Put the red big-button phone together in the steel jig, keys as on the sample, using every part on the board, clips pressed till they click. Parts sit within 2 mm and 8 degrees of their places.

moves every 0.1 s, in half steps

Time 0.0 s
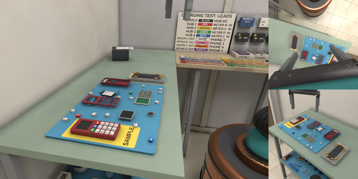C524 R534505413500600500533500405110

R502498501
E500510
E500535
E500569
E500600
E500618
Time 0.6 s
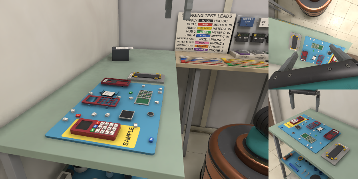C524 R534505413500600500533500405110

E500617
E500596
E500561
hold
hold
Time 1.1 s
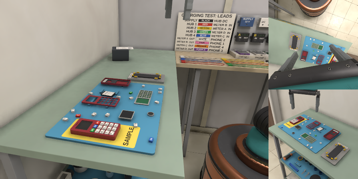C524 R534505413500600500533500405110

hold
hold
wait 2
R490504503500502500460
R476512509500506500460
R445534519500512500466
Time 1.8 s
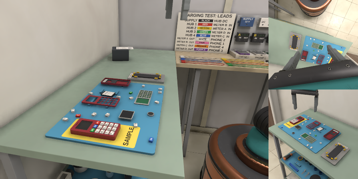C524 R533505414500600500532500405081

R420554526500518500500
R402574532500520500500
R397582533500522500500
R401588535500524502500
R403590534500524502500
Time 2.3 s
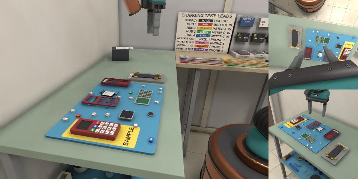C524 R513520420501600500517499402068

R405594532502524502500
R409596532502524502500
R413598529502524502500
R418598527500524502500
R423600524500522502500
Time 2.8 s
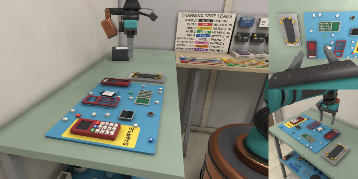C524 R493542427500600500499500400068

R430602523500522502500
R439602521500522502500
R449598518500522500500
R465578512500518500500
R480554505500512502500
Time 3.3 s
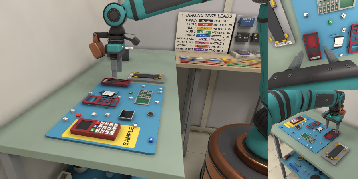C524 R480563431501600499483499401068

R494524501500506502500
hold
hold
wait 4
R504494497
hold
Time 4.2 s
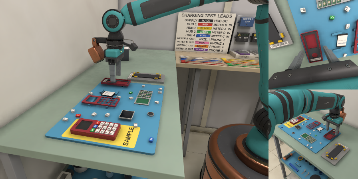C524 R479567432500600499481499402068

hold
hold
hold
R502506502
R502516502502500500500
R502524502
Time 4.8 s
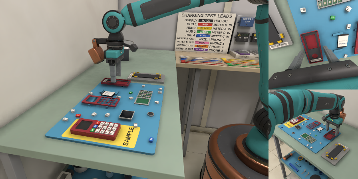C524 R479568432500600500481500402068

R502524500
R502516500
R502508500
hold
hold
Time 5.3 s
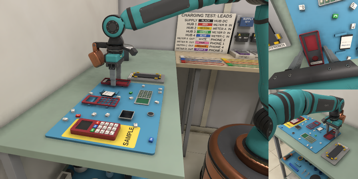C524 R479572432500600500481500402068

R504498499500502500460
R504498499500502500460
R504498499500500500460
R502496500500500500490
R502496498500500500490
R502496498500500500490
hold
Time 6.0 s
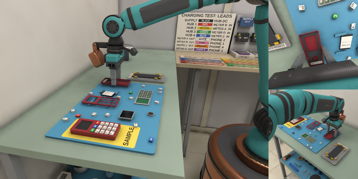C524 R479572432500600500480500402057

hold
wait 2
R502488500
R504478501
R514464507
R530458518
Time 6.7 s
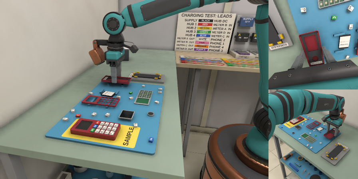C524 R480568432500600500480500402057

R559456539
R587464558
R608478572500498500500
R617494576
R617510576
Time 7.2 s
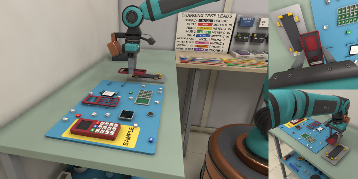C524 R499563446500600500481500402057

R610518572502498500500
R589522558
R561522539
R532516520
hold
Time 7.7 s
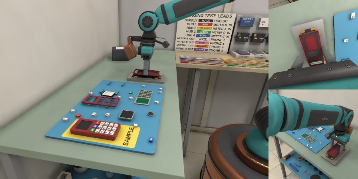C524 R514568456500600500482500402057

hold
R504496499
hold
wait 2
R502502500
R500506500
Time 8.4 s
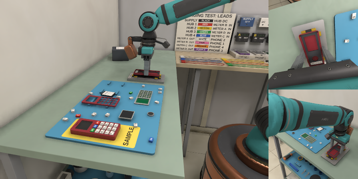C524 R514568456500600500482500402057

R500508500
R502508500
R502506500
R502506500
R502510500
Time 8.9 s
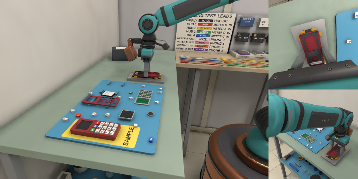C524 R514570456500600500482500402057

R502514500
R502520500
R502522500
R502522500
R502520500
R502508500500500500500
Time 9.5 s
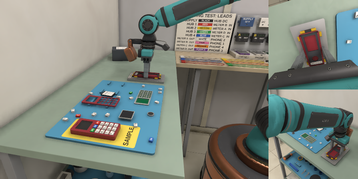C524 R514571456500600500482500402057

R502494500
R502492500
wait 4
R502494500
R502496500500500500510
R502498500500500500509
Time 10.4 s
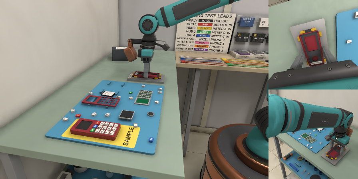C524 R514571456500600500482500402067

hold
hold
hold
hold
R502484500
R503472495
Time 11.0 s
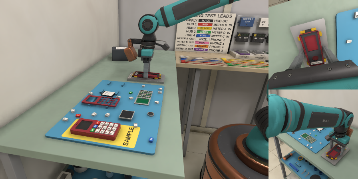C524 R514570456500600500482500402066

R503460483
R503460461500500500466
R500464423
R499470386
R498482360
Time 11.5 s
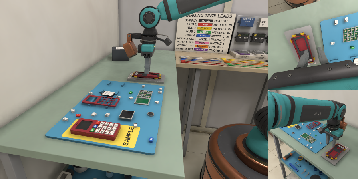C524 R514563442500600500482500402032

R500490347
R500496345
R500498343
R500498343
R500500343
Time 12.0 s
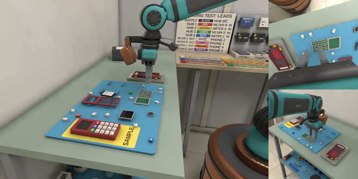C524 R513563409500600501482501402032

R500502343
R500508343
R500516345
R502522355
R501526384
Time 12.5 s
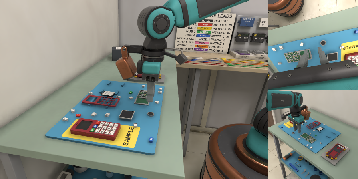C524 R513566377500600501482501402032

R502526420
R500518457
hold
hold
hold
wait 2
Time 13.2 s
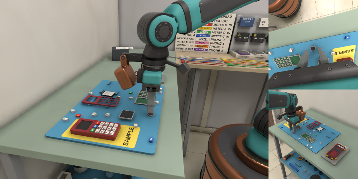C524 R513569369500600500482500402032

hold
R500498502
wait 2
R502510502
R502520502
R502528502
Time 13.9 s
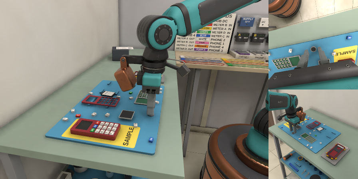C524 R513571370500600500482500402032

R500522500
R500514500
R502506500
R502502502
hold
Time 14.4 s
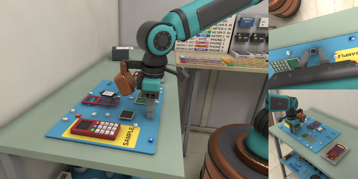C524 R513574370500600500482500402032

hold
R502498500500500500487
hold
hold
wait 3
R500488502
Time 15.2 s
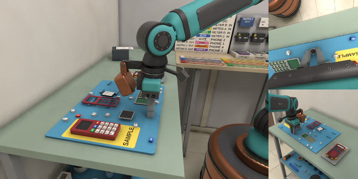C524 R513574370500600500482500402021

R501476504
R501458518
R499446539500500500496
R496444578
R492452613
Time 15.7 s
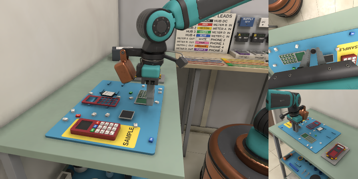C524 R512565378500600500482500402021

R490470642
R490484654
R489496659
R489498661
R489498661
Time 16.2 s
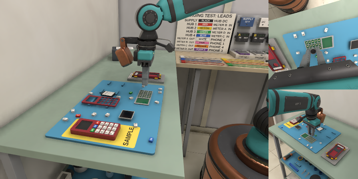C524 R510563407500600499482499402021

R491498658
R491502658
R491508658
R490514656
R491518646
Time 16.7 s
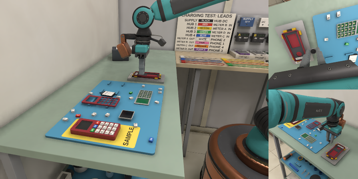C524 R507564444500600499482499402021

R493522615
R495520580
R498514543
hold
hold
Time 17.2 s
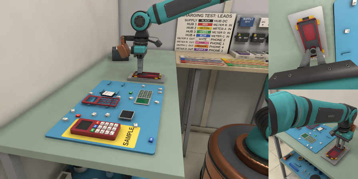C524 R506568458500600500482500402021

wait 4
R504498497
hold
hold
R502502498
R502508498
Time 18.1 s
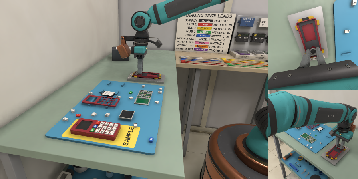C524 R506568457500600500482500402021

R502512498
R502510500
R502506500
R502502500500500502510
R502500500500500502504
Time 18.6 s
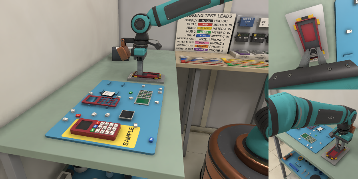C524 R506570457500600500482500402027

hold
R502498500500500500500
hold
hold
R502486498
R501476496
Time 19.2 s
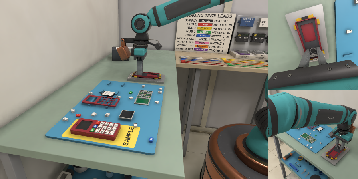C524 R506570457500600500482500402025

R495466485
R484464466500502500519
R461466432500506500500
R440470399500508500500
R427480376500508500500
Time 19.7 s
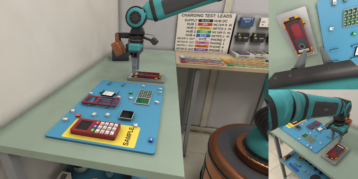C524 R499563445500600500479500402044

R420490366500510500500
R420500364498510500500
R420508363498510500500
R422516365498510500500
R426522371498510501500
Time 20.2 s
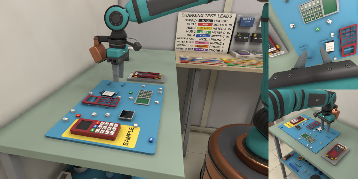C524 R481564417500600500472500404044

R442524398
R459524429499506502500
R480516464
hold
R501500496
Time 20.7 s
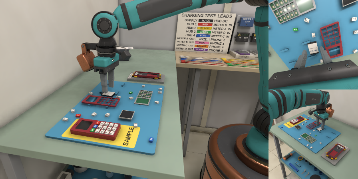C524 R474569405500600500468500405044

hold
hold
R502510499
R502520499
R502524499
R500518500
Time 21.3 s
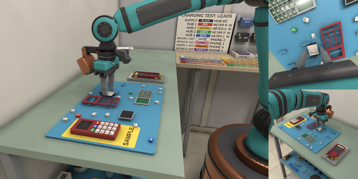C524 R474572405500600500468500405044

R502510499
hold
hold
R502498499
R502498499500500500460
R502498499500500500460
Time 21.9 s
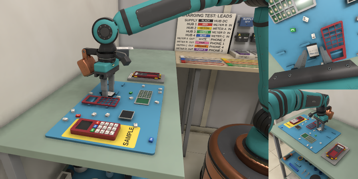C524 R474573405500600500468500405038

R502498499500500500462
hold
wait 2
R502480499
R504462501
R512448511500498500500
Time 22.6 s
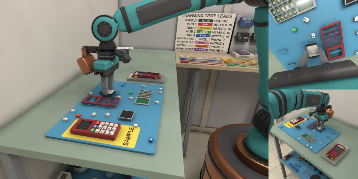C524 R474570405500600500468500405033

R525448525
R549458551500496500500
R573466575500494500500
R591476595502492499500
R599488603502492499500
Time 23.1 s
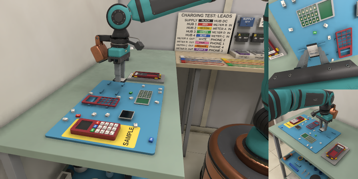C524 R487563419500600499472499404033

R600496606502492499500
R600500605500492500500
R601500605500492500500
R599504605502492500500
R597508602502492500500
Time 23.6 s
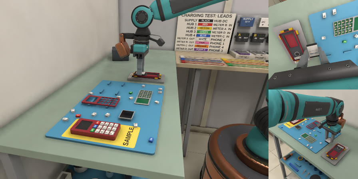C524 R508563441499600499478499402033

R592514598502492500500
R574516578502494500500
R552516555502494500500
R528512527
hold
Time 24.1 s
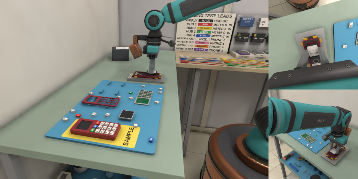C524 R520567455500600500482500402033

hold
hold
R502502498
R502506500500502500500
R502508500
R502508500
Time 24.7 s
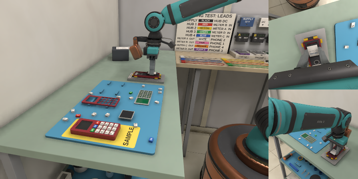C524 R520568455500600500481500402033

hold
R502502498500500500510
R502500498500500500506
hold
R502498500
hold
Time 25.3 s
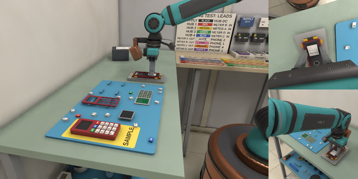C524 R520569455500600500481500402043

hold
hold
hold
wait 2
R504496499500500500473
hold
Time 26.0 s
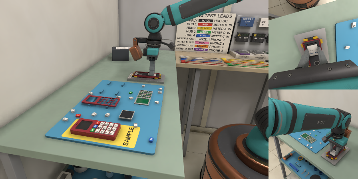C524 R520569455500600500481500402018

hold
R502498498
hold
hold
R502504500
R502510500
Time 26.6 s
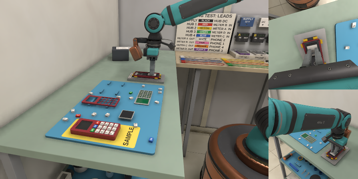C524 R520570455500600500481500402012

R502516500
R502520500
R502524500
hold
R502518500
R502508500
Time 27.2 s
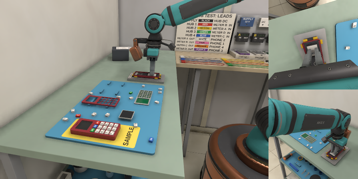C524 R520570455500600500481500402012

R502504500
R502502500
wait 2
R502492500
R502480498500498500500
R499468486500488500500
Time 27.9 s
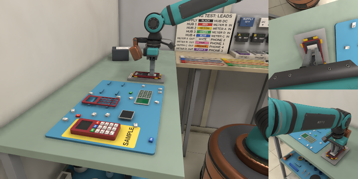C524 R520568455500600500482500402012

R495462464500472502540
R488466429500444500540
R481472396500416500540
R474482371500396500529
R472490361500388500500
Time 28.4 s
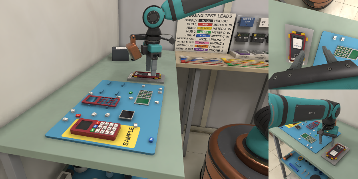C524 R516563436500600501533500406062

R473500357500386500500
R472508356498384499500
R472516359497386501500
R474522368497392500500
R478526394497414500500
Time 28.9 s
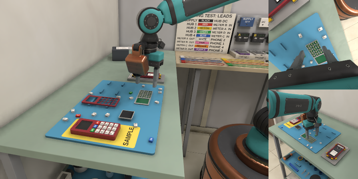C524 R510566407500600501592500461062

R486524426498440501500
R494516460498468501500
hold
R501500496
hold
hold
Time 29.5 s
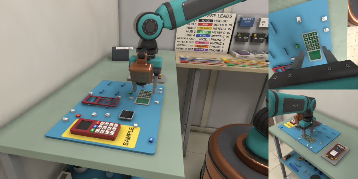C524 R509569400500600500598500480062

hold
R502512500
R502524500
R502528500
R502520500
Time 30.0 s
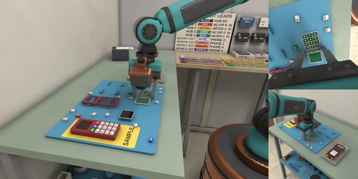C524 R508572400500600500598500480062

R502510500
R502506502
hold
hold
R502498500
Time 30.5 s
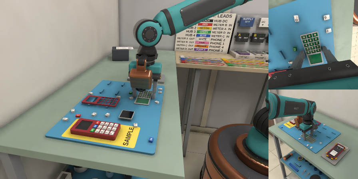C524 R509574400500600500598500480062

R502498500500500500460
R502498500500500500460
R502498500500500500460
R502498500500500500490
R502498500500500500490
R502498500500500500490
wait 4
R502484500
R502470502500502500500
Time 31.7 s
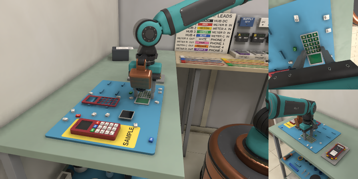C524 R509573400500600500598500480051

R503454514500512500500
R505448534500528500500
R508448572500556500500
R513458606500582500500
R514472631502602499500
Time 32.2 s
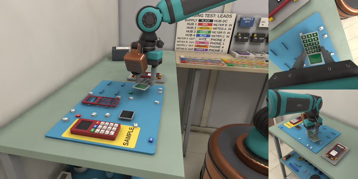C524 R510563413500600499585499447051

R515486641502612499500
R516498642503614500500
R517506644503616500500
R515512643503612499500
R514516635503606499500
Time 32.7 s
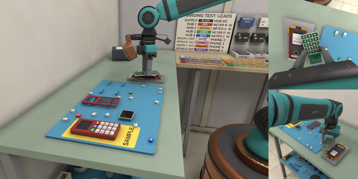C524 R513564443500600499517499401051

R512520608502584500500
R511520575502560500500
R508512538502532500500
hold
hold
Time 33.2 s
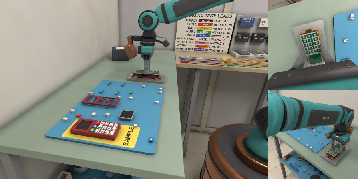C524 R514567456500600500482500402051

R502498500
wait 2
R502500500
R502504498
R502506498
R502508498
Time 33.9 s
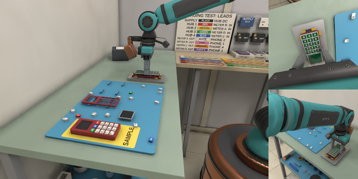C524 R514568456500600500482500402051

hold
R502504500500500502510
R502500500500500502506
hold
hold
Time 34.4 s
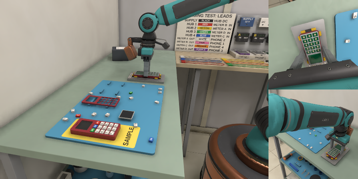C524 R514569456500600500482500402061

hold
hold
hold
R502488500
R502480500
hold
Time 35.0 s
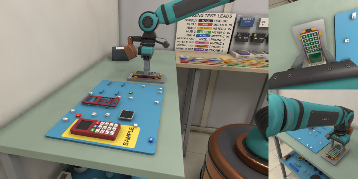C524 R514568456500600500482500402057

R504492497
hold
R502500498500500500467
R502496500
hold
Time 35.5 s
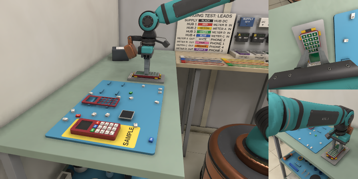C524 R514568456500600500482500402024

hold
R502498500
R502502500
R502506500
R502512498
R502516498
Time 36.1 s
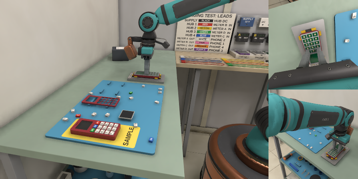C524 R514569456500600500482500402024

R502518498
R502524498
hold
hold
R502512498
R502504498
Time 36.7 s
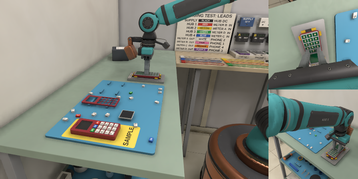C524 R514569456500600500482500402025

hold
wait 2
R502494498
R501484496
R499474484
R496466466500500500530
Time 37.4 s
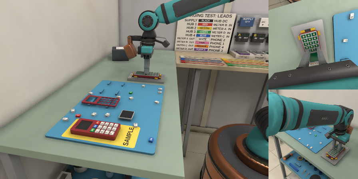C524 R514567455500600500482500402024

R487468431
R479472398
R474482371
R472490361
R472496359
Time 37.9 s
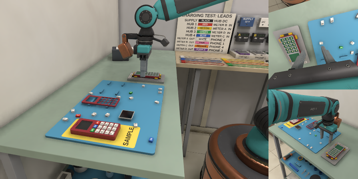C524 R509563432500600501482501402054

R470498359498502500500
R472498359
R472498359
R471498357
R471498357
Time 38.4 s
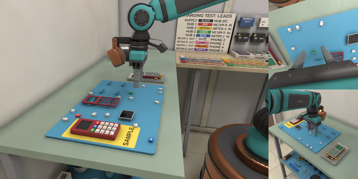C524 R502562402500600500481500402054

R469504357
R469506359
R471512361500502500500
R473516369
R480520396
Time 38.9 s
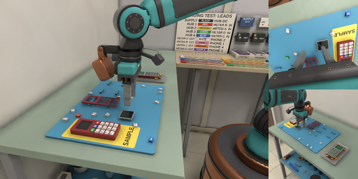C524 R496564375500600501481501402054

R486520429
R493514463
hold
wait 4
R500498502
hold
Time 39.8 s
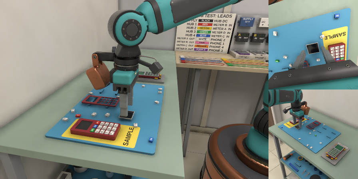C524 R494568366500600500480500402054

hold
R502508502
R502518502
R502524502
R500520502
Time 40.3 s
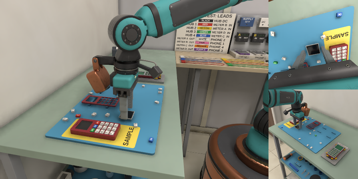C524 R494571366500600500480500402054

hold
R502504502
R502500500
R502500500498500500460
R502498500498500500460
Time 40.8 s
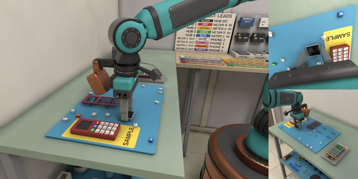C524 R494572366500600500480500402043

R502498502500500500460
R502498502500500500490
R500498500500500500490
R500498500500500500490
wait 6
R502490502
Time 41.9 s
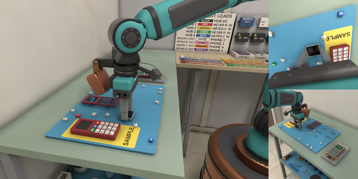C524 R494572366500600500480500402043

R503478504
R505464515
R507454533
R510454571
R514460603
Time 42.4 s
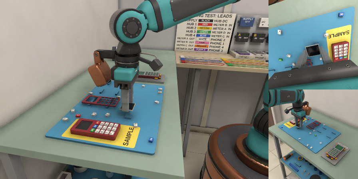C524 R495566371500600500480500402043

R518474629
R520486639
R520496643
R520498643
R520498643502498502500
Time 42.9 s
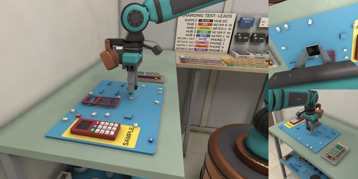C524 R498563400500600499480499402043

R520498643
R520498643
R520498645
R519500643
R519506643
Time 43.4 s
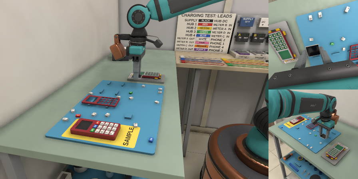C524 R502563430500600499481499402043

R520512639502498500500
R519516633
R516518605
R511516573
R507512537
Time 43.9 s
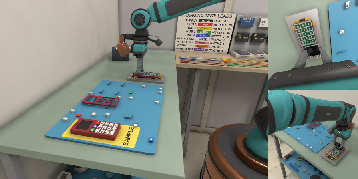C524 R505566456500600499482499402043

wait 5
R502496498
hold
hold
R502498498
R502502498
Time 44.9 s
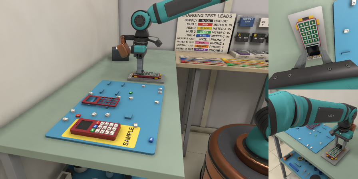C524 R506567457500600500482500402043

R502504500
R504506499
R504504499
R504502497500500500510
R502500500500500500506
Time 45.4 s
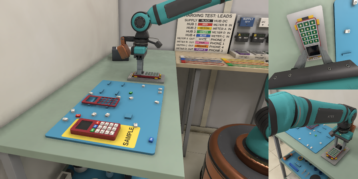C524 R506569457500600500482500402050

hold
R502498500
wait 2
R502490500
R502482500
hold
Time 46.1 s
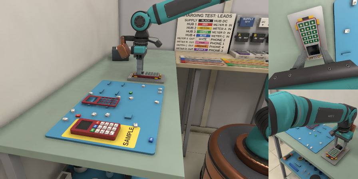C524 R506567457500600500482500402049

R502492498
hold
R502500498500500500467
hold
hold
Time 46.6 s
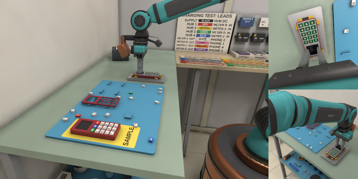C524 R506567457500600500482500402016

hold
hold
R502500500
R502506500
R502512500
R502516500
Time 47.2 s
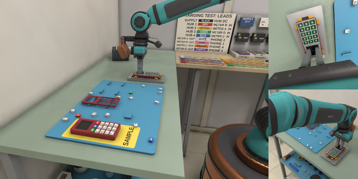C524 R506568457500600500482500402016

R504518499
R504522499
R504522499
R504520499
R504512499
R504504499
R504502499
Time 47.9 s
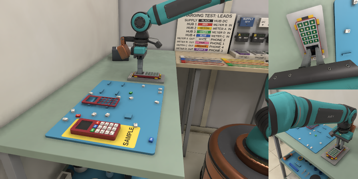C524 R506569457500600500482500402016

hold
hold
R504492499
R504484497500498500500
R502474491500488500500
R499468482500474500505
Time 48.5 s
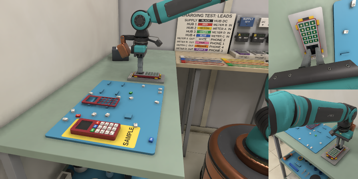C524 R506566457500600500485500401019

R494468466500444500500
R492474451500420500500
R489484438500400500500
R488492433500392500500
R488496433500388500500
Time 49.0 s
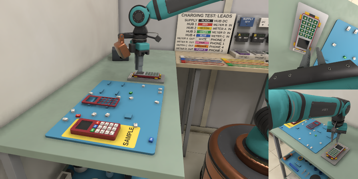C524 R503563446500600500547500412021

R488498432500388500500
R487496432499388502500
R487496431499388501500
R487496431498388501500
R488498431500388500500
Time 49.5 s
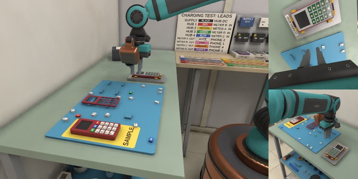C524 R500563431499600500597501476021

R488498432499388498500
R487498431500388498500
R489502432500388500500
R488508431500388500500
R489514435500390500500
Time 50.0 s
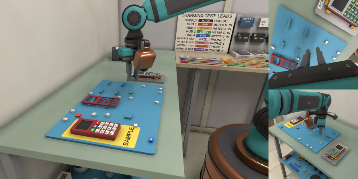C524 R497564417500600501583500556021

R488520436498396499500
R492524450498418499500
R495524464500444500500
R500516483500470500500
hold
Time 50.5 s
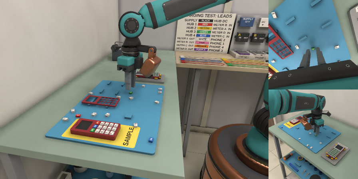C524 R495568408500600500546500589021

hold
hold
R500508500
R500518500
R500524500
R502522499
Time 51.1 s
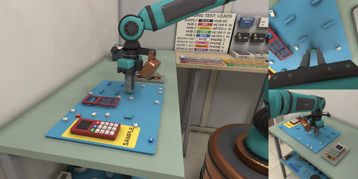C524 R495571408500600500546500589021

R502514499
hold
R502502499
hold
R502498499500502500490
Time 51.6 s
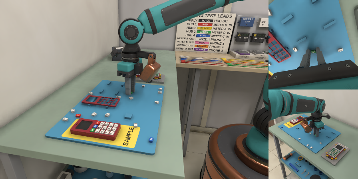C524 R495574408500600500546500589021

hold
hold
hold
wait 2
R503488501
R503478501
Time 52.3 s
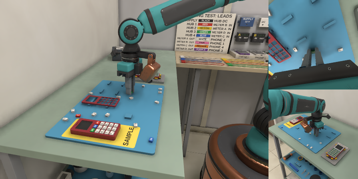C524 R495573408500600500547500588013

R506460506501510502500
R509448513501526502496
R515446528500556500500
R520454542500580500500
R524470554500600500500
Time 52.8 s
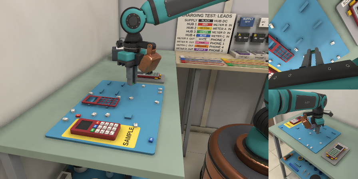C524 R497564412500600500568500573013

R525484559500608500500
R527494559500610500500
R527498558500612500500
R528496559500612500500
R526496559502612502500
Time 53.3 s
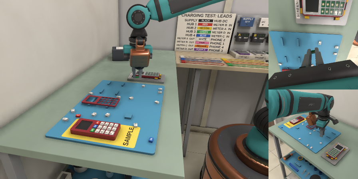C524 R502563425500600500600500500013

R526498558500612502500
R526498559502612500500
R527498559500612500500
R528498560500610500500
R529500559501610502500
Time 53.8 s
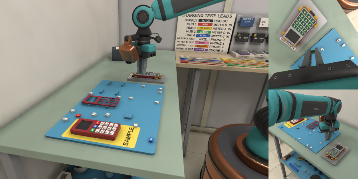C524 R507563438500600499567500426013

R528504558501610501500
R525510557501610498500
R524516554500604500500
R520518542500582500500
R516516529502558500500
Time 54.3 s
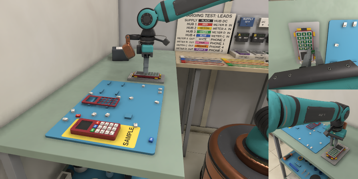C524 R513566450500600499496499400013

R509510514502530500500
hold
hold
hold
R502498500
R502500500
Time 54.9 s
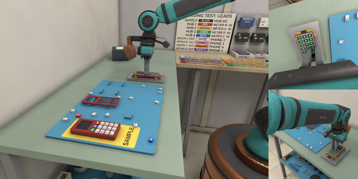C524 R513567452500600500483500402013

R502504500
R504506497
R504506497
R502502498500500500510
R502500500500500500506
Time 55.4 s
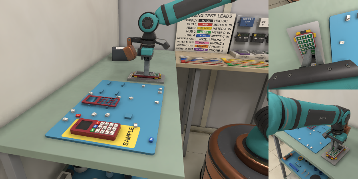C524 R513569452500600500483500402022

hold
hold
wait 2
R502486500
R499476496500502500500
R490470488500512500500
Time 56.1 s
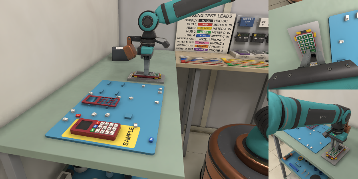C524 R513567452500600500482500402019

R473470474500528500500
R441476450500558502500
R414480426500586500500
R393488407500606500500
R383492399500614500500
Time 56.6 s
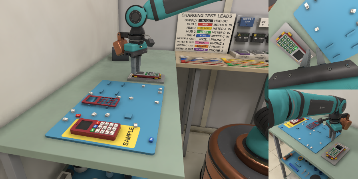C524 R498563439500600500435500424019

R380496399498618501500
R382496398499620501500
R381502398499620502500
R382506397499618502500
R383516399500616500500
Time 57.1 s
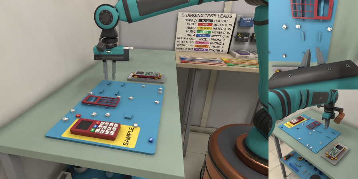C524 R472563417500600500400500502019

R390520404500610500500
R414524425500588500500
R442524448499562502500
R471514473499534503500
hold
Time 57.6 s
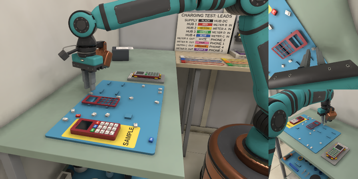C524 R456568404500600500415500552019

hold
hold
R503510501
R502520499500498500500
R502526499
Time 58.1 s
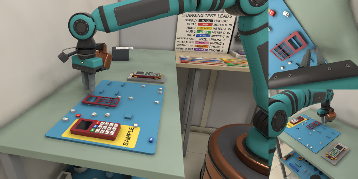C524 R456571404500600500415500552019

R502522499
R503512501
R504506500
hold
hold
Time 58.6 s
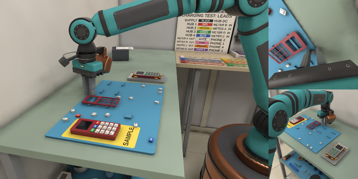C524 R456574404500600500415500552019

hold
R502496499500500500492
hold
hold
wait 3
R502480499
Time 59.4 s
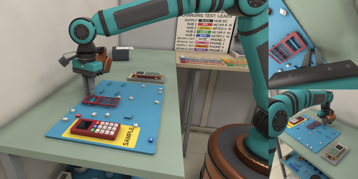C524 R456573404500600500415500552014

R503464501500498500500
R514450508500490500500
R529450520500476500496
R557456541500452500500
R581462561500428500500
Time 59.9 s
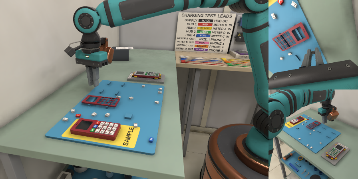C524 R462565408500600500407500536013

R602474575500412500500
R610486581500404500500
R612496582500402500500
R610498583502400500500
R611496584502400500500
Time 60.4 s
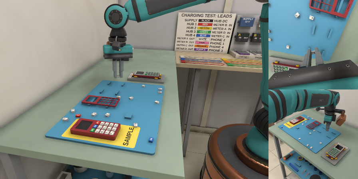C524 R484563426500600499406500466013

R612496583502400501500
R612498583502400501500
R611504583500400500500
R609508582500402500500
R603512578502408499500
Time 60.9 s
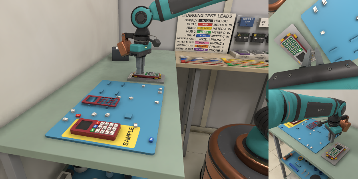C524 R508564444500600499453499412013

R583514561502426499500
R558512542502448499500
R530508522500472500500
R514504509
hold
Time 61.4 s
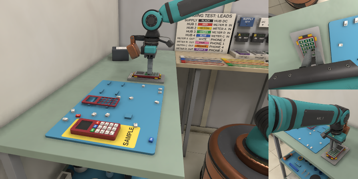C524 R517566451500600500482500402013

hold
R502496498
hold
R502502498
R502506500500502500500
R502510500
R502508500
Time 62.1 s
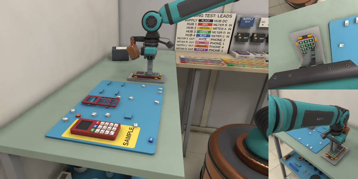C524 R517568451500600500481500402013

R504506497
R504504497500500500510
R502500500500500500506
R502498500
hold
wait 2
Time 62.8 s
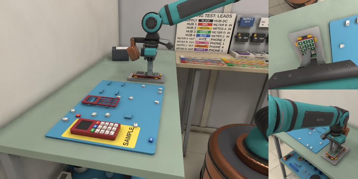C524 R517569451500600499481500402019

R502488500
R502478498502502502500
R495470487502510502500
R486470470500524500500
R465474442500550500500
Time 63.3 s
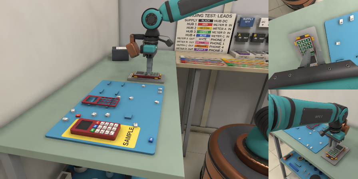C524 R516564448500600500473500404019

R449480418500574500500
R438488396500590500500
R434492387500598500500
R432496384498602501500
R432498384498602501500
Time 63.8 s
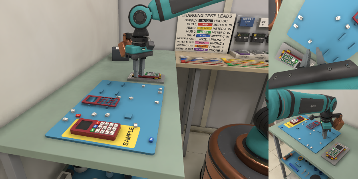C524 R502563426500600500418500442019

R433502384499602502500
R432506384500602500500
R434514386500600500500
R438520392500594500500
R451526415498574502500
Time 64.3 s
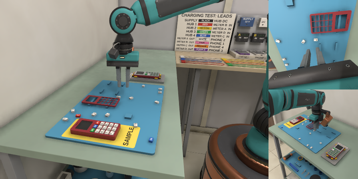C524 R488566402500600501401500512019

R465524442498552502500
R483516470498528500500
hold
hold
hold
R502508499
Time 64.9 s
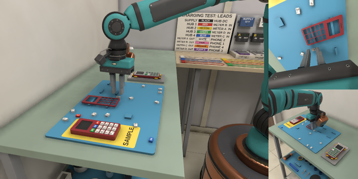C524 R484569397500600500404500529019

R502518499501498502500
R502524499
R504520499
R504514499500498500500
hold
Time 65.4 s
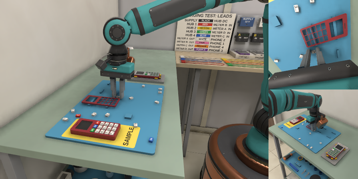C524 R484573397500600500404500528019

hold
hold
R502498499500500500492
hold
hold
hold
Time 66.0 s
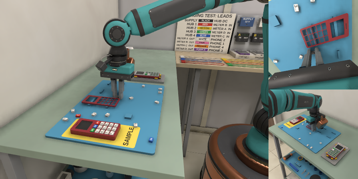C524 R484574397500600500404500527014

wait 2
R502480499
R502464501
R510450512500490500500
R520450528500476500496
R540456555500450500500
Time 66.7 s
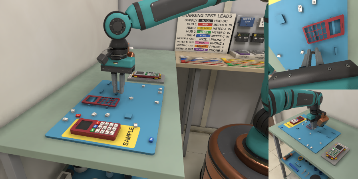C524 R485567398500600500403500522013

R557464581500428500500
R572476602500410500500
R578486609500402500500
R579494613502400500500
R580498614502398500500
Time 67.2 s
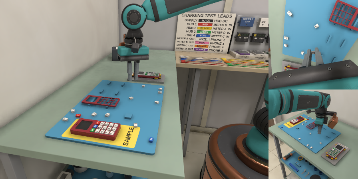C524 R499563419500600499408500461013

R579502614502398501500
R579504612502398501500
R577508610502400501500
R573512603501406502500
R560514583502426499500
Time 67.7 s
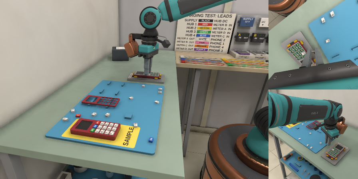C524 R514564441500600500453499412013

R542514555502448499500
R522508529502472499500
hold
hold
hold
R502502500
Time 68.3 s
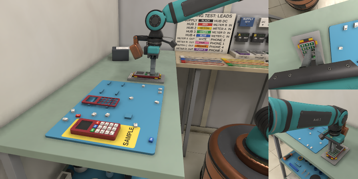C524 R520566450500600500482500402013

R504506499
R504510499
R502508498
R502506498
R502502500500498500510
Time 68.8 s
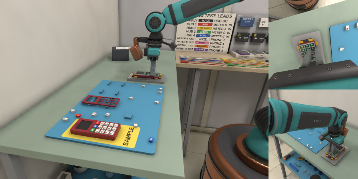C524 R521568450500600500482500402013

R502500500500498500506
R502498500
hold
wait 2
R502488500
R501478496500502500500
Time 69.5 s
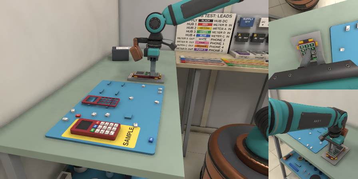C524 R521569450500600500482500402019

R491470485500508500500
R478470467500516500500
R453474438500530500500
R431480409500544500500
R413486384500556500500
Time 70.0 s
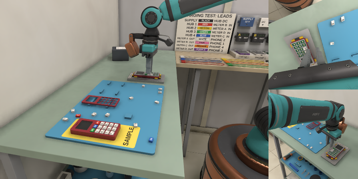C524 R514563442500600500468500405019

R405492376500560500500
R402496373498562501500
R401498372498562501500
R403498372498562501500
R404498372500562500500
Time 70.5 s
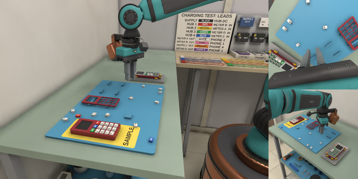C524 R493563415500600500429500429019

R404498373499562501500
R403498373499562502500
R403498373499562502500
R404498373499562502500
R402502371499562502500
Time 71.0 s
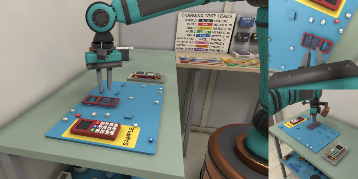C524 R472563388500600500405500468019

R403508373499562502500
R406514375498562500500
R411520383498558500500
R430524407498546500500
R451524436500532502500
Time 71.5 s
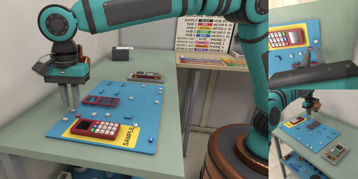C524 R452566362500600500401500512019

R476516467
hold
R500500498498502500500
R502498500
hold
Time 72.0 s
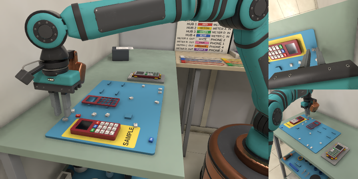C524 R448569358500600500402500519019

R502500500
R502508502500506500500
R502518502500512500500
R500522502500512500500
R500522502
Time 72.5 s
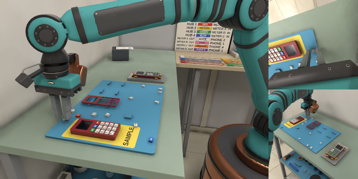C524 R448571358500600500403500524019

R500514502
R502508501
hold
hold
hold
R502496500500500500492
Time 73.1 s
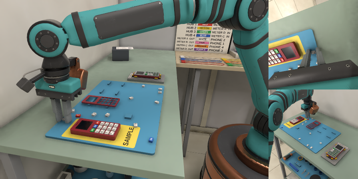C524 R448574358500600500403500525019

hold
hold
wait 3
R502490500
R503478503
R512460514500494500500
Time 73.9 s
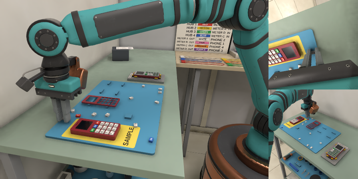C524 R448573358500600500403500525014

R526448530500484500496
R552446561500468500500
R578452591500454500500
R597468615500442500500
R604482622500438500500
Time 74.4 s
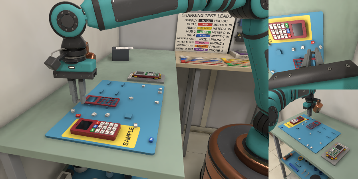C524 R457564369500600500400500505013

R605494625502436500500
R605498626502436500500
R605498625502436500500
R605496626500436500500
R605496625502436501500
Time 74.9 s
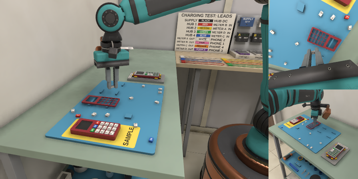C524 R482563399500600499411500455013

R605496625502436501500
R606496624503436499500
R605498625501434498500
R605500624501434499500
R605504624500436500500
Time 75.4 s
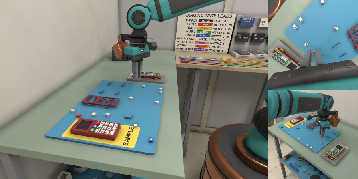C524 R504563426500600499442500418013

R604508623503438500500
R599510616503440501500
R579512591502452499500
R554512564502466499500
R529510532
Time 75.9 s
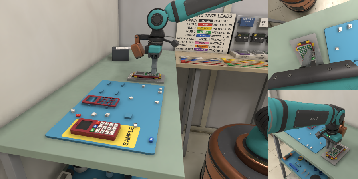C524 R523566448500600499479499402013

hold
R504498501500498500500
hold
hold
R502504500
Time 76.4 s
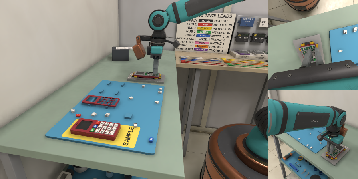C524 R524566450500600500482500402013

R502508500
R502510500
R502508498
R502504498
R502502498500500500510
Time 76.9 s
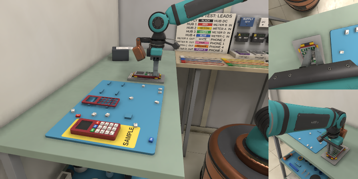C524 R524568450500600500482500402013

R502500500500500500506
hold
hold
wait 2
R502488500
R501478496
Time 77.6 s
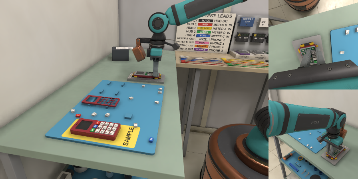C524 R524569450500600500482500402019

R501470484500492500500
R501470461500482500500
R499474423500462500500
R496480387500444500500
R493486360500430500500
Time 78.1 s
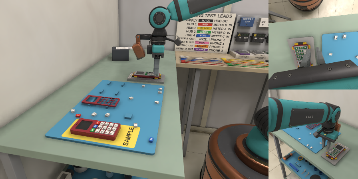C524 R523563439500600500500500400019

R494494350500424500500
R493502346500422500500
R494508345498420500500
R493516347498422499500
R493522356497426501500
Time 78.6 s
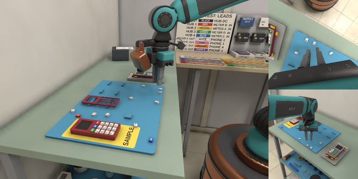C524 R521564407500600501554501416019

R496524385497442501500
R498524421497460500500
R500516458497480500500
hold
hold
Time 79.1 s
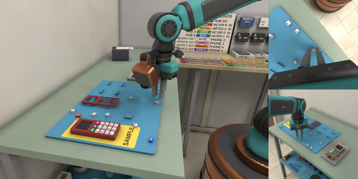C524 R520569390500600500576500435019

hold
R501498502500500500500
hold
R502504499
R502514499
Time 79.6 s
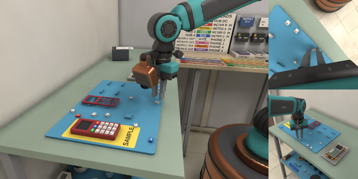C524 R520569390500600500576500435019

R503522500
R501524502
R503518500
R503510500
R503504500
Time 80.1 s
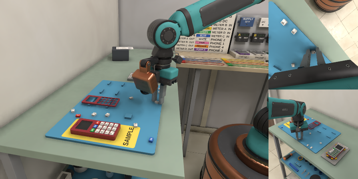C524 R521573390500600500576500435019

hold
hold
R500498500500500500492
hold
hold
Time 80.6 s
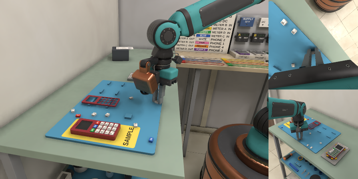C524 R520574390500600500576500435013

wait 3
R503488500
R503478503
R503460516500508500500
R505450537500518500496
R512446575500538500500
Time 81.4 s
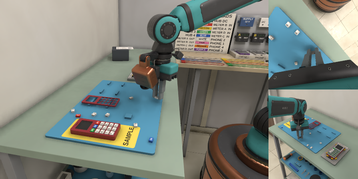C524 R521569393500600500574500432013

R514452610500556500500
R517470637500570500500
R518486649502576501500
R520498653502578501500
R519504655503578499500
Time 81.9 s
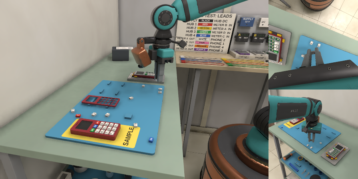C524 R524563420500600499534499406013

R518510651503576499500
R517514641502572499500
R515516612504558500500
R512514580502542500500
R508510542
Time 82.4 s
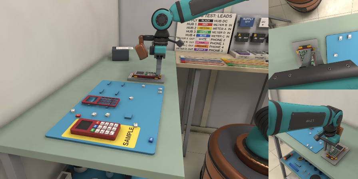C524 R527566447500600499486499401013

hold
R503500504502502500500
R502498500
hold
hold
R502502498
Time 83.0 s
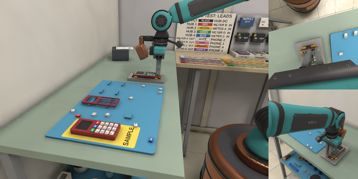C524 R527567449500600500482500402013

R502506498
R504510497
R504508499
R504506499
R502502500500502502510
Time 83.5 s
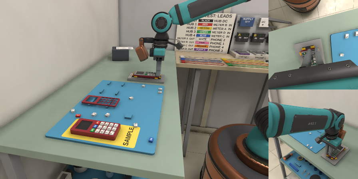C524 R527568449500600500482500402013

R502500498500500502506
hold
R502498500500500500500
hold
hold
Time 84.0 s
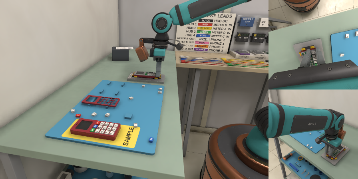C524 R527569449500600500481500402019

hold
R502488498
R499478496500498500500
R491470487500492500500
R478470472500484500500
R455474443500466500500
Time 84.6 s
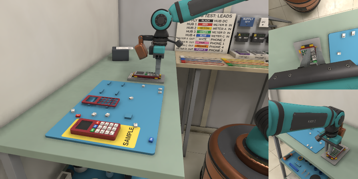C524 R526565447500600500485500401019

R432480415500450500500
R415488394500438500500
R408492386500434500500
R406496385500432502500
R406496384498430502500
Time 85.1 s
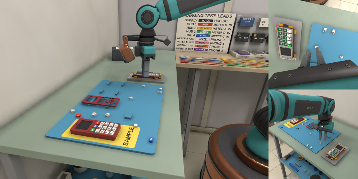C524 R508563427500600501527501404019

R406498382498430501500
R405498383498430499500
R404498382500430500500
R404498384499430502500
R405498383499430502500
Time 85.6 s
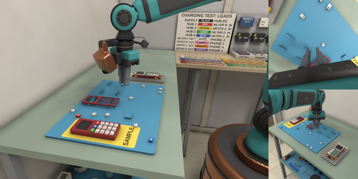C524 R488563402500600501571500430019

R405498383499430501500
R405502384498430501500
R405508385498430501500
R407516385498432501500
R413522392500436500500
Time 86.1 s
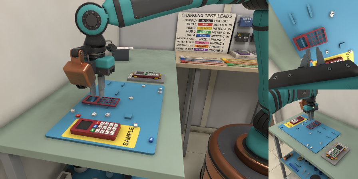C524 R467564378500600500597500475019

R430526415500450500500
R452524441500466500500
R476514472498482500500
hold
hold
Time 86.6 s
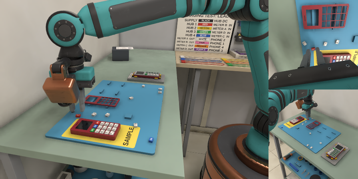C524 R457569365500600500600500500019

R502498500
hold
hold
hold
R502508500
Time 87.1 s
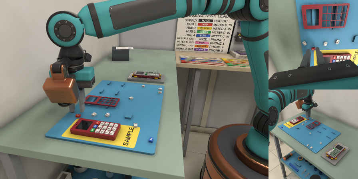C524 R457569365500600500600500500019

R502518500
R502524500
R502520500
R502512502
R502506502
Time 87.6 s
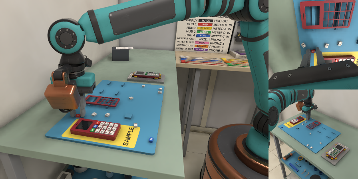C524 R457573365500600500600500500019

hold
R502500500
R502498500500500502492
hold
hold
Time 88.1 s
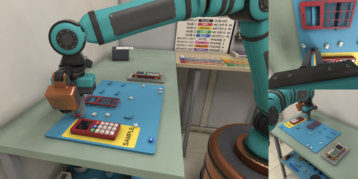C524 R457574365500600500600500500014

R502498500500500500500
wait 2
R502484500
R504470502
R510456512500506500500
R520448530500516500496
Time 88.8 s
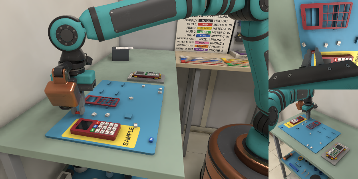C524 R457570366500600500600500499014

R540450564500534500500
R559456596500550500500
R574472620500562500500
R580484627500568500500
R582494629502568499500
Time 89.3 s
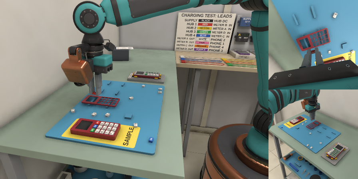C524 R469563385500600499593500465013

R581498630502568499500
R581498629502568499500
R583498630500570500500
R583496631500570500500
R582496630500568500500
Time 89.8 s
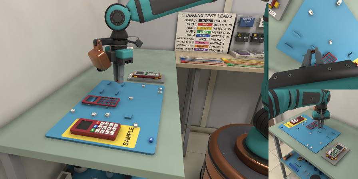C524 R486563413500600499564500423013

R582496630501568498500
R582498629503568499500
R581500629503568499500
R581504630503568499500
R580508627502568499500
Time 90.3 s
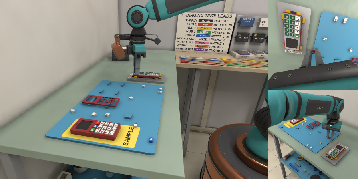C524 R503563441500600499518499402013

R576512619502564498500
R561512595502550500500
R542514565502534500500
R522510534502518500500
hold
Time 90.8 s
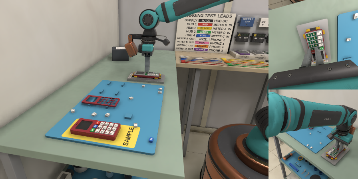C524 R515566460500600500483500401013

hold
R502496500
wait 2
R502500500500494500500
R502506500500490500500
R502508500500490500500
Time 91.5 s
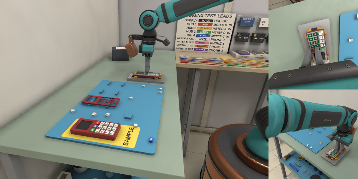C524 R515567460500600500485500401013

R502508500
R502506498500498500505
R504504497500500500510
R504500497500500500506
R504498499
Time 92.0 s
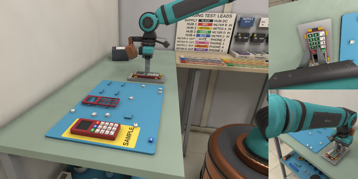C524 R515569460500600500487500401019

hold
hold
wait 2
R502488500
R499478496
R496470484
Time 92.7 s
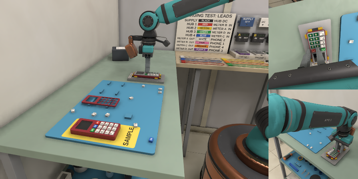C524 R515567460500600500487500401019

R489470463500502502500
R474474427500506502500
R463478392500510500500
R453486367500512500500
R449492356500512500500
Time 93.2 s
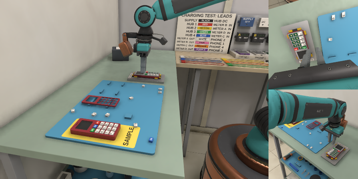C524 R508563441500600501481501402019

R447496353498512500500
R448498351498512500500
R448498352498512500500
R449498352498512500500
R448498352498512500500
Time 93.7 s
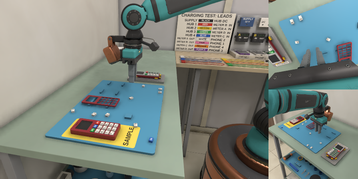C524 R496563410500600500473501404019

R447498353498512501500
R447504353500512500500
R448508353500512500500
R448516355498512501500
R452520362498512501500
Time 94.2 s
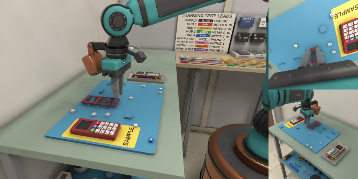C524 R485564379501600501464501407019

R462526391498510501500
R473526425
R487516462
hold
hold
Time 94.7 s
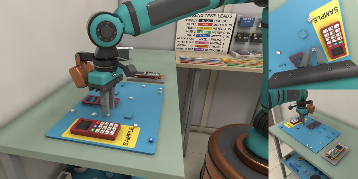C524 R480569366500600500461501408019

R502498499
hold
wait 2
R503508501
R503518501
R500524500
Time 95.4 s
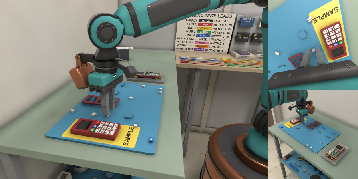C524 R480570366500600500461500408019

R500522500500502500500
R500514500
R503508501
hold
hold
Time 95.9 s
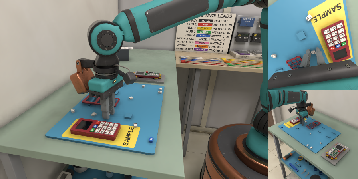C524 R480574366500600500460500408019

hold
R502496499501500502492
hold
hold
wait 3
R501490502
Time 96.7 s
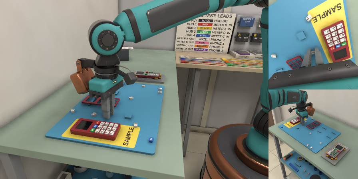C524 R480574366500600500460500408014

R502478504
R507460517500498500500
R517448534500496500496
R533446571500494500500
R547452606500494500500
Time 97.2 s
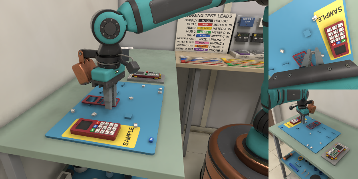C524 R482566371500600500462500407013

R556470632500492500500
R561484642500490500500
R562494643500490500500
R562498646502490499500
R562498646502490499500
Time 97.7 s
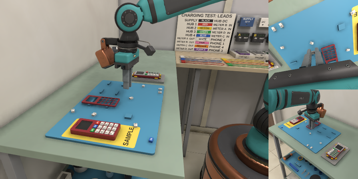C524 R494563400500600499468499405013

R562498646502490499500
R563498646502490499500
R563498646502490499500
R562500644502490499500
R562502645502490499500
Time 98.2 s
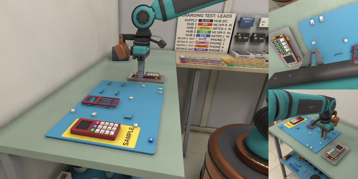C524 R507563431500600499475499403013

R561508641502490500500
R557512635502490500500
R546514606
R532514575502494500500
R518510539
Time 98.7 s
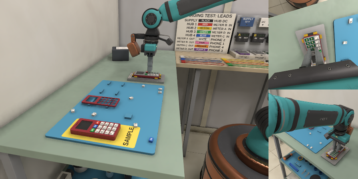C524 R518566457500600499481499402013

hold
hold
hold
R502502498
R502506500
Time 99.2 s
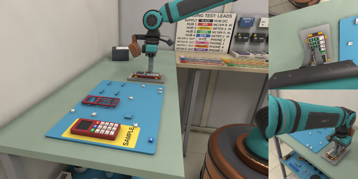C524 R519567459500600500482500402013

R502510500
R502508500
R502506498
R502502498500502500510
R502500500500502500506
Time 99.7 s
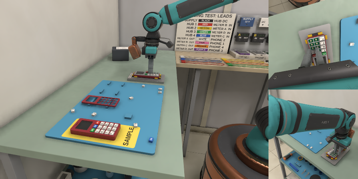C524 R519569459500600500482500402022

hold
R504498499
hold
hold
hold
R502488500
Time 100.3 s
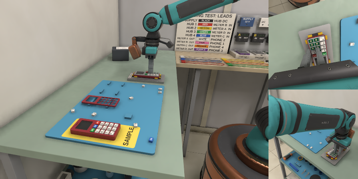C524 R519569459500600500481500402019

R502476498500498502500
R499470486500486502500
R496470468500470500500
R489474435500440500500
R485478405500414500500
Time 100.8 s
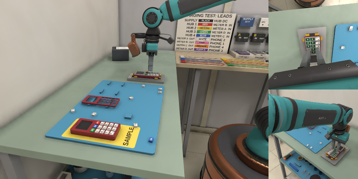C524 R517564453500600500503500400019

R482486381500392500500
R480492371500384500500
R478496369500380500500
R478498370498380499500
R479498369498380499500
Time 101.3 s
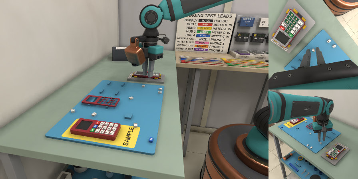C524 R513563426500600501578501437019

R478498368499380499500
R479498367498378501500
R479498367498378501500
R479498369498378500500
R478498369498380500500
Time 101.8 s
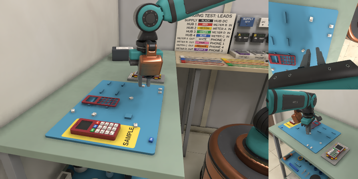C524 R508562398500600501598500522019

R477500370498380498500
R477500369498380499500
R476502370500380500500
R478508370500380500500
R478514373500382500500
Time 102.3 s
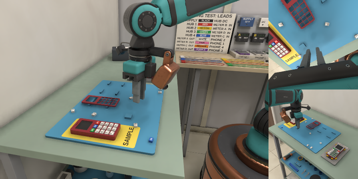C524 R502564371500600501544499590019

R479522380499388498500
R485524405497412499500
R489524435498438500500
R496516466498468500500
hold
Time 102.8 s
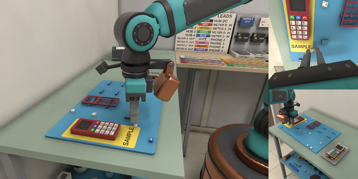C524 R499569354500600500492500600019

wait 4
R502498502
hold
hold
R502508502
R502518502
R502524502
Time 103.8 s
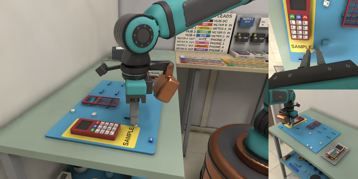C524 R499570354500600500492500600019

R502522500
R502514500
R502508500
hold
hold
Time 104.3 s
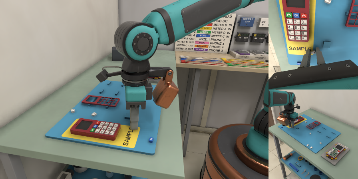C524 R500574354500600500492500600019

R500498500500500502492
hold
hold
hold
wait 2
R502488502
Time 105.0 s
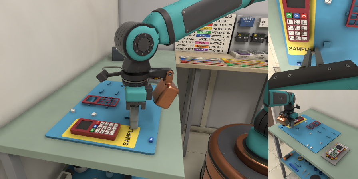C524 R499574354500600500492500600014

R504478504500502500500
R505460514500514500500
R510448531500530500496
R514446565500560500500
R521452594500586500500
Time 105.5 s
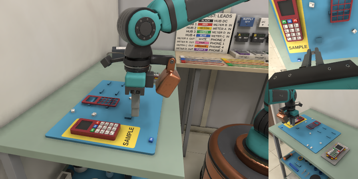C524 R501565360500600500514500599013

R527470618500606500500
R530484627500614500500
R530494630500618500500
R528498630500620500500
R529498629500620500500
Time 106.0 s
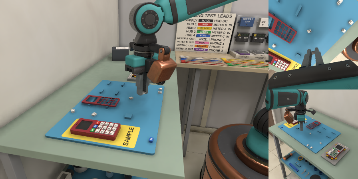C524 R507563387500600499584501554013

R530498627501620498500
R530496629501620498500
R531496629503620499500
R530498629502620500500
R529498629502620502500
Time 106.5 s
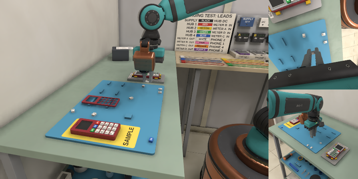C524 R513563415500600499595499468013

R531498628502620501500
R528498629502620499500
R531500629502620499500
R530504628501618499500
R530508624503616500500
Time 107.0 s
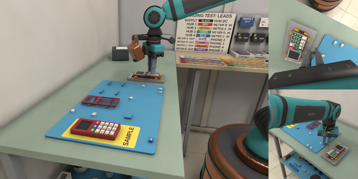C524 R519563442500600499535499406013

R526512618502610501500
R522516595502588501500
R516516566502562500500
R509510534502532500500
hold
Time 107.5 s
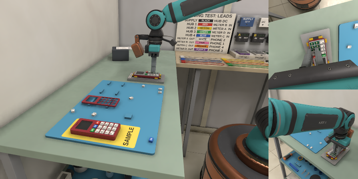C524 R522567459500600499482499402013

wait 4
R502498498
hold
hold
R502502498500502500500
R502506498500504500500
R500508498
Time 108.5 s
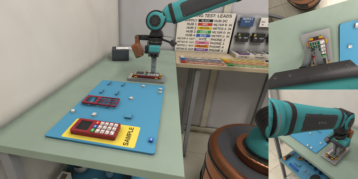C524 R522567459500600500481500402013

R502508498
R502504498
R502502498500500500510
R502500500500500500506
hold
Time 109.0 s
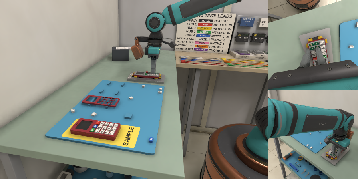C524 R522569459500600500480500402019

R502498500
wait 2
R502488500
R502476498502502502500
R504470487502512502500
R505470473500528500500
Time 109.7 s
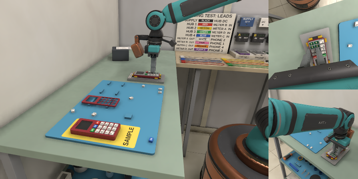C524 R522566458500600500479500402019

R509476447500556500500
R511480423500584500500
R512486402500604500500
R513492394500612500500
R512500392498616501500
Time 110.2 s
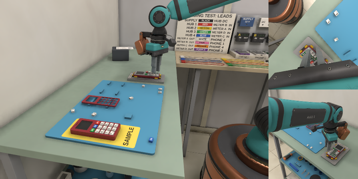C524 R524563443500600500428500431019

R512508392499616501500
R513514395499616502500
R512520400498608499500
R510524420498586500500
R507524444498560500500
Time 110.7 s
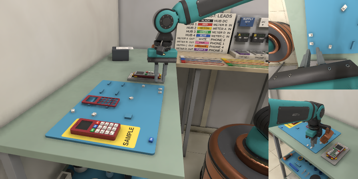C524 R526566421500600501400500505019

R505518472498532500500
hold
hold
R502498500500500500500
hold
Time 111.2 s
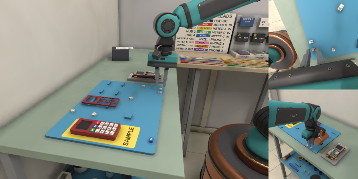C524 R526569417500600500402500519019

hold
R502508500500504500500
R502516500500508500500
R502524500500508500500
R502522500
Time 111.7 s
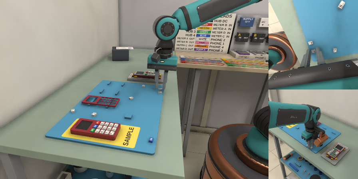C524 R526571417500600500403500522019

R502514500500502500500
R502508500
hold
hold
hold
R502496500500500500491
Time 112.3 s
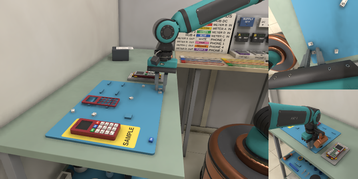C524 R526574417500600500403500523019

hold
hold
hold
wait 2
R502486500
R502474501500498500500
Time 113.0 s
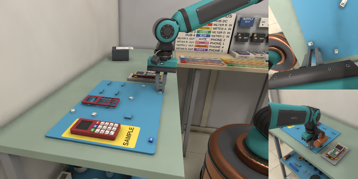C524 R526573417500600500403500523014

R502458510500490500500
R501450520500476500505
R501450543500452500500
R499456563500430500500
R503474578500412500500
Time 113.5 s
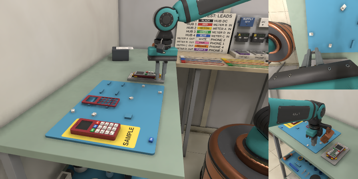C524 R526563425500600500400500493013

R500486584500404502500
R500496585502402502500
R500498585502402501500
R502500587502402501500
R501504587502402501500
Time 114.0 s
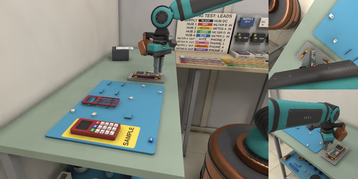C524 R525563443500600500430500428013

R502508585501402501500
R502512580501408502500
R501514563500426500500
R501514543500450500500
R502508520502472499500
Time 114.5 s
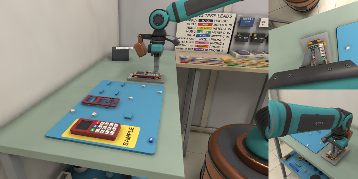C524 R525566457500600499479499402013

hold
R502498502
hold
R502498500
hold
R504502497
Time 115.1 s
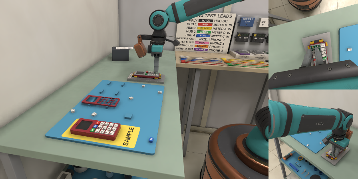C524 R525566458500600500482500402013

R504506499
R502510500
R502508500
R502506500
R502502500500500500510
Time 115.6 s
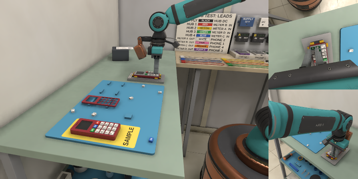C524 R526568458500600500482500402013

R502500500500500500506
hold
hold
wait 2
R502488498
R501478496500498502500
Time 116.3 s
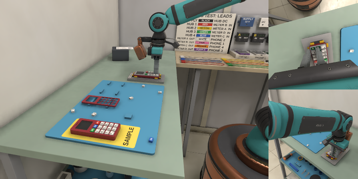C524 R526569458500600500482500402019

R493470485500488502500
R485470470500472500503
R462476439500444500500
R443480410500418500500
R430486386500400500500
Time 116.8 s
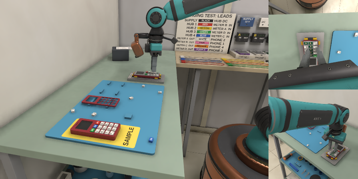C524 R520563450500600500509500400022

R425492376500390500500
R422496375498388500500
R422498374498386499500
R422498375498386499500
R422500373499386501500
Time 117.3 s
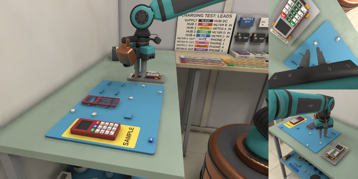C524 R503563424501600501579500439022

R420498372498386501500
R420498373498386501500
R421498374498386501500
R421498374498386500500
R423502374498386500500
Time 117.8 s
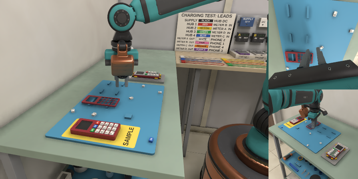C524 R486563397500600500598500519022

R421508374500388500500
R423516378500390500500
R427522384500396500500
R444526408500416500500
R462524435498442501500
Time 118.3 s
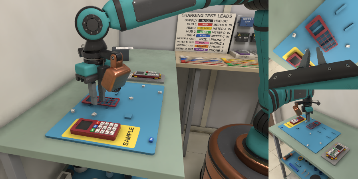C524 R470566372500600501555499583022

R482516469498470501500
hold
hold
R502498499
R502498499500500500500
R502500499
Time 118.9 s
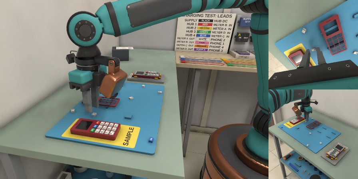C524 R467569368500600500543500590022

R502508499
R501518502
R501522502
R501520502
R502512499
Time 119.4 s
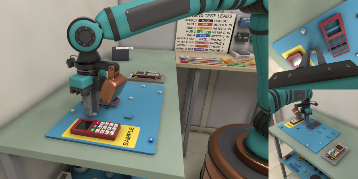C524 R467572368500600500543500590022

R502506499
hold
hold
R503498501500500500489
hold
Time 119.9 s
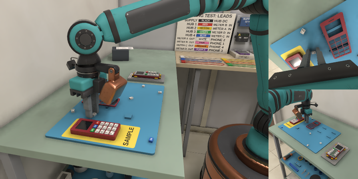C524 R467574368500600500543500590013

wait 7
R501496502
hold
hold
R502488499
R504478503
R511460513500510500500
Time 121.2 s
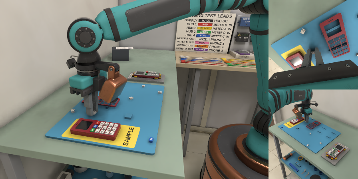C524 R467572368500600500543500590014

R523448529500526500496
R544446561500556500500
R562452589500582500500
R578468614500602500500
R584484621500610500500
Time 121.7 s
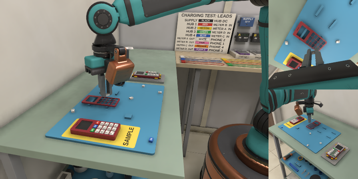C524 R478563384500600500582500558013

R588496623500612500500
R586498622500612500500
R586496622500614500500
R586496623502614500500
R587498622502614498500
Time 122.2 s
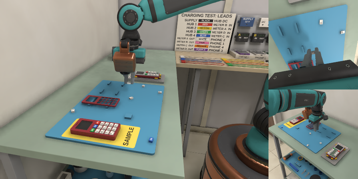C524 R496563410500600499597500477013

R587498622502612500500
R587498623502612499500
R586496624502614499500
R586500623502614499500
R585504623501614499500
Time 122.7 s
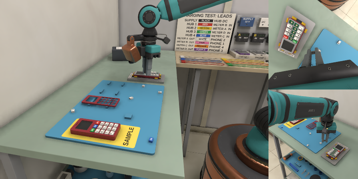C524 R514563437500600499547499412013

R585508619503610499500
R580512613503604499500
R565514590502582500500
R545514562502558500500
R524510533502530500500
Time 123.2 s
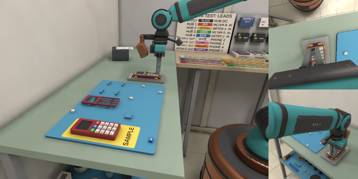C524 R528566457500600499485499401013

hold
hold
hold
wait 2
R502502500
R502506500500502500500
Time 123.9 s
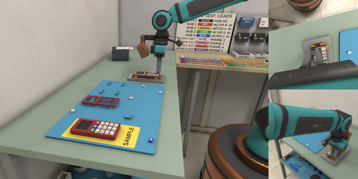C524 R529567458500600500482500402013

R504508497
R502508498
hold
R502504500500500500510
R502500500500500500506
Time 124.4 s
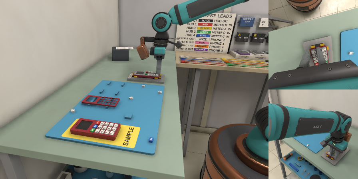C524 R529569458500600500481500402023

hold
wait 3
R502488500
R503478495
R501470484
R497470464
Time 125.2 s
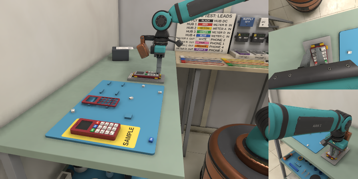C524 R529566457500600500481500402019

R491474429500502500500
R486478395500504502500
R483486367500506502500
R481492355500506500500
R480496353498506500500
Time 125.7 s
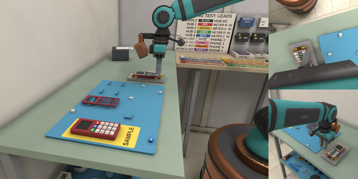C524 R525563436500600501479501402019

R480498353498506500500
R481498353498506500500
R481498352
R480498351498506500500
R479498353
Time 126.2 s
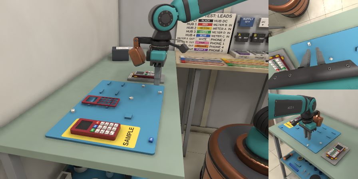C524 R521563408500600501475501403019

R480498352498506501500
R479498352498506501500
R480498352498506501500
R480500352498506501500
R479504354498506499500
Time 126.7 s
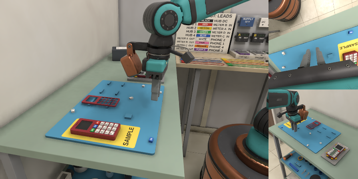C524 R516563373500600501471501404019

R478508354498506499500
R479516355
R481522363498504501500
R485524391498504501500
R490526425
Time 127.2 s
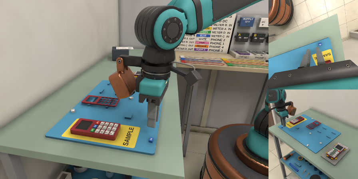C524 R511566343500600501467500405019

R495518461
hold
hold
hold
hold
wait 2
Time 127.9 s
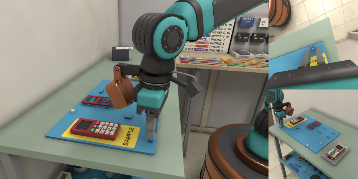C524 R511569338500600500467500406019

R499498504
hold
hold
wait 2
R502508499
R502518499
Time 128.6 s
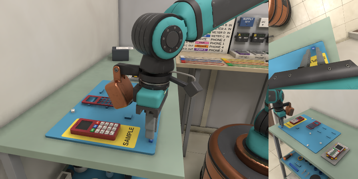C524 R511569339500600500467500406019

R502522499
R503520501
R503512501
hold
R501500502
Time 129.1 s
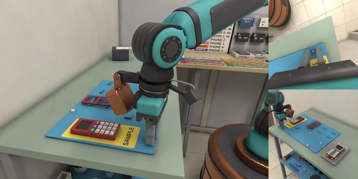C524 R511573339500600500467500406019

R501498502500500500492
hold
hold
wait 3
R503488501
R501478504
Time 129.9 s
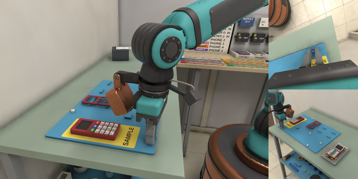C524 R511573339500600500467500406014

R502460518500498500500
R501450540500498500496
R503448582500496500500
R504454617500496500500
R506470648501494502500
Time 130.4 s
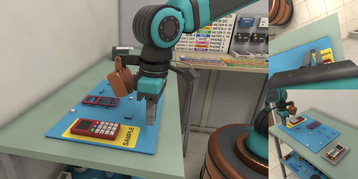C524 R511564350500600500468500405013

R504484659501494502500
R504496663503494501500
R504498662502494499500
R506500663502494499500
R506498663502494499500
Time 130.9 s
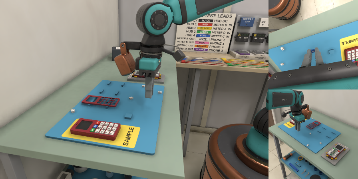C524 R512563383500600499473499404013

R505498665502494501500
R505498662502494501500
R506498662502494501500
R507500663502494500500
R505502663502494500500
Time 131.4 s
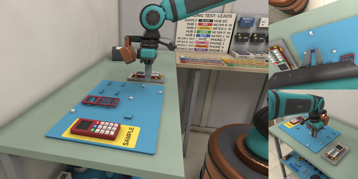C524 R513563418500600499477499403013

R504504664502494500500
R503508659502494500500
R504512651502494500500
R505514620
R504514583502496502500
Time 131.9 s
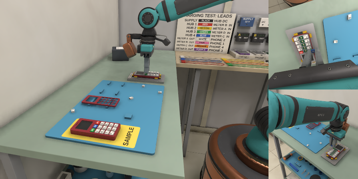C524 R513565451500600499481499402013

R503508544
hold
R501498504502500500500
hold
hold
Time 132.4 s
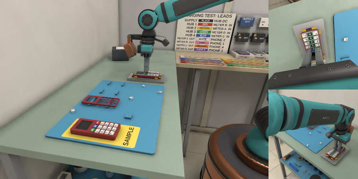C524 R513566456500600500482500402013

R502498500
hold
hold
R504498497
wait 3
R502498498500498500500
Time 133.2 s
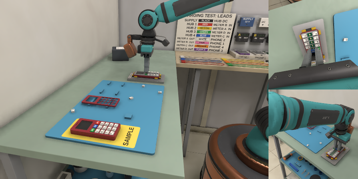C524 R513566456500600500482500402013

R502500498
R502504498
R502506500
hold
R502502500500500500510
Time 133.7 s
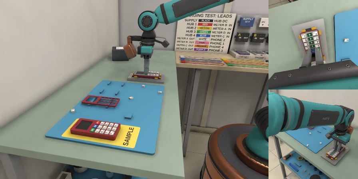C524 R513568456500600500483500402013

R504500499500500500506
hold
hold
R502498498
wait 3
R502488500
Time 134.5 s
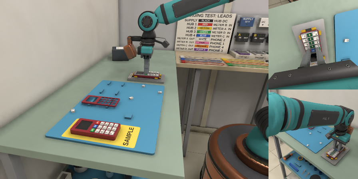C524 R514568456500600500483500402019

R500480498
R494474487500504502500
R481474471500510502497
R459478442500520500500
R439482416500530500500
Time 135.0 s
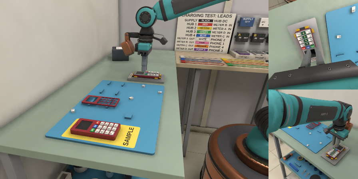C524 R509563450500600500476500403016

R425490394500536500500
R418494386500540500500
R418496382498540501500
R416496383498542501500
R415498383498542501500
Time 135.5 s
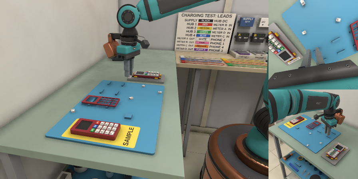C524 R491563426500600500448500414016

R417498384500542500500
R415498384498540501500
R416498383498540501500
R415496383498540501500
R417498383500542500500
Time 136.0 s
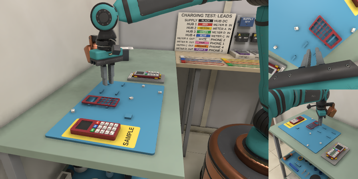C524 R472563402500600500425500434016

R415502383499542501500
R416508384499540502500
R417514386499540502500
R422520394500538500500
R440524414500530500500
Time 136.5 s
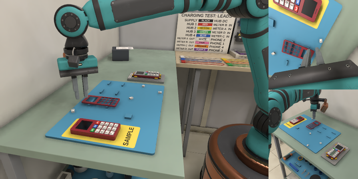C524 R455566378500600500409501459016

R460524441499520502500
R478516469499510502500
hold
hold
hold
hold
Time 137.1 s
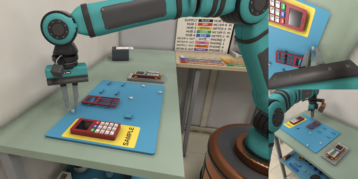C524 R450569372500600500406500465016

hold
R503508499
R503518499500502500500
R503522499
R503518499
R502512501
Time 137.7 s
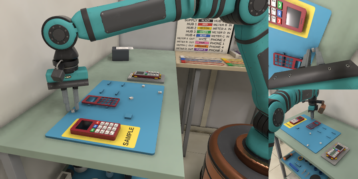C524 R450572372500600500406500466016

hold
hold
hold
R503498499500500500495
hold
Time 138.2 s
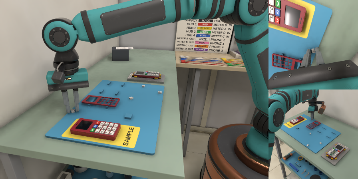C524 R450573372500600500406500466013

R503498499500500500496
hold
R502496501500500500497
hold
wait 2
R503488499
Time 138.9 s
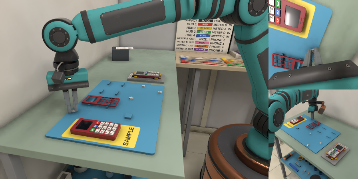C524 R450573372500600500406500466009

R504478501499498502500
R511462510499490502500
R524450528500476500500
R547448556500450500500
R568454585500426500500
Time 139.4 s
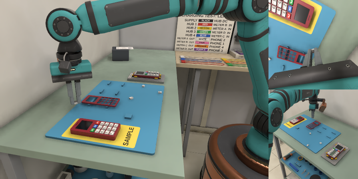C524 R454566376500600500411500455009

R583470605500408500500
R591482612500400500500
R592494613500398500500
R593498613500396500500
R593498614500396500500
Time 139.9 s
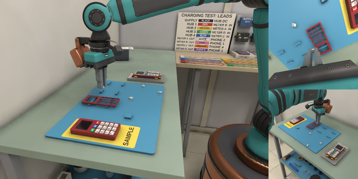C524 R472563399500600499463499407009

R594498616503396501500
R594498614502396500500
R594496614502398500500
R593496614500398500500
R592496613500398500500
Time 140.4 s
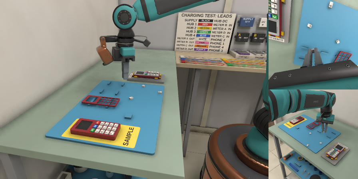C524 R491563424500600499538500407009

R594500614502396501500
R593504614503396499500
R591508612503398500500
R587510605502404499500
R569510582502424499500
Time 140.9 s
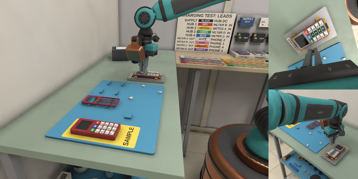C524 R511564448500600500591500459009

R548510557502448499500
R524506530502472499500
R511504512
hold
hold
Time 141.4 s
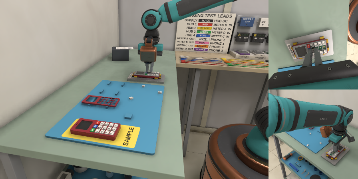C524 R517566455500600500598500482009

hold
R502500500500502500500
R502502500500504500500
R502506500
R502506498
R502504498
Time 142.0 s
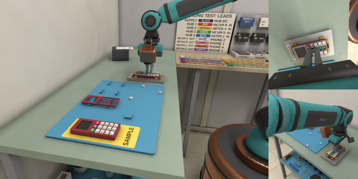C524 R517567455500600500598500480009

R502502498500500500505
hold
hold
hold
R502490500
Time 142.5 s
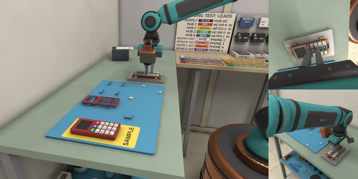C524 R517568455500600500598500480014

R502480498
R497474484500494500500
R491474463500486500507
R477480423500468500500
R463484389500454500500
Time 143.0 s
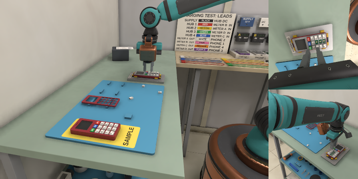C524 R514564448500600500600500491021

R454488361500442500500
R451494352500438500500
R450500348498436502500
R450506346498434502500
R449514349498436501500
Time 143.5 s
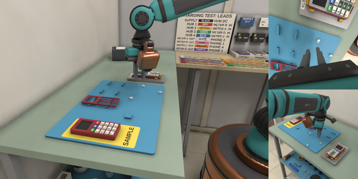C524 R503564417500600500593500537021

R453520358498440499500
R463524387498452499500
R476524420499466502500
R487516458499482502500
hold
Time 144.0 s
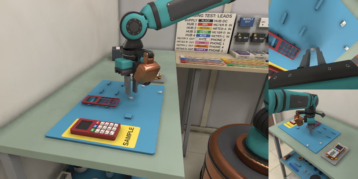C524 R497568397500600501579500562021

hold
hold
hold
R501510498
R501518498
R501524498
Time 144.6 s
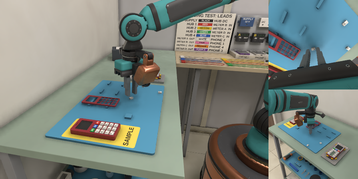C524 R496570397500600500579500562021

R503520500
R503512500
hold
hold
R502498501500500500490
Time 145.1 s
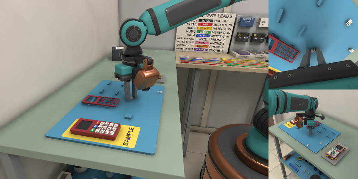C524 R496573397500600500579500562021

hold
hold
R501498498
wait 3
R503490500
R503480502
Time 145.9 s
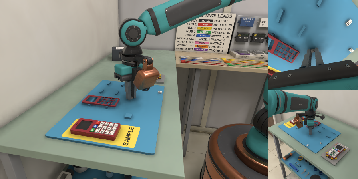C524 R496573397500600500579500562013

R505462509500510500500
R511450521500526500496
R520448543500554500500
R530454565500578500500
R536470581500596500500
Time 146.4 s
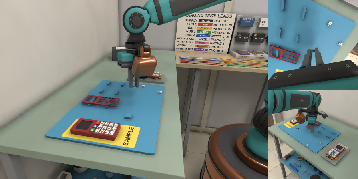C524 R500564405500600500595500533013

R538484590500604500500
R538494591502606501500
R539498590502608500500
R540498590502608500500
R539498590500608500500
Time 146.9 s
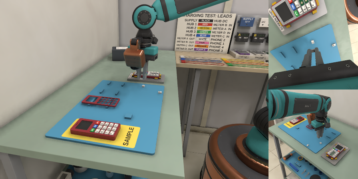C524 R507563424500600500589500455013

R539498590500608500500
R538498589500608500500
R540498590503608500500
R540502589503606500500
R538508588503604499500
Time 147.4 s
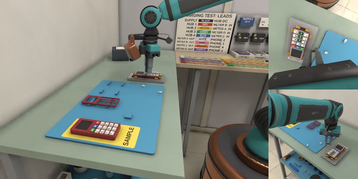C524 R515563443500600499530499404013

R536510583502598501500
R528512566502580500500
R521512544502556500500
R511508521502530500500
hold
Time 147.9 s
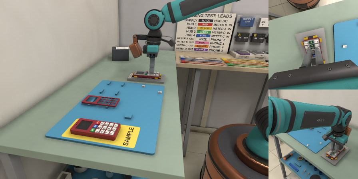C524 R520566455500600500482500402013

R504498501500502500500
hold
hold
R502500500500502500500
R502502498
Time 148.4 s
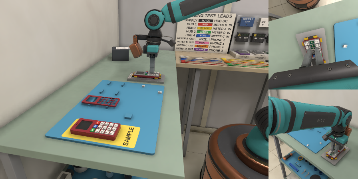C524 R520566455500600500481500402013

R502506498
R502506498
R502504500
R502502500500500500510
R502500500500500500506
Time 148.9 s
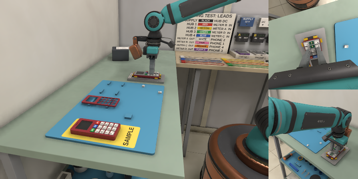C524 R520568455500600500481500402023

hold
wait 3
R502490498
R504482497500502500500
R504474487500512502500
R507474472500528502500
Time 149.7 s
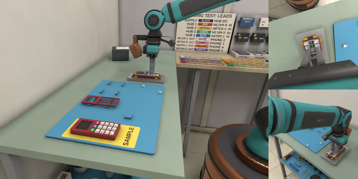C524 R520566454500600500479500402019

R508478441500556500500
R512482416500582500500
R512488394500602500500
R515494387500610500500
R515500383500612500500
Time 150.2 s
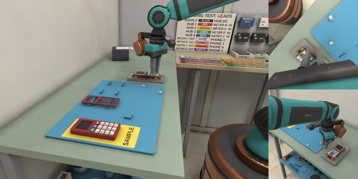C524 R522563437500600500429500430019

R515508385499612501500
R514514387499612502500
R514522393497606501500
R510524414498584499500
R509524441498558500500
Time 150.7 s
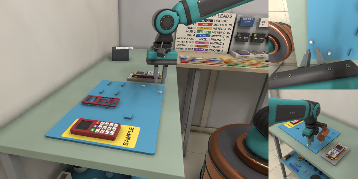C524 R525566414500600501400500501019

R506516470498532500500
hold
hold
hold
R502508500
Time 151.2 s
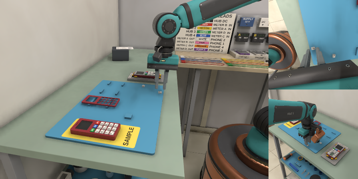C524 R525569411500600500401500515019

R502518498500498500500
R502524498
R502520500
R502512500
R502506500
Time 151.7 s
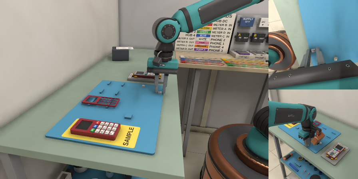C524 R525573410500600500401500514019

hold
hold
R502498500500500500492
hold
hold
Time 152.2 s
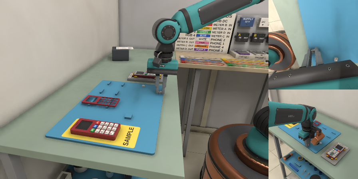C524 R525573410500600500401500514013

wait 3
R502488500
R502478502500498500500
R502462512500488500500
R500452528500474500496
R499448557500444500500
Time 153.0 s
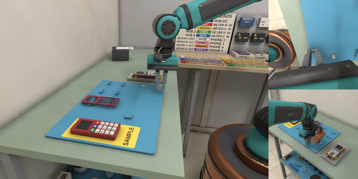C524 R525569412500600500400500508013

R499454582500418500500
R498470602502398500500
R497484611502390500500
R497498614502388501500
R497504615502386501500
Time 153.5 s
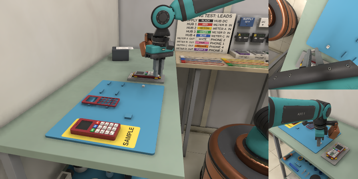C524 R524563432500600500419500442013

R498508612502388501500
R499512605501394501500
R500514583500416500500
R501514557500440500500
R501508529
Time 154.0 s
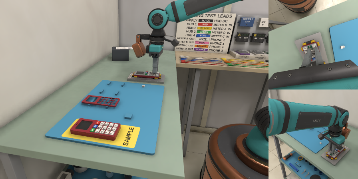C524 R523566453500600499476499403013

R503502512502486501500
hold
hold
hold
R502500498500502500500
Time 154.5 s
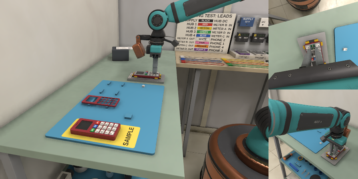C524 R523566454500600500482500402013

R502502498
R502504498
R502504500500502500500
R502504500
R502504500500502500510
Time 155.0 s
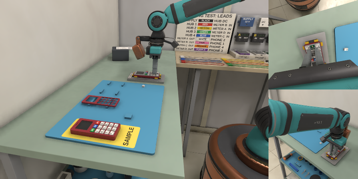C524 R523568454500600500481500402013

R502502500500500500506
hold
hold
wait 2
R504490499
R501480496
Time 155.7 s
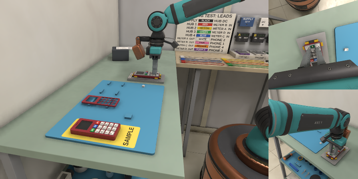C524 R523567454500600500481500402019

R495474485500502500500
R485474466500504500500
R469484435500510500500
R452492406500514500500
R442506384500518500500
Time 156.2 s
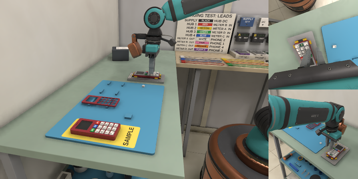C524 R517564443501600500475500403019

R440516381500518500500
R452522401499516502500
R468524430
R486516463499506503500
hold
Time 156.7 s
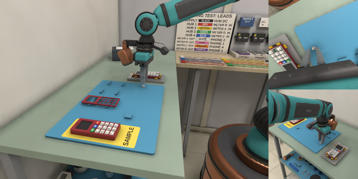C524 R509569426500600500466500406019

hold
hold
R502508499
R502518499
R502524499
R502520499
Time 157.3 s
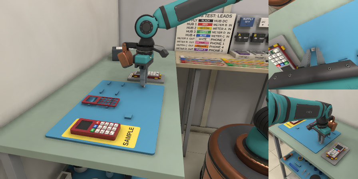C524 R509571426500600500466500406019

R502512499
hold
R502500499
R502498499500502500492
hold
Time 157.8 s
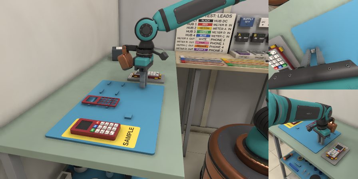C524 R509573426500600500466500406018

hold
hold
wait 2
R502488499
R503478503
R511462513500496500500
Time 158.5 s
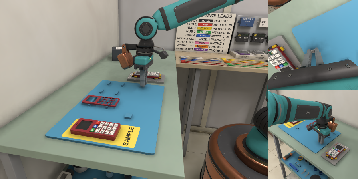C524 R509572426500600500465500406014

R522452530500494500496
R542450561500488500500
R562460593500484500500
R575480612500480500500
R577498615500480500500
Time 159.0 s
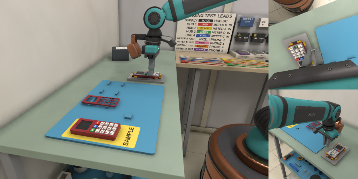C524 R519564442500600499475499403014

R561510593502484499500
R544514565502490500500
R524510534502494500500
hold
hold
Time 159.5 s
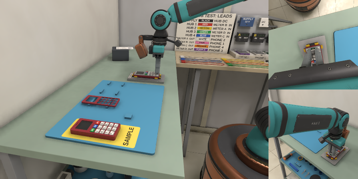C524 R526566453500600500482500402013

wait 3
R502498500
R504502499500498500500
R504504499
R504506499
R502504500
R502502500500500500510
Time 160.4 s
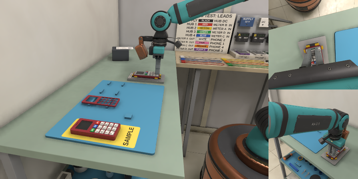C524 R527567454500600500483500402013

R502500500500500500506
hold
hold
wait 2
R502490500
R499480496
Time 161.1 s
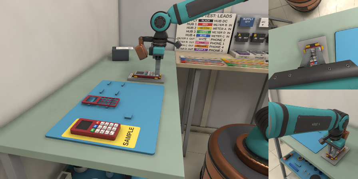C524 R527568454500600499483500402019

R491474485
R478474469502500500540
R453480441502500500540
R428484415500502500540
R410488392500502502523
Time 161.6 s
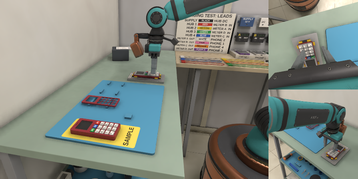C524 R520563446501600500482500402063

R404492383
R403496380
R400498380498500500500
R400498380
R400498380498502500500
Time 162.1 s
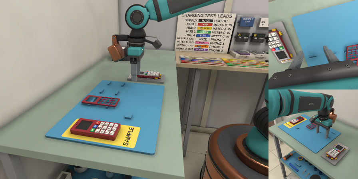C524 R498563421500600501482501402067

R400500380
R400506380
R402512382
R407518390
R428520412
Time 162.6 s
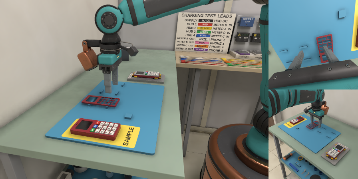C524 R477565396501600501481501402067

R451520438
R475512468
hold
hold
R502498500
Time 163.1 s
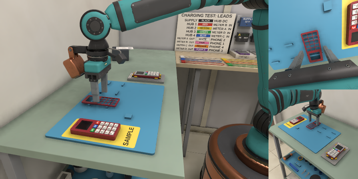C524 R470568387500600500481500402067

hold
R502500500
R502508500
R504516499500502500500
R504520499
R502518500
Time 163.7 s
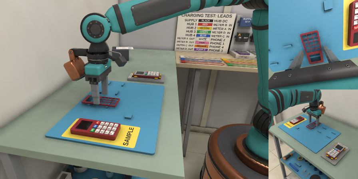C524 R470570387500600500480500402067

R502512500
hold
R502502500
hold
R502498500500500500460
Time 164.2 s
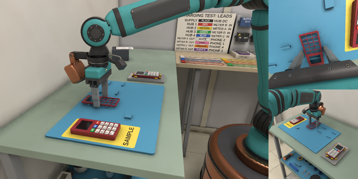C524 R470572387500600500480500402067

R502498500500500500460
R502496500500500500460
R502496500500500502490
R502496500500500502490
R502498500500500500490
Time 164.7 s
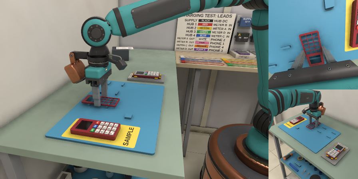C524 R470572387500600500480500402057

hold
hold
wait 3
R502488500
R505478503
R511462514
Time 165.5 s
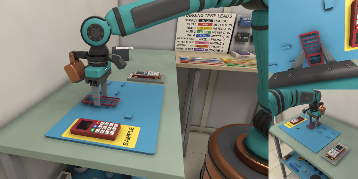C524 R470571387501600500480500402057

R521454531
R539452559
R559458588
R574472611500498500500
R579486619
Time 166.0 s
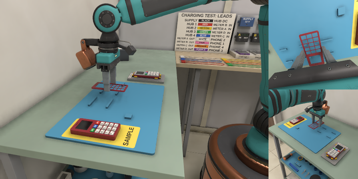C524 R479563401500600499480500402057

R580496623
R579498623
R579498623
R581498623
R581500621502498500500
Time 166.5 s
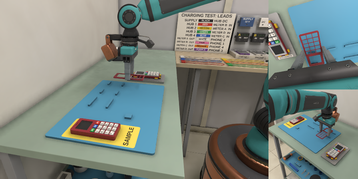C524 R495563427500600499481499402057

R581502621
R578508619
R574510614
R560514591
R542512563
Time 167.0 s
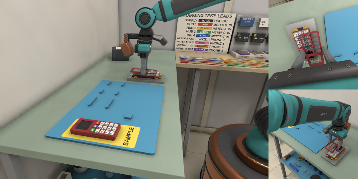C524 R511565452500600499482499402057

R522508532
R510504512
hold
hold
hold
R502502500
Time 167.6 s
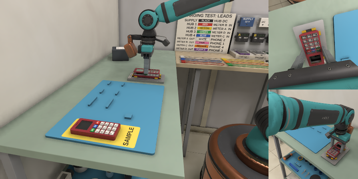C524 R514566456500600500482500402057

R502508500
R502512498
R502510498
R504506497
R504506499
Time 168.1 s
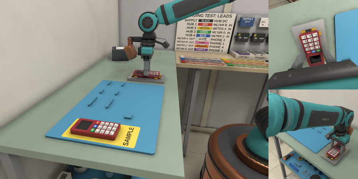C524 R514569456500600500482500402057

R502510500
R502514500
R502518500
R502522500
R502524500500500500500
R502520500
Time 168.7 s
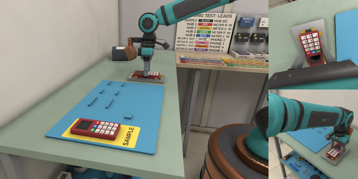C524 R514569456500600500482500402057

R502508500
R502496500
R502492500
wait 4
R502494500
R502498500500500500510
R502498500500500500509
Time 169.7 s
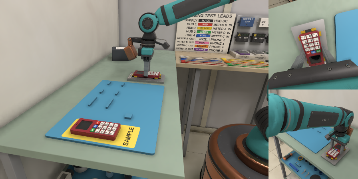C524 R514569456500600500482500402057

hold
hold
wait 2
R502486500
R502472500
R502446500
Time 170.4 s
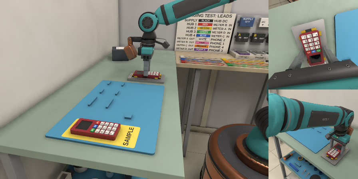C524 R514568456500600500482500402066

R504428497
R502418498
R504422497
R502440500
R502458500
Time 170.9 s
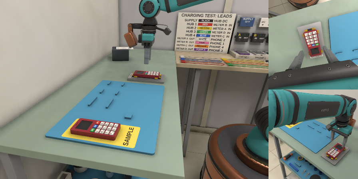C524 R514553456500600500482500402066

R502476500
hold
hold
hold
hold
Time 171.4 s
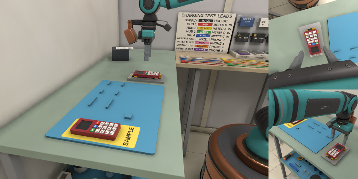C524 R514550456500600500482500402066

hold
hold
hold
hold
hold
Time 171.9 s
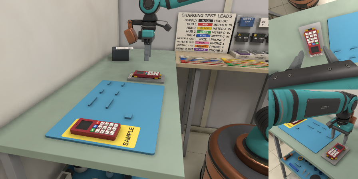C524 R514550456500600500482500402066

done
